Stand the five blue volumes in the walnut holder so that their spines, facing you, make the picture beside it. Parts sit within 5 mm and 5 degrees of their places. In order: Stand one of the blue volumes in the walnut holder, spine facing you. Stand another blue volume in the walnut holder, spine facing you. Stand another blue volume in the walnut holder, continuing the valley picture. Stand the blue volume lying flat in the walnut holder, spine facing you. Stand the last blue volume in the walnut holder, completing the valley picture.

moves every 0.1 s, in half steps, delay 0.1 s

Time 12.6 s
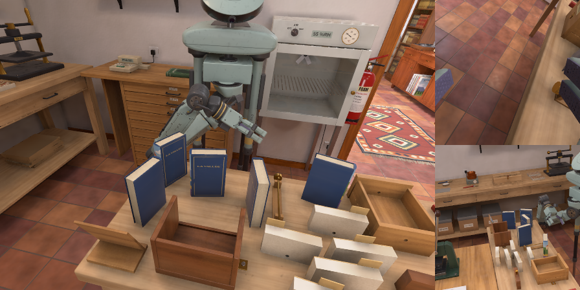C532 R540598430584554500521468408120e446642452

hold
Re484486515
Re460464536
Re444444551
Re442436558
Re447430561
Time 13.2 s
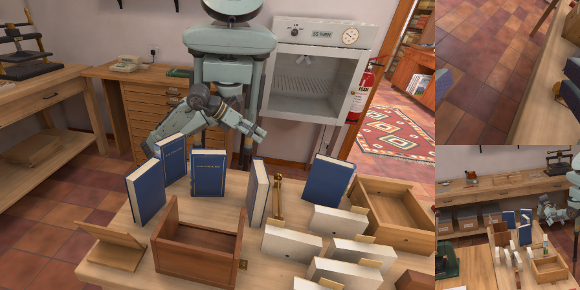C532 R541598430584554500521468408120e437632461

Re453426561
Re457422563
Re463416560
Re470414559
Re477414556
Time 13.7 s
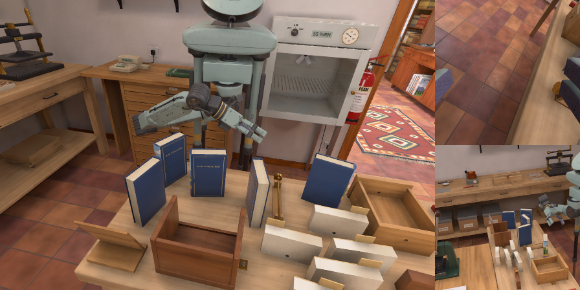C532 R541598430584554500521468408120e428615473

Re486426545
hold
hold
hold
hold
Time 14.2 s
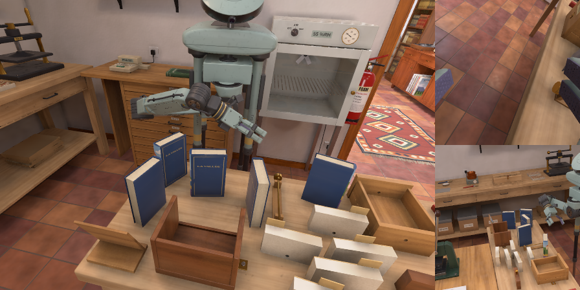C532 R541598430584554500521468408120e424601482

R499490493480492502460e500496494
R498478486457484506460e501496483
R497466476433474512460e506498459
R497458470417464519460e506496446
R496450466408458524460e507488439
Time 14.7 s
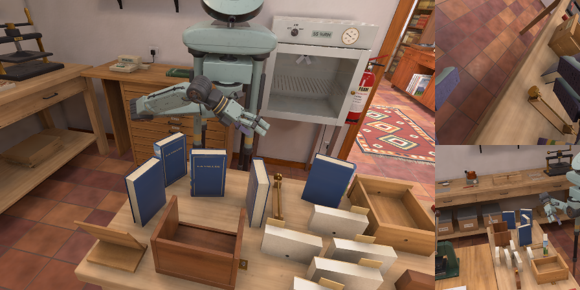C532 R540593426581558492535440428105e425601478

R495450467410458525460e510488442
R495450467409456528466e511482447
R496452466411456532500
R498450464412454537500
R496452466416456538500
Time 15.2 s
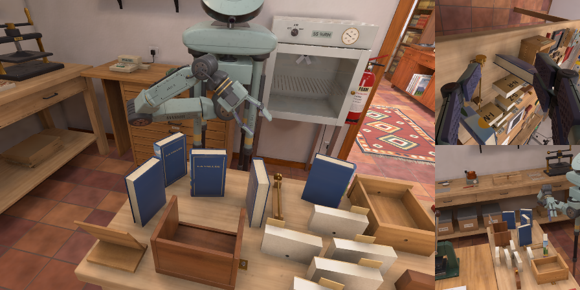C532 R539580418572563472568427509060e427596463

R496450466416454544500e516464456
R495452467418454547500
R496460466421452553500
R495472467426454556500
R496488469433456560500e518464473
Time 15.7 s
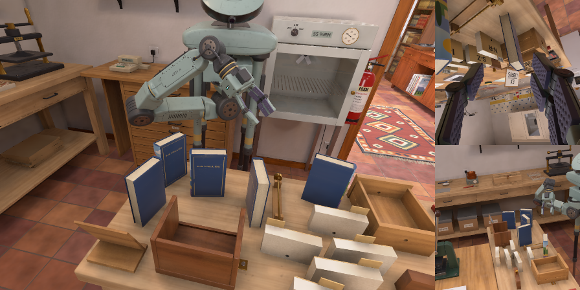C532 R537568409560564453568490573058e432589451

R496498471442458564500
R494504470444456567500
R496504469448454568500
R494504470451454571500e516468482
R494504470452454573500e516462491
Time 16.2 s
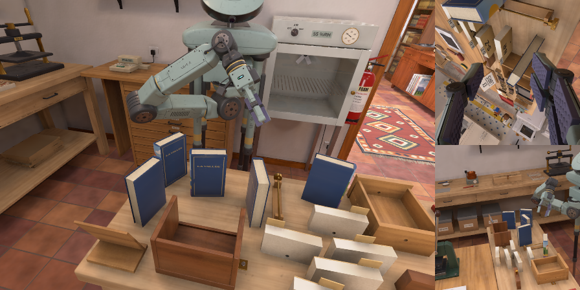C532 R536568401543568440520557579058e437582443

R494504470457456574500
R494502470459454577500
R496502471462456577500
R494502470466456579500e513462496
R493504471469458579500e511460503
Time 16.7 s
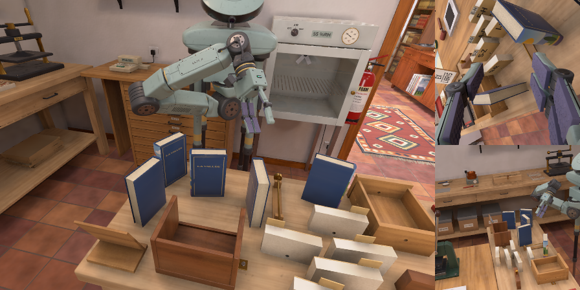C532 R535569392521566428440567543058e442571440

R494502470472458582500e513456505
R496502471475458585500e515454505
R496502471480460583500e515458505
R495502477485468567500e511466506
R495500483490478549500
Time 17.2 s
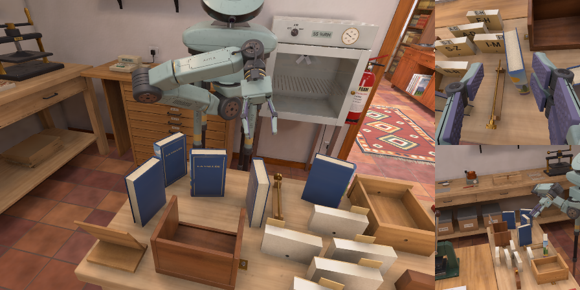C532 R533569385503559419401512505058e445560441

R498500491494488527500
hold
hold
hold
R500514497500500500493
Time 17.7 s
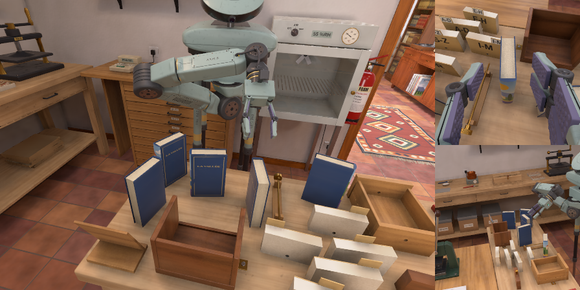C532 R533569384500557418400500500058e446558442

R499530493
R499548487
R498558483
R500564479
R500560476
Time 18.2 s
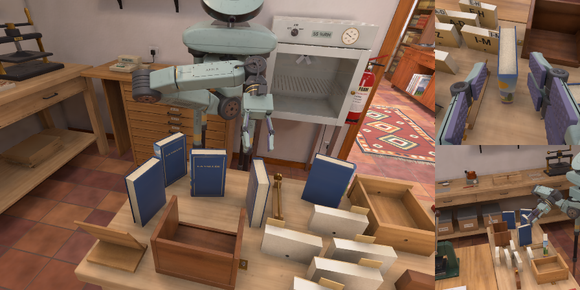C532 R533580381500557418400500500051e445562440

R500554479
R500546479
R499530484
R501520489
hold
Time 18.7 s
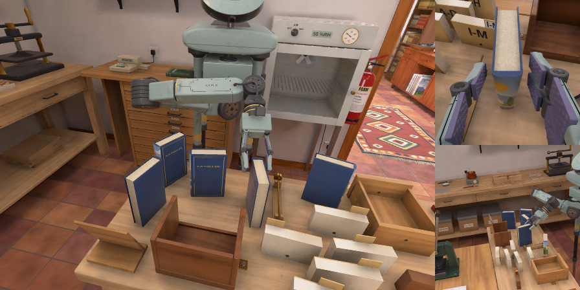C532 R533591376500557418400500500051e444568438

hold
hold
R500500500500500500464
hold
hold
hold
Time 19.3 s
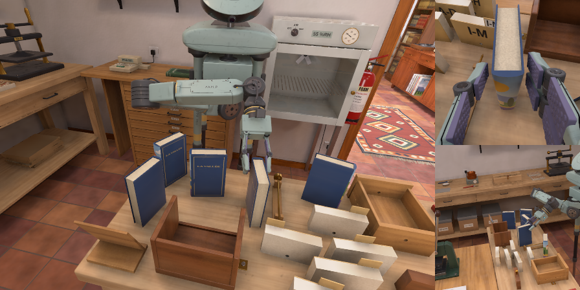C532 R533592375500557418400500500039e444569438

hold
hold
hold
hold
hold
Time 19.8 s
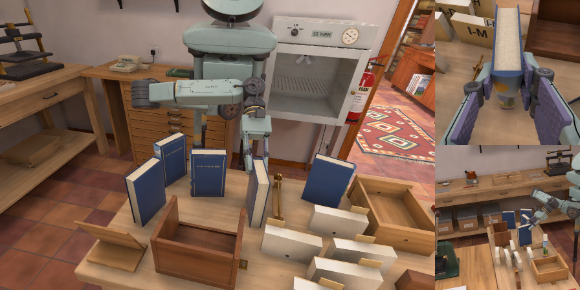C532 R533592375500557418400500500030e444569438

hold
R500486500e500490506
R500468500e504480507
R500436500
R499408501497500500500
R500388500
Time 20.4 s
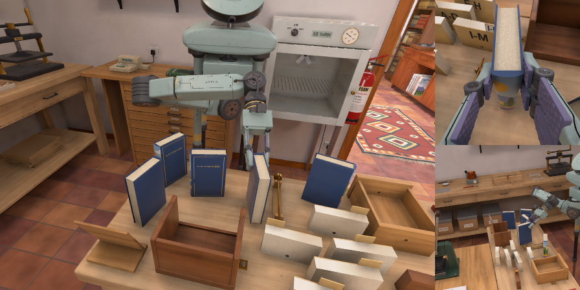C532 R533586375500558419400500499030e444565439

R497378500
R482390498497502500500
R458410492497506500500e496476525
R423442483497510500500e474500540
R394468478497514500500e459522548
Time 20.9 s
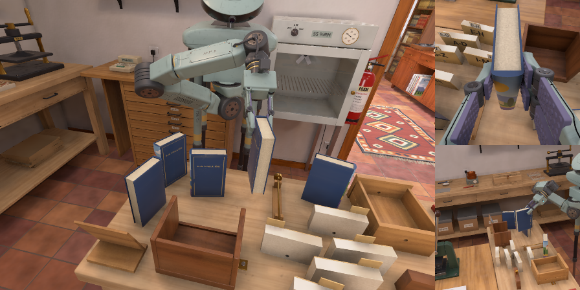C532 R529559375499558419400500501030e447556442

R378488475497516500500e452536551
R377494474497518500500
R384498470497516500500
R394500464500514500500
R425504447500510500500
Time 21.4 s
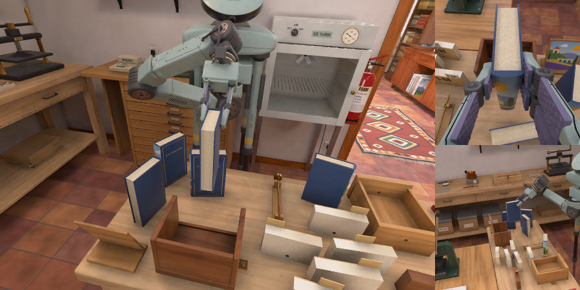C532 R497555367488557419401500515030e435566455

R457506434499508501500e503504489
R481506437
R491502451
R498500474
hold
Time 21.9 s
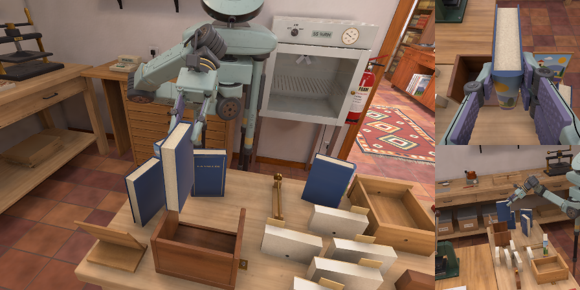C532 R487556354484558420402500520030e436567451

R503498500
hold
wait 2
R499508487
R497520476
R495544467
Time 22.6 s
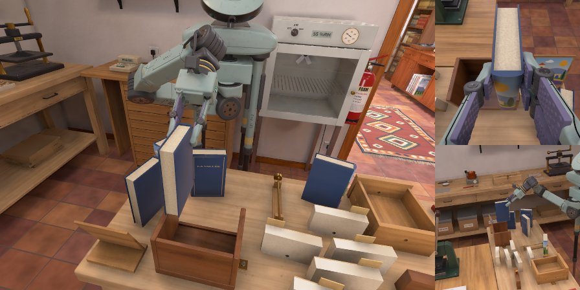C532 R487558351484557420402500520030e437569450

R495564467
R494578476e489542499
R494580484e488540505
R493572493
R496560496
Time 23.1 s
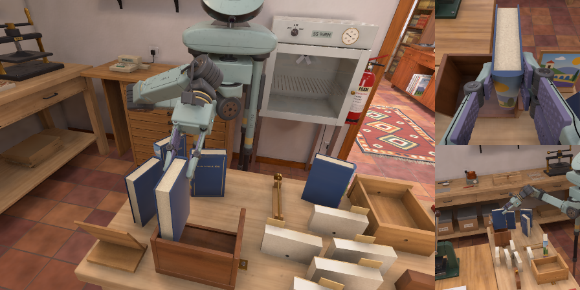C532 R486574345483557420402500520030e435577449

R497548500
R499538501
R499524501499502501500
R500516500500502500515
R501506501
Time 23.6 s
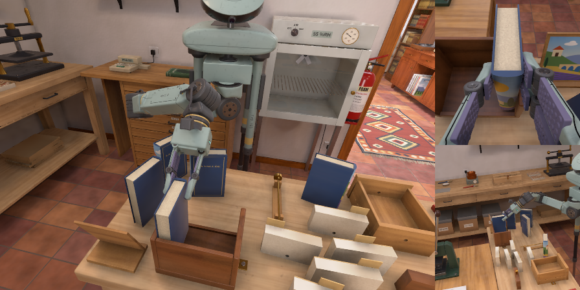C532 R485586344483557420402500520030e433584450

hold
R500502500
hold
hold
hold
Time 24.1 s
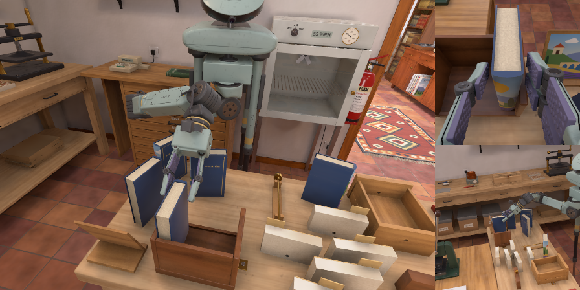C532 R485587344483557420402500521045e433585450

R502484511
R503466521
R501444534500506494500
R495436539501514480540
R478436536501534456540e501474507
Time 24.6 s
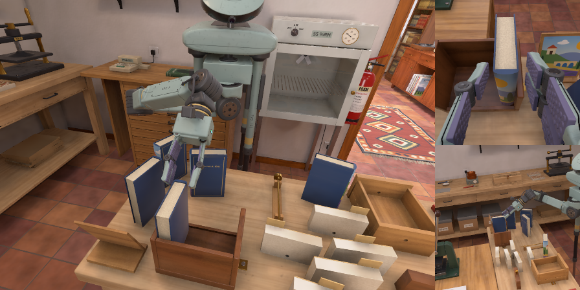C532 R485577350483558420403506525045e433580452

R459440529502554434540
R448446523502568422540
R448460520505572422540e509482489
R452486519518572427540e510450508
R456510520533568435540e513430515
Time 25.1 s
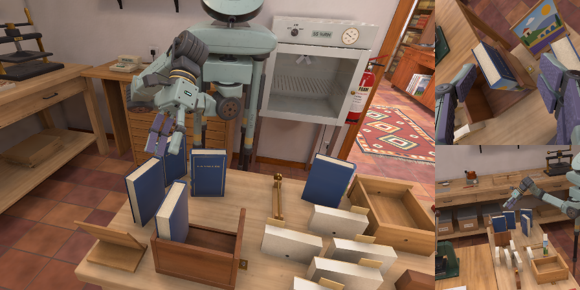C532 R474566356483571432445550566079e434577451

R461530519545568443537e521430505
R464542517551568449500e528444486
R465548518555570456500e531462466
R464546519557570465500e536462465
R471536516551560476500e536468465
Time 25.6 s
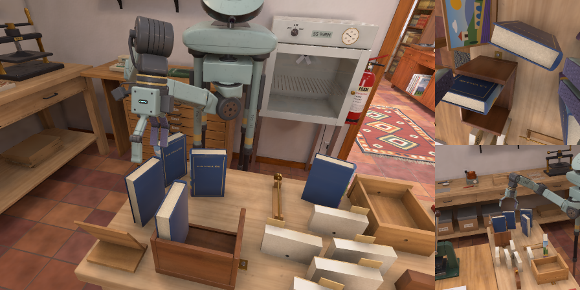C532 R465575361494597477518524595120e439562449

R478524512536544486500e527484470
R490514507520524495500
hold
hold
R499500501500500500500
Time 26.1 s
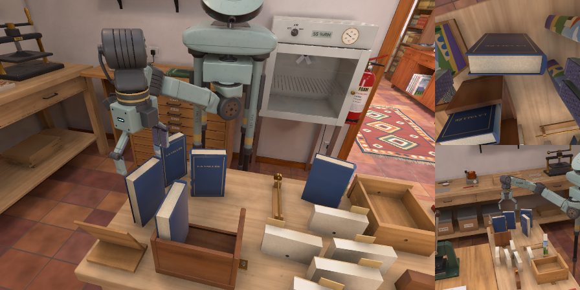C532 R461579363500600500545500589120e445558443

hold
R500502500
R500512500
R499528499
R499544499
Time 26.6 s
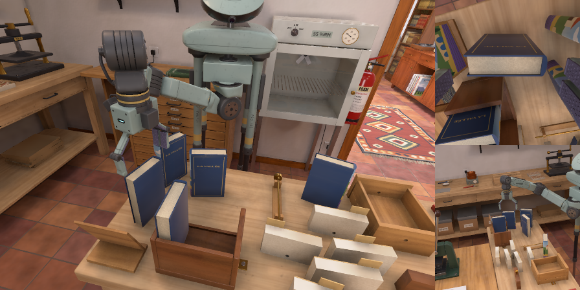C532 R461581363500600500545500589120e445558443

R500552500
R500550500e484520512
R499546501e488506514
R500534500e494496514
R500524500e497494511
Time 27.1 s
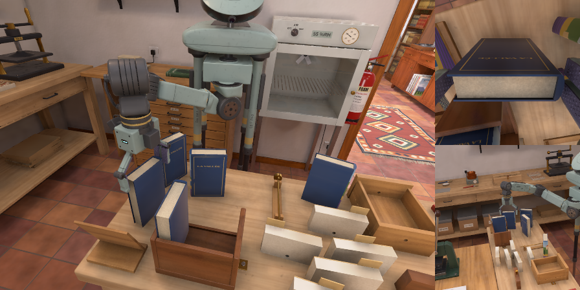C532 R460593363500600500545500589120e441563445

R500512500
hold
hold
R500500500500500500464
hold
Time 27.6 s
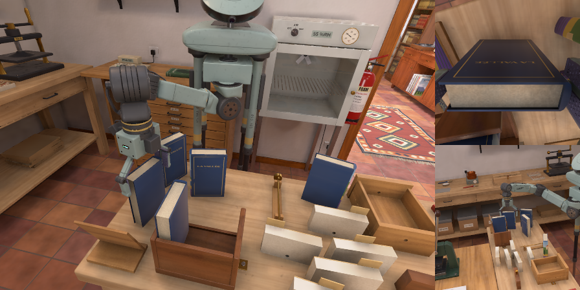C532 R461596363500600500545500589120e441563447

hold
hold
hold
R500500500
hold
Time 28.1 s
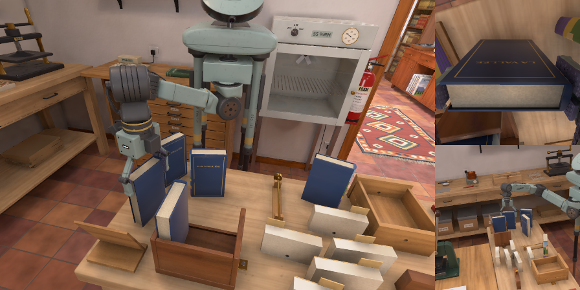C532 R460596363500600500545500589105e441563447

hold
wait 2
R500486500
R500468500
R501442501497500500500
R504424507493500504500e514462509
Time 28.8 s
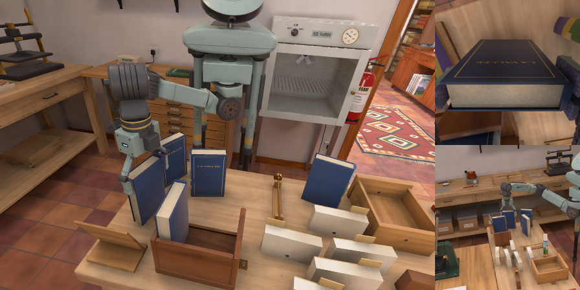C532 R460593363500600500545499589105e441562446

R508406517483500508500e507450531
R513396529473500511500e499448555
R515392540464500517500e491452576
R520394546458498519500e485470579
R524400551451498520500e475496571
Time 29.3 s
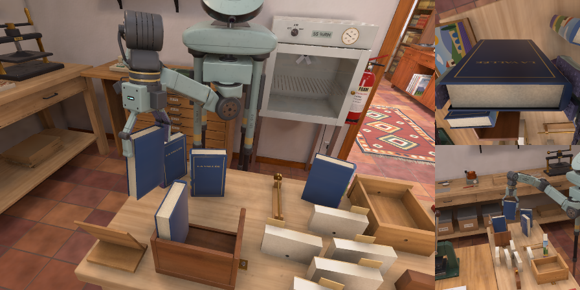C532 R463567370490597478544524587105e441549460

R531406550447496521500e471512567
R553424541441490521500e472526550
R575446529442484520500e477530534
R580470517451484517500e483524520
R562484509465488512500e491512511
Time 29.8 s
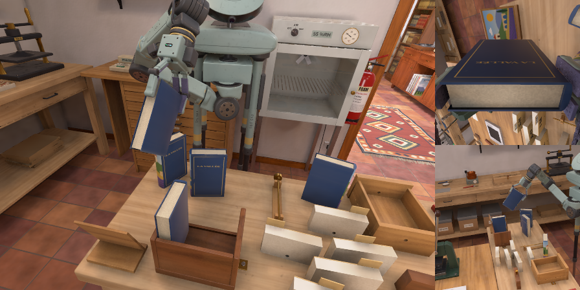C532 R475549379478574437530567568105e435554472

R535492503483492505500
R511498501
hold
R500500500499500501500
hold
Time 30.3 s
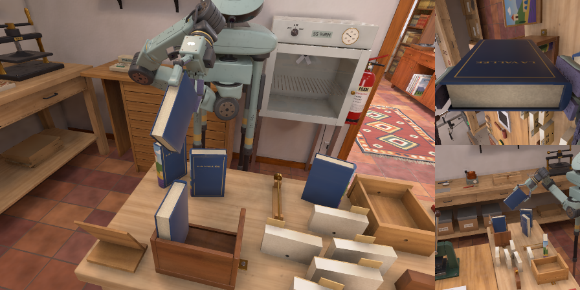C532 R483547381479563425523578558105e434556473

hold
B501500500
B510500500
R500498500 B524500500
B536500500
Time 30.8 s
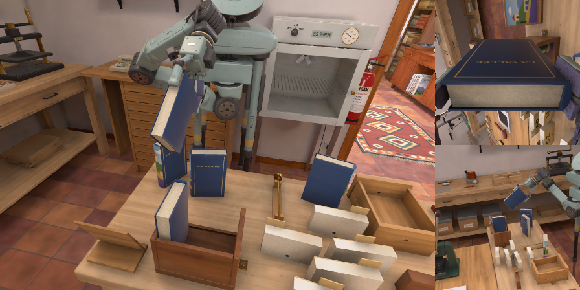C532 R483547380478562425522578558105e434556472

B537500500
B527500500
hold
hold
hold
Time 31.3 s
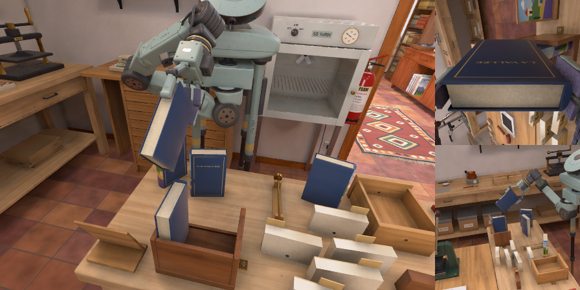C532 R482548364478562425522578559105e433556457

hold
hold
hold
hold
hold
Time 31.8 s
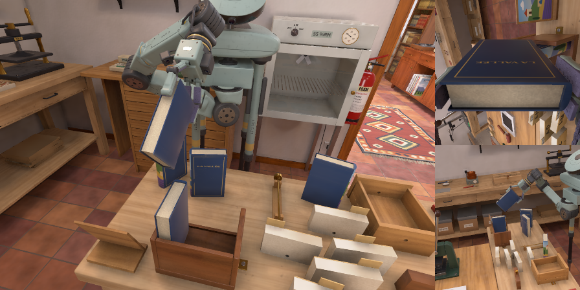C532 R482547366478562425522578558105e433556458

R518502502499496501500
R539504505500492503500
R565508506501488504500
R575510505501486504500e517480474
R558510499503488503500e515482478
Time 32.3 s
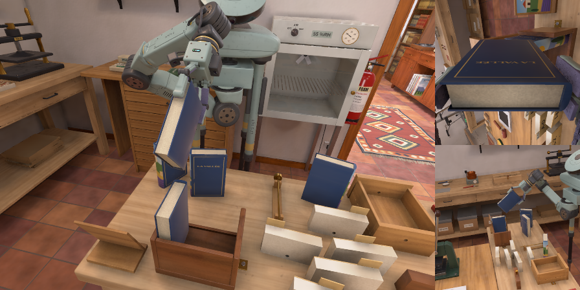C532 R489548366481562424518578560105e435554455

R531508493504492502500
R510504493
hold
R499498501500500500500
R499498501
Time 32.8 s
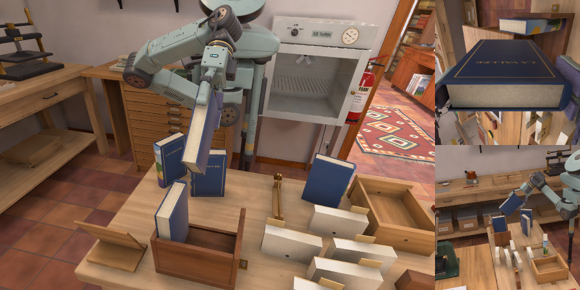C532 R498550365485564425513577563105e437552451

hold
R500502492507500499500
R498506480516500497500
R493512463527500494500
R491516451534500493500
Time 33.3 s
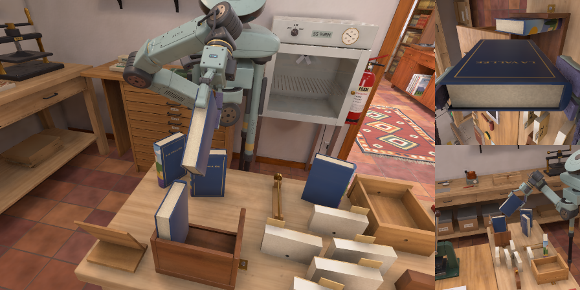C532 R497551363486571431515571569105e439550447

R490520444540500494500
R490522444540500494500e541484438
R488534448536500492500e537492442
R490544453531500493500
R491554457529500493500
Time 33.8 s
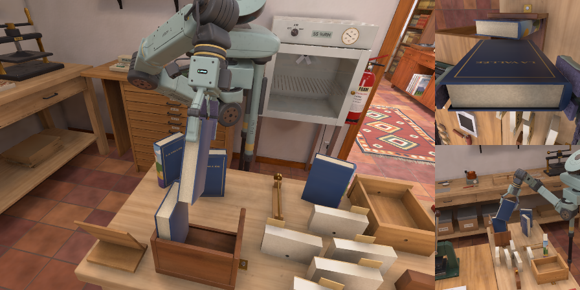C532 R495557350491590458518543588105e447548434

R491558457527500494500
R491562460526500496500
R490564466526500496500e522524453
R490564468523500495500e520522460
R490564471521500497500
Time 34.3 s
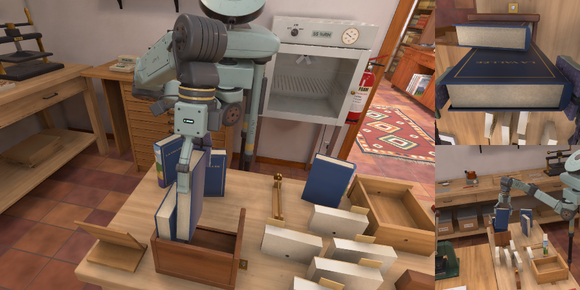C532 R492575339497599485520515597105e454555418

R493554477516500497500
R494544484511500498500
R495534491508500500500
R496528493506500500500
R497520494506500500500
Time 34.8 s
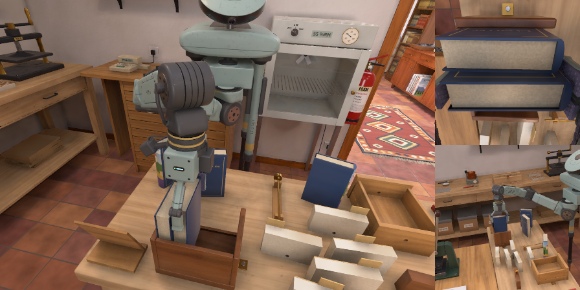C532 R490587334499600497520503598105e457560412

R499516496504500499515
hold
hold
R500500500
hold
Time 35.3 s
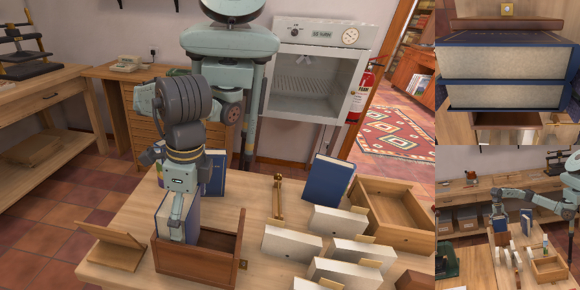C532 R490591333500600500520500598114e457563410

hold
hold
hold
R500480500
R501458501e516474499
R503434506493492501500e512462511
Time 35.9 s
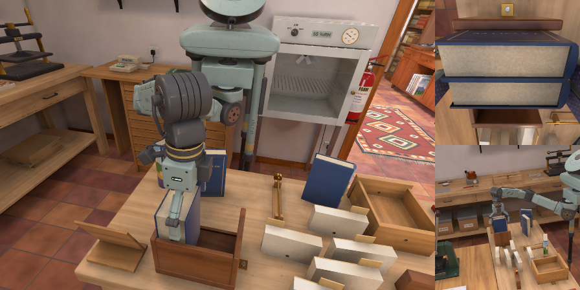C532 R490587333500600500520500598120e459560410

R503428516483482505500e493464528
R505432533464464511500e456472562
R506448548450448519500e423488591
R508454560438436529500e412502609
R511454566433430539500e413516616
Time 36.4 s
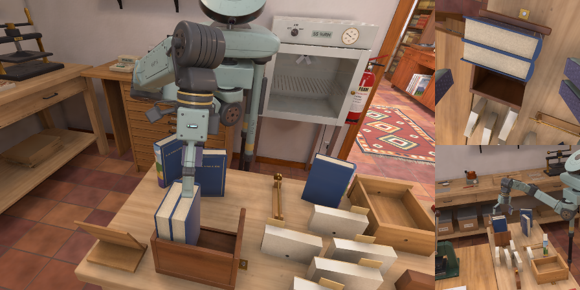C532 R491571342492593464482535592120e446555428

R514458569438432548500e430524607
R512462570446436554500e444528594
R513484571479438551500e466518563
R513514574523442544500
R515538573558442537500
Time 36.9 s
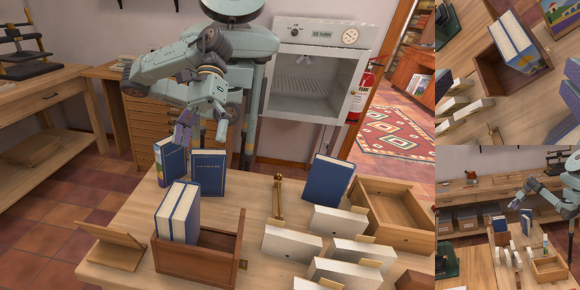C532 R495565361489574434422535552120e434559448

R513548571574440528500
R513550574580434520500e521496454
R515550576581432513500e521484467
R514540566568440506500e517486477
R510528550551454500500e512494478
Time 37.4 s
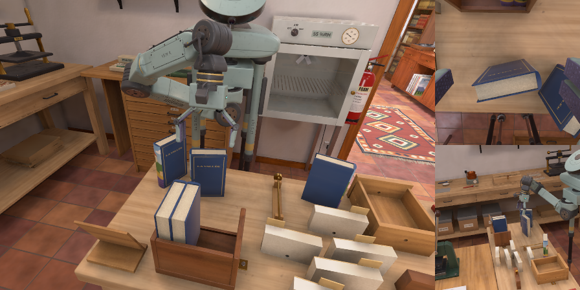C532 R498576378497598482401500514120e437558442

R506518530533472497500e506498486
Re504496496
R501502501504498499500
R500500500
R500500500
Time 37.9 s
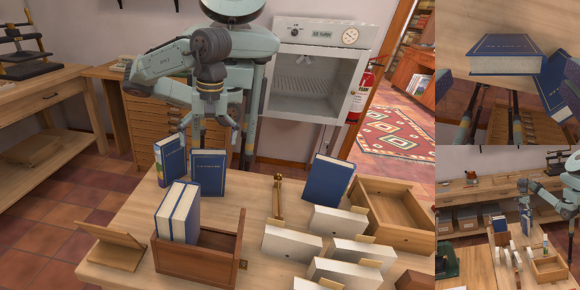C532 R499579383500600500400500496120e439556439

R500510500
R500522500
R500538500
R500548500e487522504
R500552500e488520505
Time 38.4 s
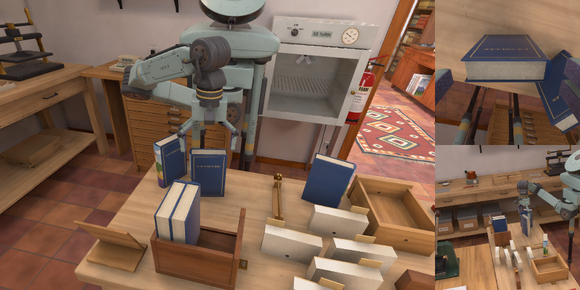C532 R499586383500600500400500496120e437560439

R501548501e488522505
R500538500e491516505
R500528500e495500510
R500516500e498492510
hold
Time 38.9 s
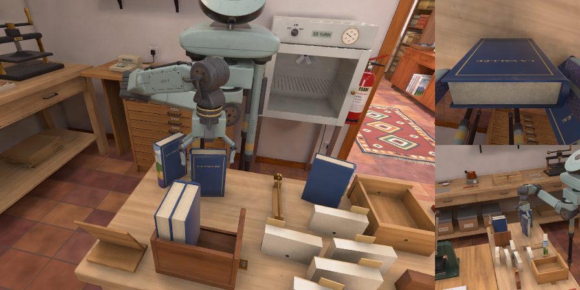C532 R499595383500600500400500496120e436562441

hold
R500500500500498500464
hold
R500500500500500500500
hold
hold
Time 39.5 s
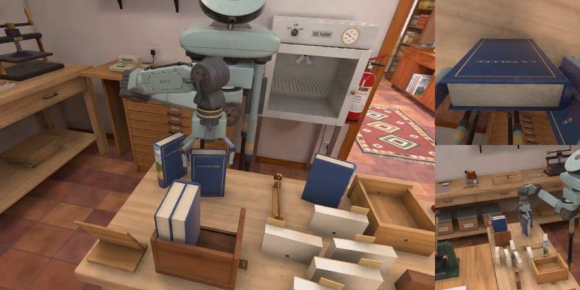C532 R499595383500600500400500496110e436562441

hold
hold
hold
hold
hold
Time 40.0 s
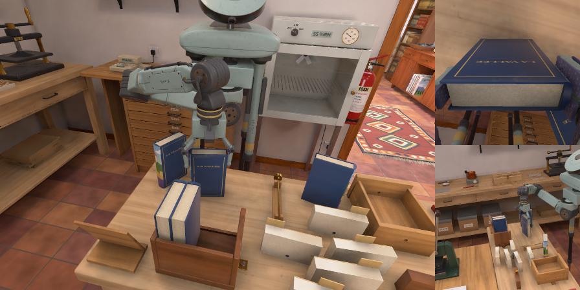C532 R499595383500600500400500496105e436562441

R500484500
R500464500
R501440504496506501500e511466509
R502422509490518501500e513454523
R503414521479540500500e509444551
R504412531469558498500e503456560
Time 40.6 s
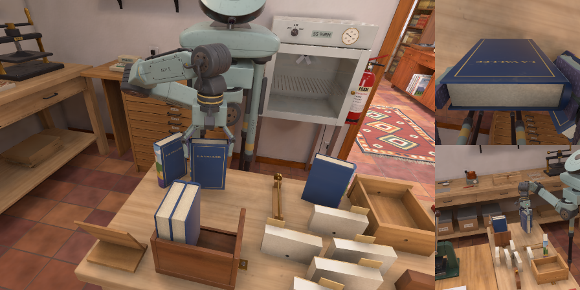C532 R499585384500600497400500501105e437557442

R507414531462570494500e497474551
R508418517458572489500e497492527
R510422491454572482500e499494514
R510426467450566478500e501498501
R510428451448564472500e503494500
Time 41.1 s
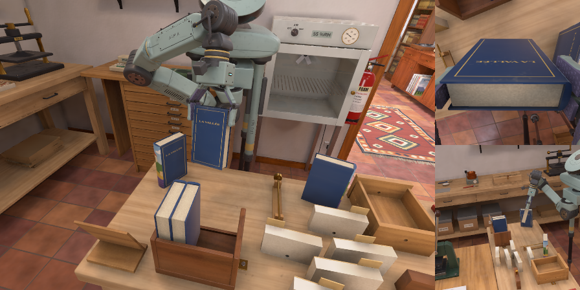C532 R501562387495592461422521559105e438550453

R511434447446562468500e503496497
R511452447452562462500e503494497
R511472444458562460500e505504476
R511488441463562456500e506504471
R511498441467558454500e510496478
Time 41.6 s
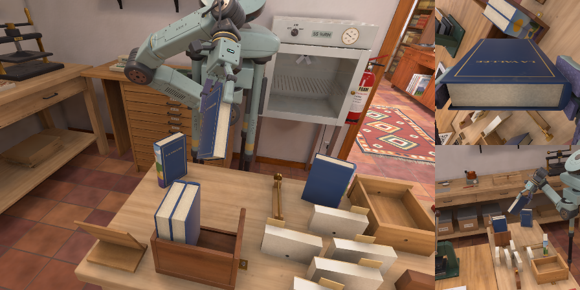C532 R504550375490573432468563571105e439549451

R506502456479542462500e509490489
R503504470491528473500
R499504484497514484500
hold
hold
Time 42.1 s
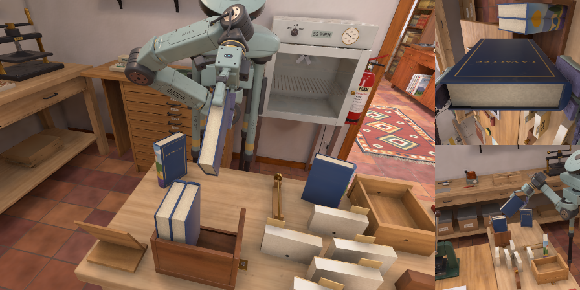C532 R505550364485565425513576563105e441548447

hold
hold
hold
R498502489507500499500
R496506474519500497500e513506461
R492512459530500494500e522514435
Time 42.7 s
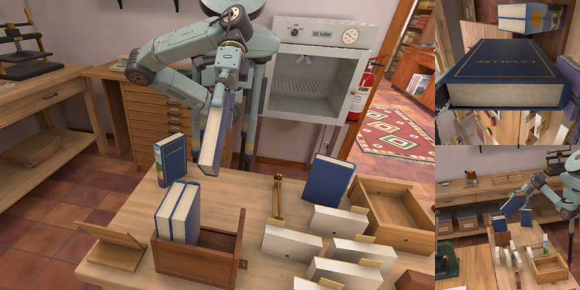C532 R505551363486568428514574566105e442548444

R490518447537500493500
R489522443540502491500
R491524446539502492500
R491536449534500493500
R491546454530500494500
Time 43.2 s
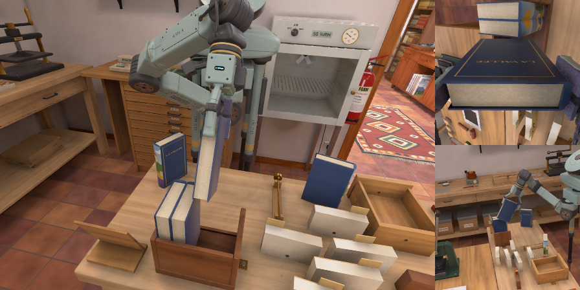C532 R502556351491588453518548586105e449549429

R491554457527500494500
R492558459527500494500e523516457
R491562460526500496500e523510466
R489564464526500496500e523516466
R490564468523500495500e520526463
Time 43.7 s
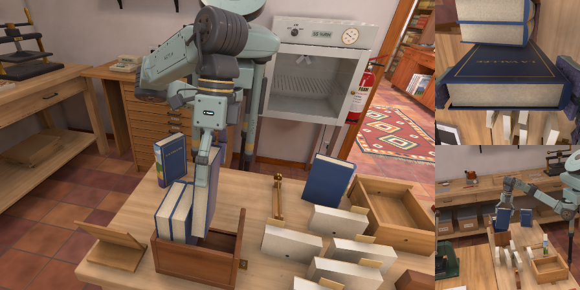C532 R500572338496598481520520596105e457554415

R491560473520500495500e519530464
R493552480516500497500e513526472
R494542487510500499500e508522479
R496532490507500499500e505516487
R498528491507500499500e506514489
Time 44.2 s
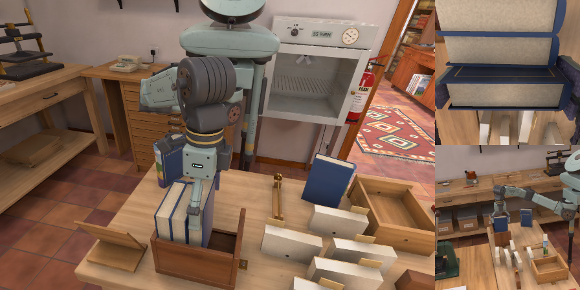C532 R498585333499600495520505598105e460560409

R497518494e506506489
R499514496504500502515e505506493
R499506499503500500500
hold
R500500500
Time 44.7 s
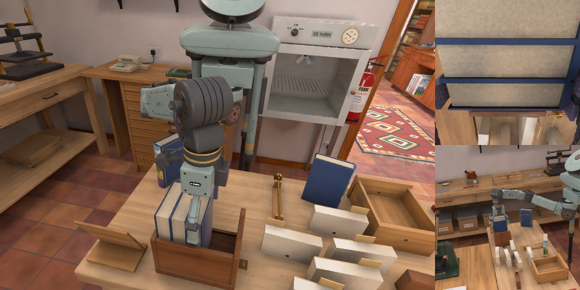C532 R497590331500600500520500598108e461562407

hold
hold
hold
hold
R500482500
R500460503
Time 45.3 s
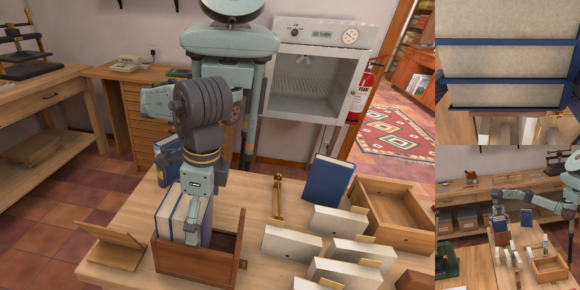C532 R497590331500600500520500598120e461562407

R497438508493502501500
R491428519484504503500e488460532
R478432541467510508500e447460572
R469446564451514512500e412470609
R461452579438518513500
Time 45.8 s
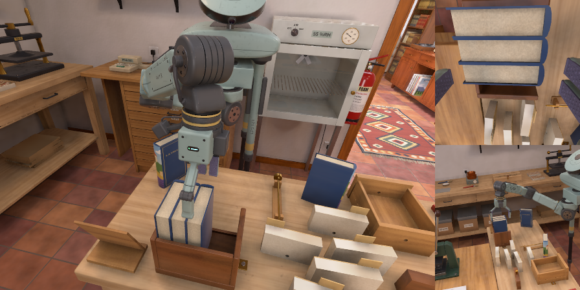C532 R495576335497599488523512596120e458555414

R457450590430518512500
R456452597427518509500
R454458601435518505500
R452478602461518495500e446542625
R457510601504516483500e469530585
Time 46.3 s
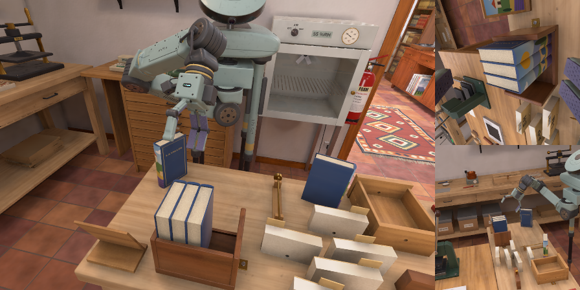C532 R485564358481575436533566568120e434557451

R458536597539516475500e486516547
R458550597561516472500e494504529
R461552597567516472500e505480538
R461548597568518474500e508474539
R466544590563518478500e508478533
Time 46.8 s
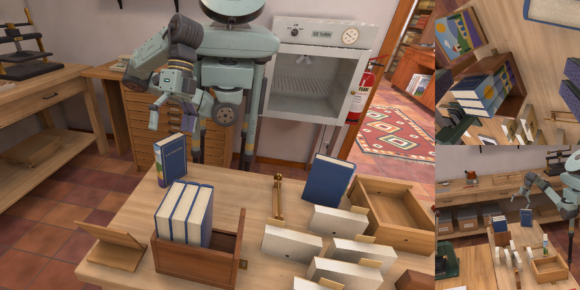C532 R474572384489592462554537576120e430560467

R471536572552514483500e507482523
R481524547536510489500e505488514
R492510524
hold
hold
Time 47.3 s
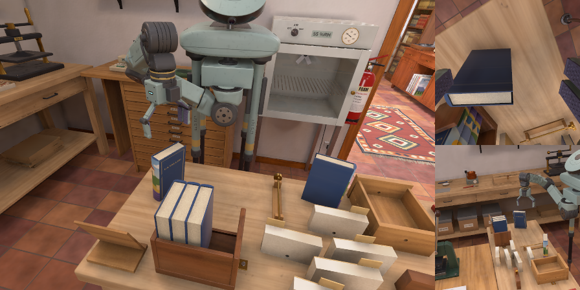C532 R468579400500600499565501576120e432557473

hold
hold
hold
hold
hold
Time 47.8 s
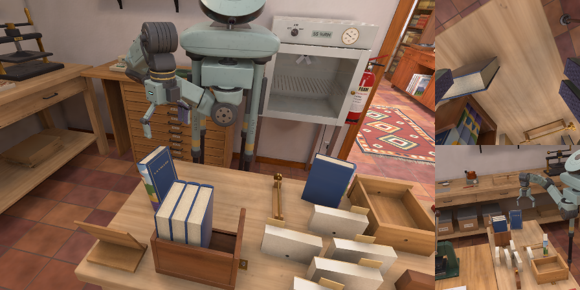C532 R468579400500600500565500576120e432556473

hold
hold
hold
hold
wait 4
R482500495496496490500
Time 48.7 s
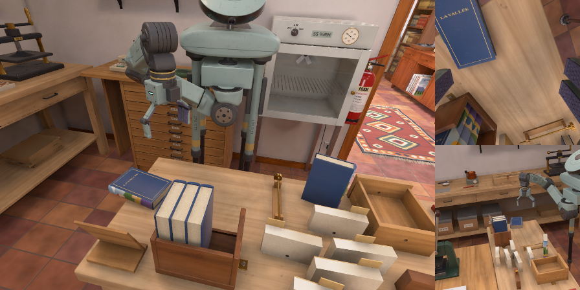C532 R468579400500600500565500576120e432556473

R462502488491490478500e488530522
R439502480485486465500e488530546
R428504477478482458500e488538546
R428518477475482458500e485550540
R435538478476484462500e483562529
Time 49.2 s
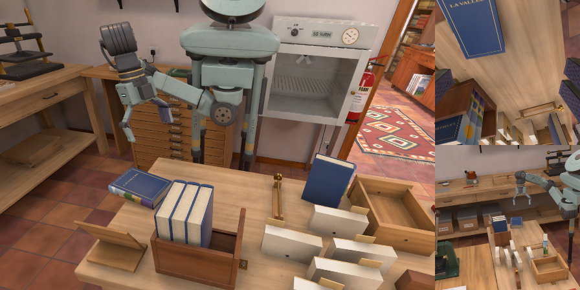C532 R455580396526596489555495584120e429563480

R442554480479488468500
R446566482480490472500
R450572483480490475500
R454572485481490476500e491590502
R462574488484492479500e496576504
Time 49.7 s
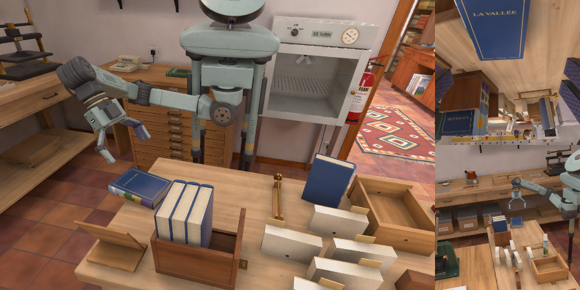C532 R441595391553581477544497590120e424585484

R471576491489496485500e500568503
R485574495495498494500e502554509
R496570498499500499500
R501560501
R501548501
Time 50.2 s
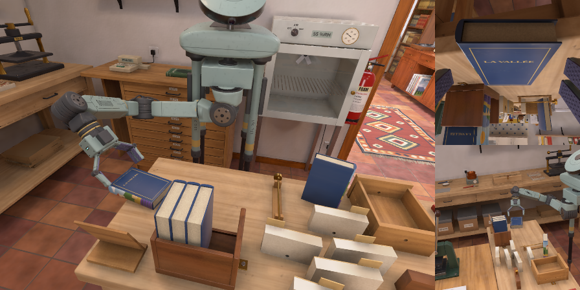C532 R436616389562574473541499591120e424604485

R500534500
R500522500500500500464
hold
R500504500
hold
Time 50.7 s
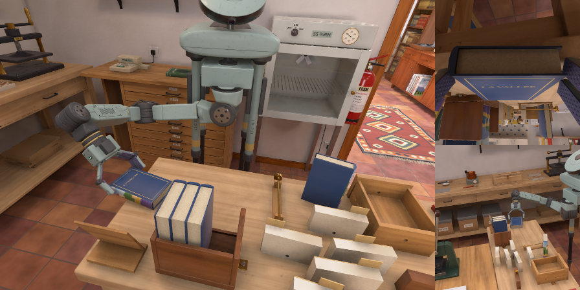C532 R436621389562574473541500591111e425608486

hold
hold
hold
hold
hold
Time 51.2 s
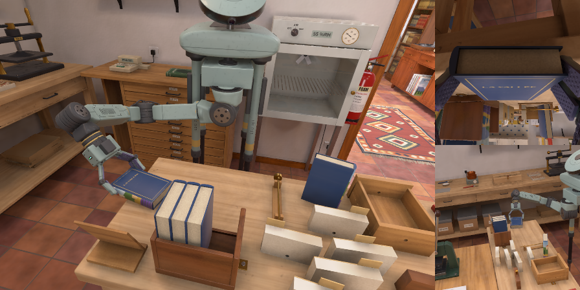C532 R436621389561574473541500591105e425608486

hold
R501490499502500509500e497476500
R506478497508500517500e494452497
R512460495513500532500
R516448494518500541500
R523440490522500548500
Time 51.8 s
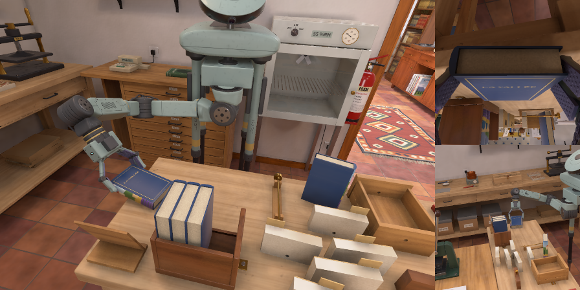C532 R437617389552582477541500591105e424599485

R529434487523498552500e508374455
R535434485520494552500e521364451
R536438483518490546500e528378448
R536444483515478543500e530404443
R535452485511466539500e528430448
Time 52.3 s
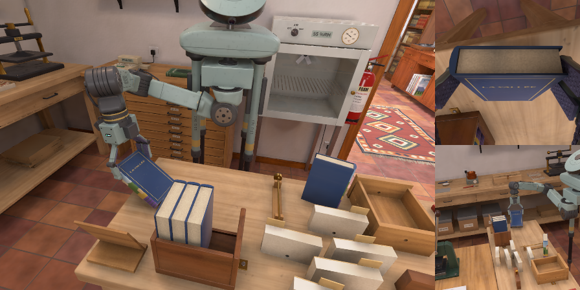C532 R445601385510599496537500593105e427568473

R533464483507458534500e522456453
R533468483504452534500e516474458
R532476485503452533500e510488464
R532480485498452531500e507496469
R533484483496450531500
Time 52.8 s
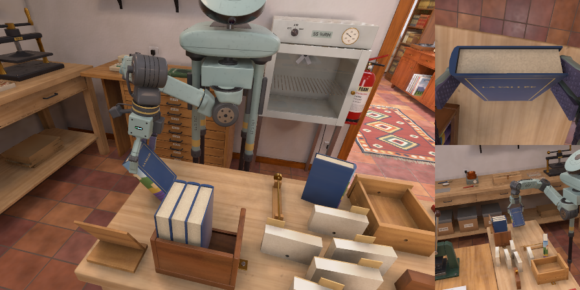C532 R453592381476597500501501600105e433556461

R535486482493450531500
R535488482490450531500
R536492481489450529500
R538494482486450529500e494514500
R538496482483452526500e491518505
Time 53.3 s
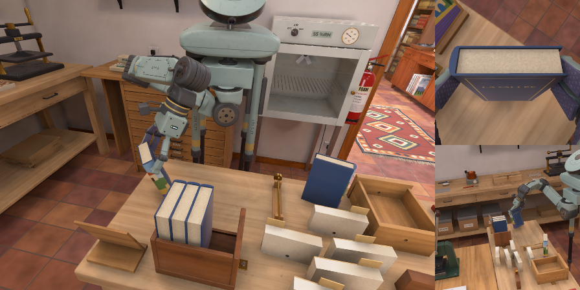C532 R462589376454586477457501590105e434555459

R536500481480452523500e488522514
R535502482481456520500e486520521
R526510487485466516500
R517514492489478512500
R507516496
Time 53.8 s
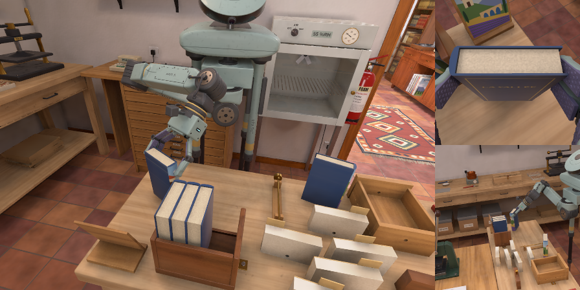C532 R471590372453570446425501566105e431560462

R503514500499496501500
hold
hold
hold
R500500500500500500515
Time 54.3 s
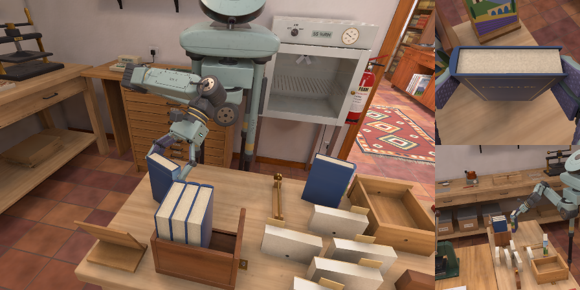C532 R472593371454567442422500563105e430562462

hold
hold
hold
hold
hold
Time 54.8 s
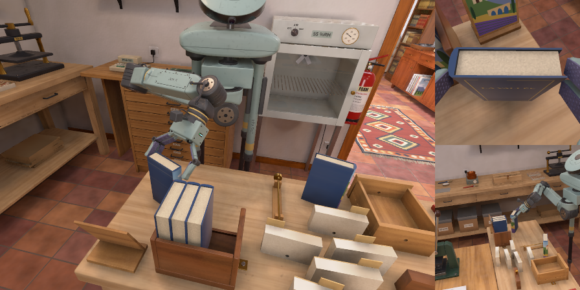C532 R472593371454567442422500563120e430562462

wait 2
R504484504
R508464509
R512440516500502500500
R515426519496506496500
R512432513487522480500
R504446504475540461500e507486499
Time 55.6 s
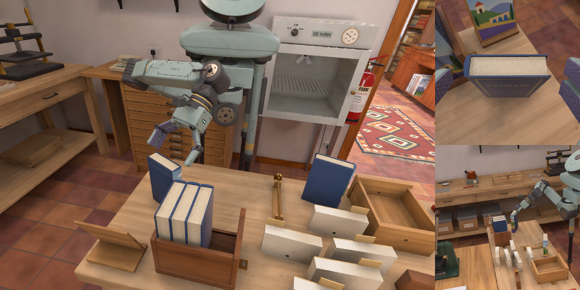C532 R475580375454567442424503565120e432557462

R497460497464556446500
R495468494461562439500
R495470491458568433500
R495470491461570433500e499504493
R495470491461572433500e502498496
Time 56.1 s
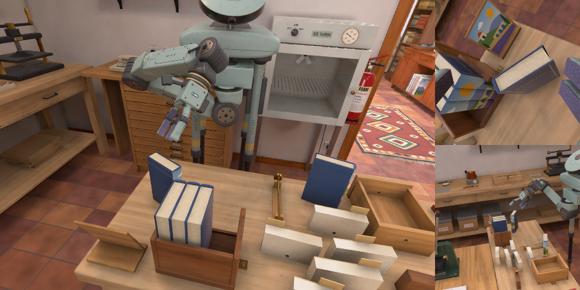C532 R474571374460571443481555581120e432558461

R495470491464574433500e502496496
R496482493472572433500e503498489
R496496493481574434500e504498483
R496514496495572437500e505496479
R496524496504572439500e507496475
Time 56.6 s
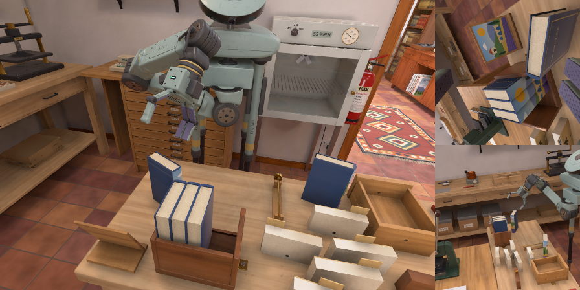C532 R473566372468579448564558550120e433557457

R496530496510576442500e508494474
R497530497514578447500e510492475
R497528497518580451500e513490475
R497528497522582456500e513490475
R496530496523584463500e514488474
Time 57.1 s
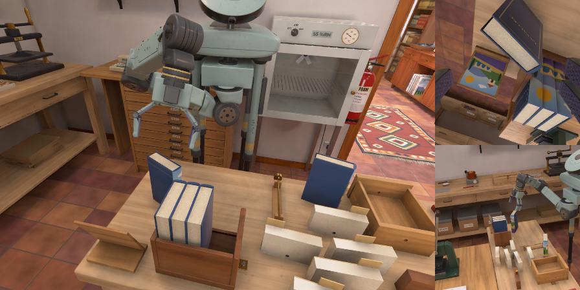C532 R472573371483595473598518500120e434556452

R497528497526584469500e514488474
R497524497522570477500e511492479
R499516499519552485500
R499508499510528493500
R500502500
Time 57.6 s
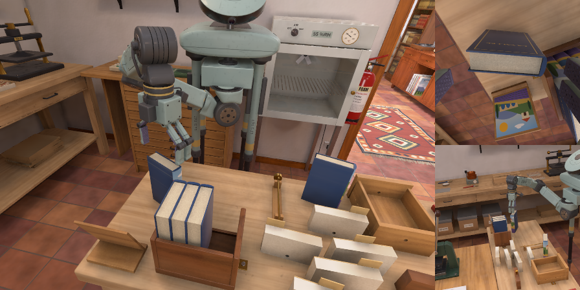C532 R471579370499600499580500441120e437554446

hold
hold
R500514500
R500528500
R500542500
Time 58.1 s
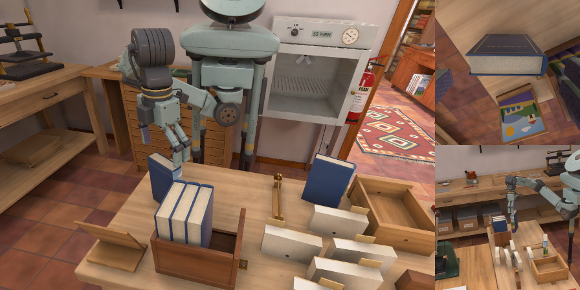C532 R471580370500600500578500437120e437554446

R500548500
R500552500e487522509
R500548500
R500536500
R500524500
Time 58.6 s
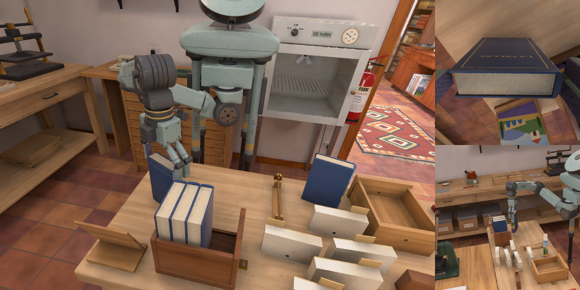C532 R471592370499600500578501438120e434560447

hold
hold
R500500500
R500500500499500499464
hold
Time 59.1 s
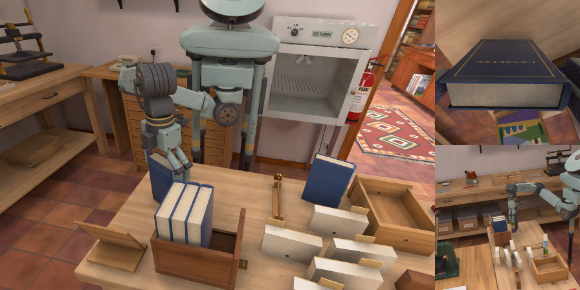C532 R471596370500600500578500438119e433561448

hold
hold
hold
hold
hold
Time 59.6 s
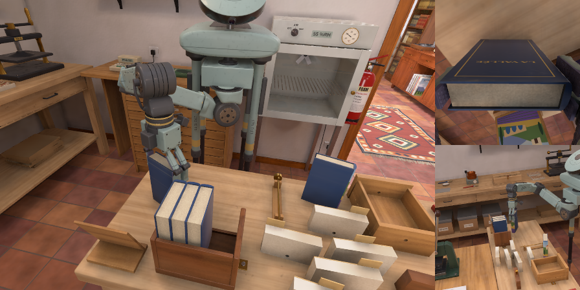C532 R471595370500600500578500438105e433562448

hold
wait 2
R500486500
R500466500
R503442503499494501500
R504424507494484503500e514466504
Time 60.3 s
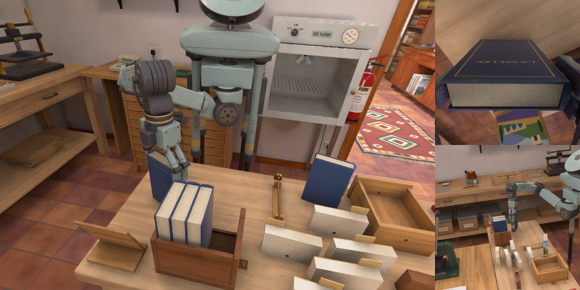C532 R471593370500600500578500437105e434561447

R508418517484462509500e507470520
R510420526477442516500e497484532
R515422532473430521500e493494534
R520424528472426525500e494496529
R535432512466428528500e495502518
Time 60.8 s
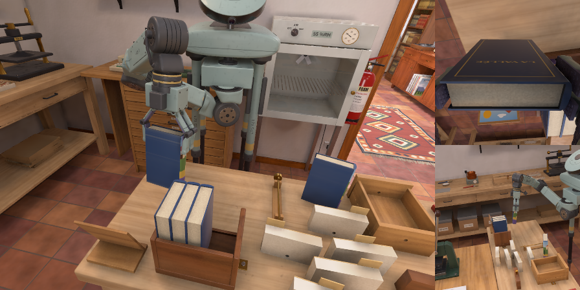C532 R473573375493598484596502471105e435555452

R548440494462432529500e495506507
R562442482457436533500e499504496
R566446478456440537500e502502490
R568450476461442543500e505498485
R572454475466442549500e511490479
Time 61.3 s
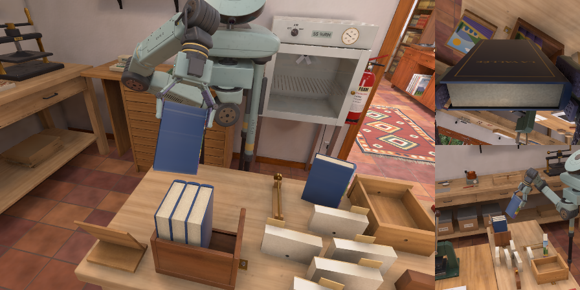C532 R486558374487582445592531524105e434556454

R575466475479444554500e521476470
R581478476490444558500e529466463
R579488474498446561500e537460461
R571494474503450560500e539462462
R546498477505462547500e528476469
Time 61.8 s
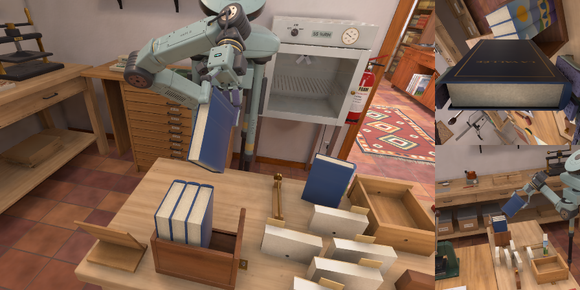C532 R508550366485565425538574556105e442547444

R526500481507474531500e517496465
R508500490504488513500
R500500497
hold
hold
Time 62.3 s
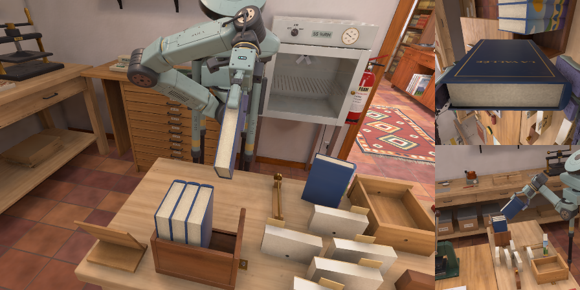C532 R513550363485564425513576563105e445547439

R498502489507500499500
R496508474519500497500
R492514459531500493500
R490516447539500492500
R489520443540500494500
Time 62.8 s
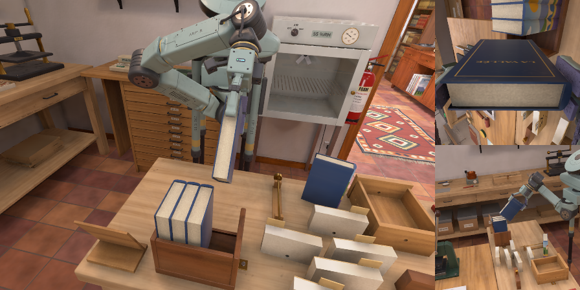C532 R512552358486574434515567573105e447546435

R489526446539500492500
R491536451534500493500e532506452
R491546454530500494500e529512455
R491554457527500494500e525520456
R491558460527500494500e524526454
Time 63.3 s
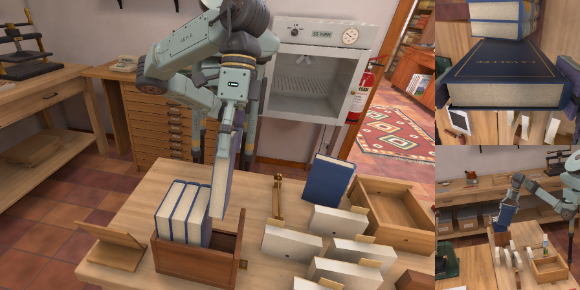C532 R509561344492593464519537591105e457548421

R492560461526500496500e524528454
R492564464524500494500e522532456
R490564468523500495500e520532463
R490562471520500495500e519530467
R494550478514500498500
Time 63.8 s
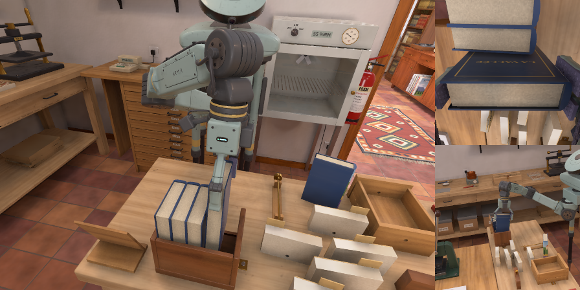C532 R506577334497599487520513597105e462556410

R495542486510500499500
R495534491508500500500
R496528493507500499500
R497520494506500500500
R499514496504500499515
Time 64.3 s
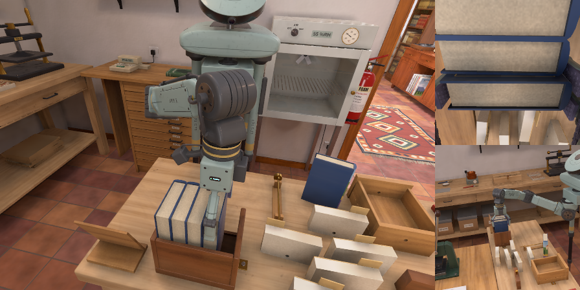C532 R505588330499600498520502598105e465562405

R499506499
hold
hold
R500500500
hold
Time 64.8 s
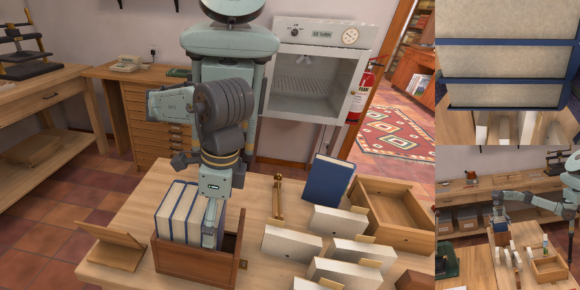C532 R505590330500600500520500598120e465563404

hold
hold
R500482500
R501460501
R510436505493504498500e514462509
R521424508482512498500
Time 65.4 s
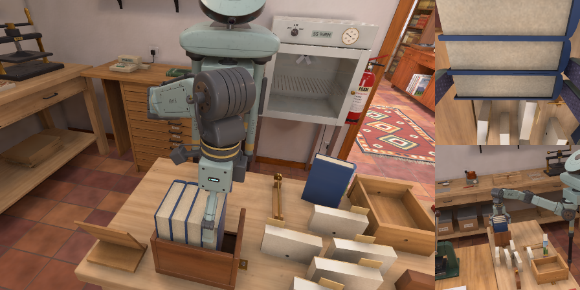C532 R505585330500600500520501598120e467561404

R544426519459526491500
R567438529439536483500
R586442538422544471500e416510568
R596440543416546460500e426524556
R601444549425546450500
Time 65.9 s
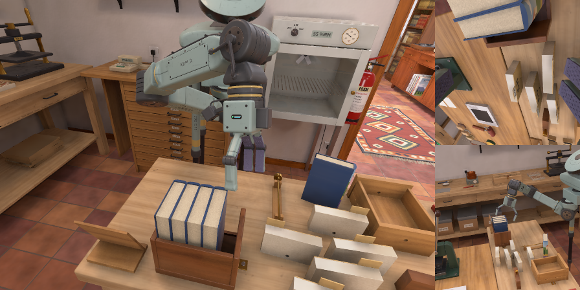C532 R520568336506588452549539578120e456555415

R605450553438542440500
R607470559471540432500
R610488565500536425500
R610498568520534420500e544522441
R608502569528534421500e556524433
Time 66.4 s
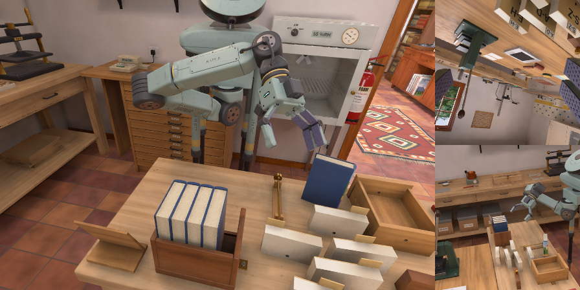C532 R550559353523560423593510536120e454559415

R606512566540538434500e573500437
R597526563556538455500e586472449
R584544554570540479500e603458456
R573558550581542497500e618458458
R567562547584544510500e628466460
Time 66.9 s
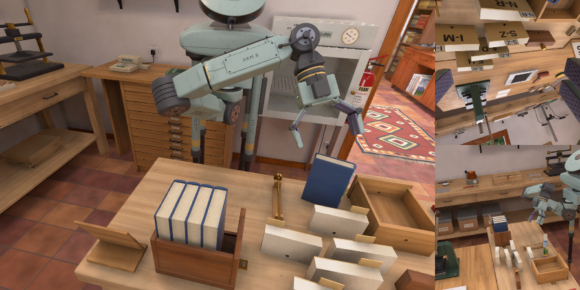C532 R572566367524581446595470498120e472555403

R566560549584546518500e634482463
R553550541567540520500e615496472
R542540532551532518500e589506479
R522520518528518510500
hold
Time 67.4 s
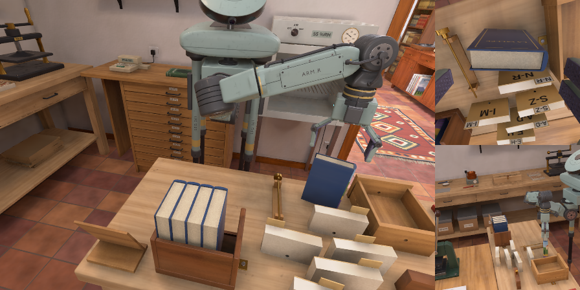C532 R586579377501600498588499453120e502551395

hold
R500500500
R501502499500500500500
R501512499
R500524497
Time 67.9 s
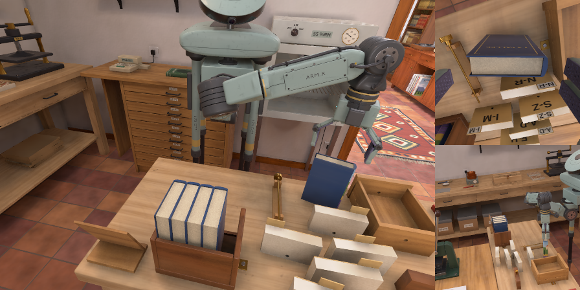C532 R586580378500600500588500452120e504552394

R499538499
R499548499
R500552500
R500548500
R500540500
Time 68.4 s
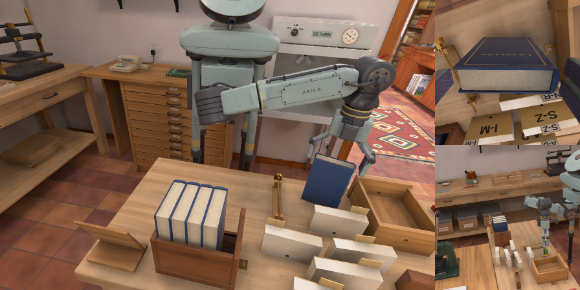C532 R586592378500600500588500452120e501558391

R500526500
R500514500
hold
hold
R500500500500500500464
hold
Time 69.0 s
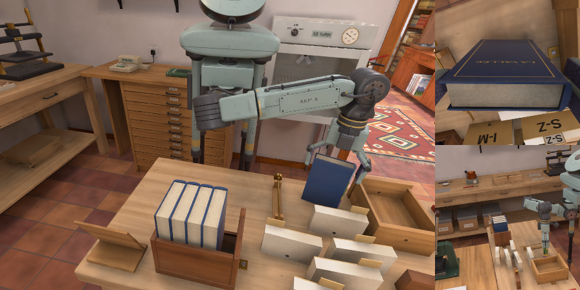C532 R586596377500600500588500452120e501560391

hold
hold
hold
hold
hold
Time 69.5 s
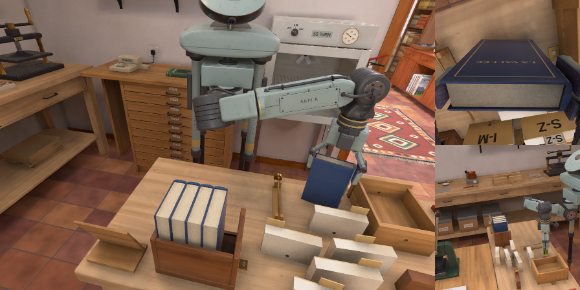C532 R586596377500600500588500452105e501560391

hold
hold
hold
R500484500e503486506
R500466500e504476510
R498438504497500497500
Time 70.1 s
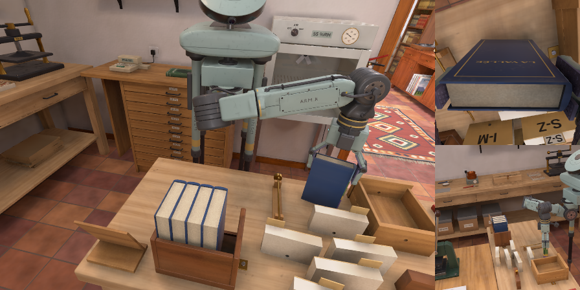C532 R586595377500600500588500452105e501559391

R495416507493498495500
R488398516485494489500
R480384523477490483500
R472384525470484481500e450454537
R465398521465478486500e444464537
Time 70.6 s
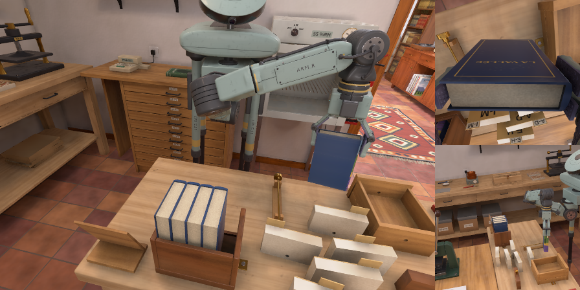C532 R584573380508599490589489456105e498550396

R450434505458466492500e432488529
R434466484450454502500
R421488472446446511500
R418496469444444518500
R415498469441446524500
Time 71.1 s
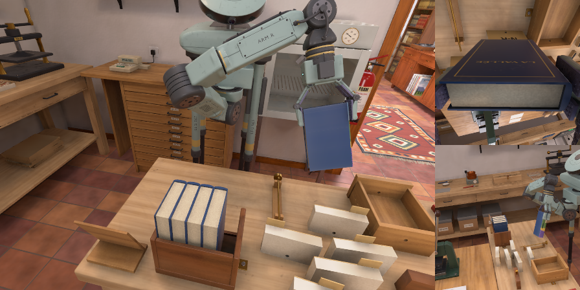C532 R570558380521588457597475497105e479549403

R415496469442450531500e408554529
R418492472450456543500e425536536
R419486473460460555500e444516537
R419482473471466567500e463494536
R419480473481470574500e474476537
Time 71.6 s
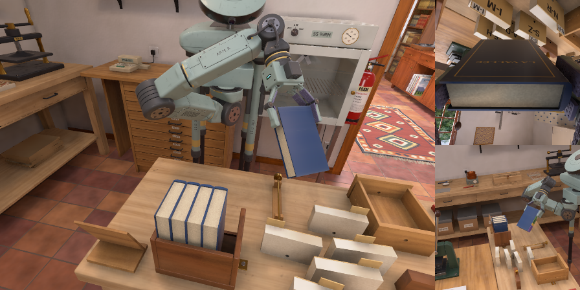C532 R548556372521568430589517543105e458561410

R419478473486472580500e481468539
R421476475490472579500e482468540
R422478473495472578500e484472539
R431480474499472574500e484474536
R449488476503476557500
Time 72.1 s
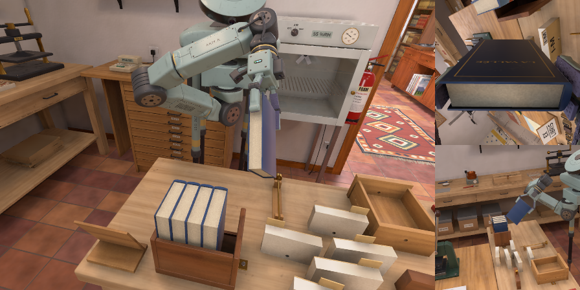C532 R525551364491565424537573558105e451553422

R473498482505484536500
R488502489503492519500
hold
hold
hold
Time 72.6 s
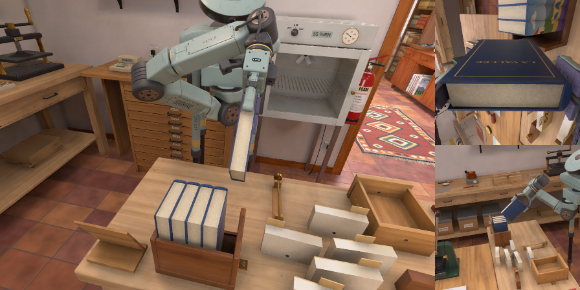C532 R520551361484564425513577563105e451552424

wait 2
R498500489507498499500
R496504474517498495500
R492512459529500493500
R491516451536500492500
R490516450537500493500
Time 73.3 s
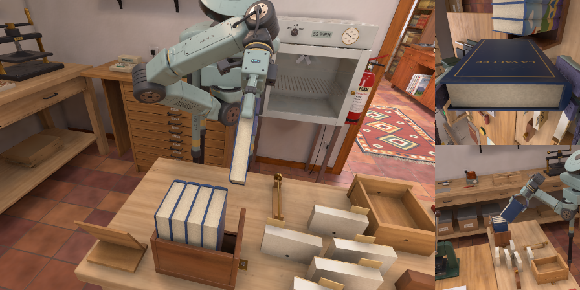C532 R519552355487576437515565575105e455553418

R490516453534500493500
R491518460526500496500
R492522467520500495500e518504481
R491526473516500497500e513506485
R490528474516500497500e512510484
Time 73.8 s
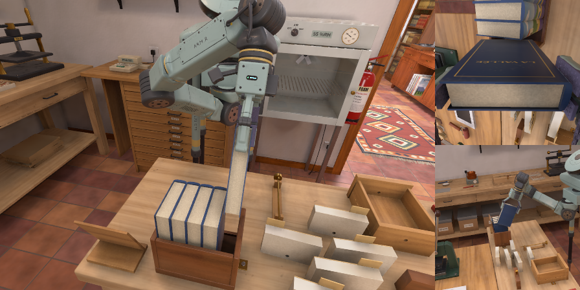C532 R516558344492591459518541589105e461554412

R491534473519500497500e513502488
R494542473521500497500e515494492
R494550470521500497500e516504485
R495556467520500495500e518522473
R496564466522500494500e522532464
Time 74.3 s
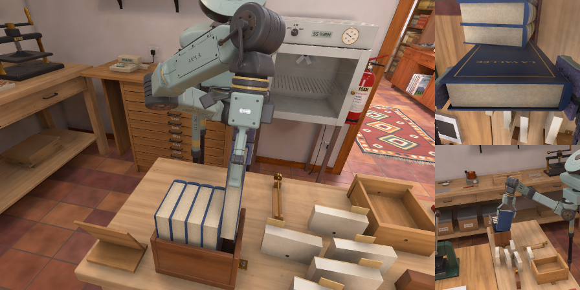C532 R514569336495597477519523595105e465557407

R497568467523500495500e523522471
R497564473520500495500e519510480
R498554480516500497500e515510487
R498542486510500496500e509514486
R499532490507500499500e508516488
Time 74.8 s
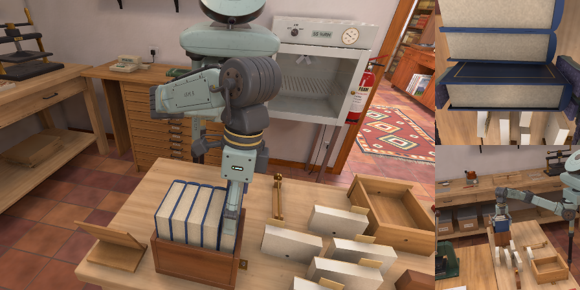C532 R513584330499600494520506598105e469561402

R499522493504500499500e505512490
R500518494504500499515e505508493
R501508499
R501502499501500499500
hold
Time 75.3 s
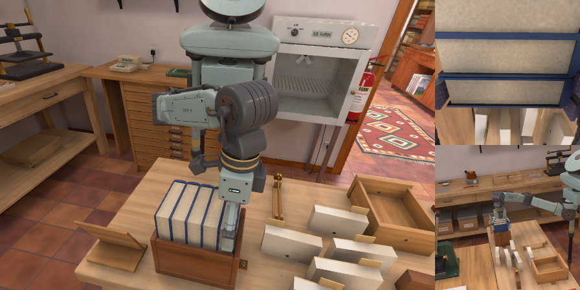C532 R513590328500600499520501598112e470564400

hold
hold
hold
hold
R499484501
R500466503
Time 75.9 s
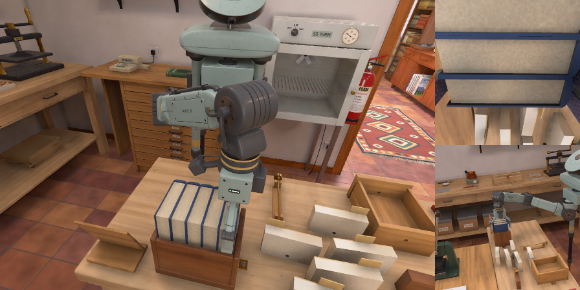C532 R513589328500600500520500598120e471563400

R501442504497500500500
R502428509490500501500
R506428530470500500500e458460546
R510434550450500499500e416468574
R512438567438500500500
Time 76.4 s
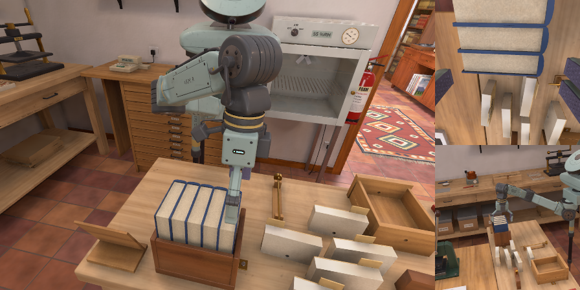C532 R514573333500598480520519596120e465555408

R515438576429500499500
R517438579426500499500
R517440576431500498500
R514452563445498499500e448506568
R510466547458498498500
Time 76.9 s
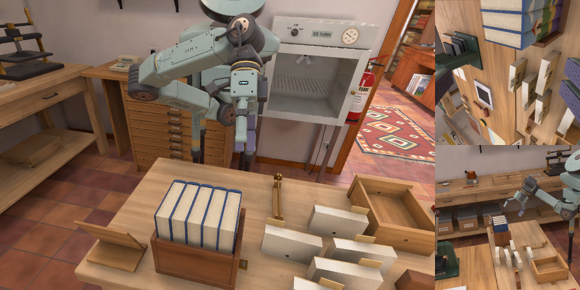C532 R518559351499572431520568570120e447555427

R506482524477500499500
R502494509
hold
hold
hold
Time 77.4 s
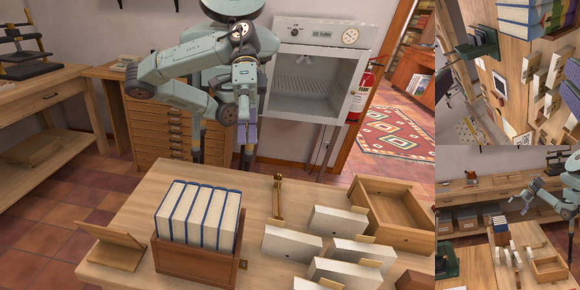C532 R519555355500561421520577560120e442555434

hold
hold
hold
hold
hold
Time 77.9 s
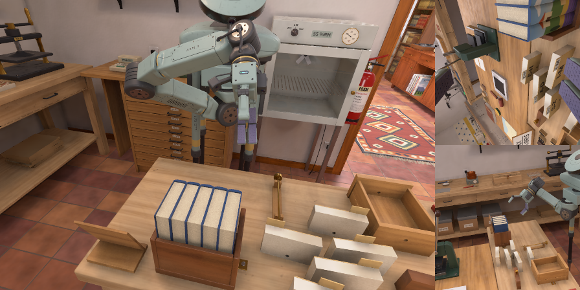C532 R519555355500562421520577560120e442555434

hold
hold
hold
hold
hold
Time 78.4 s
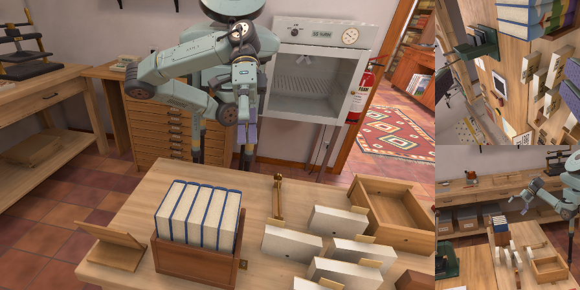C532 R519555355500562421520577560120e442555434

done
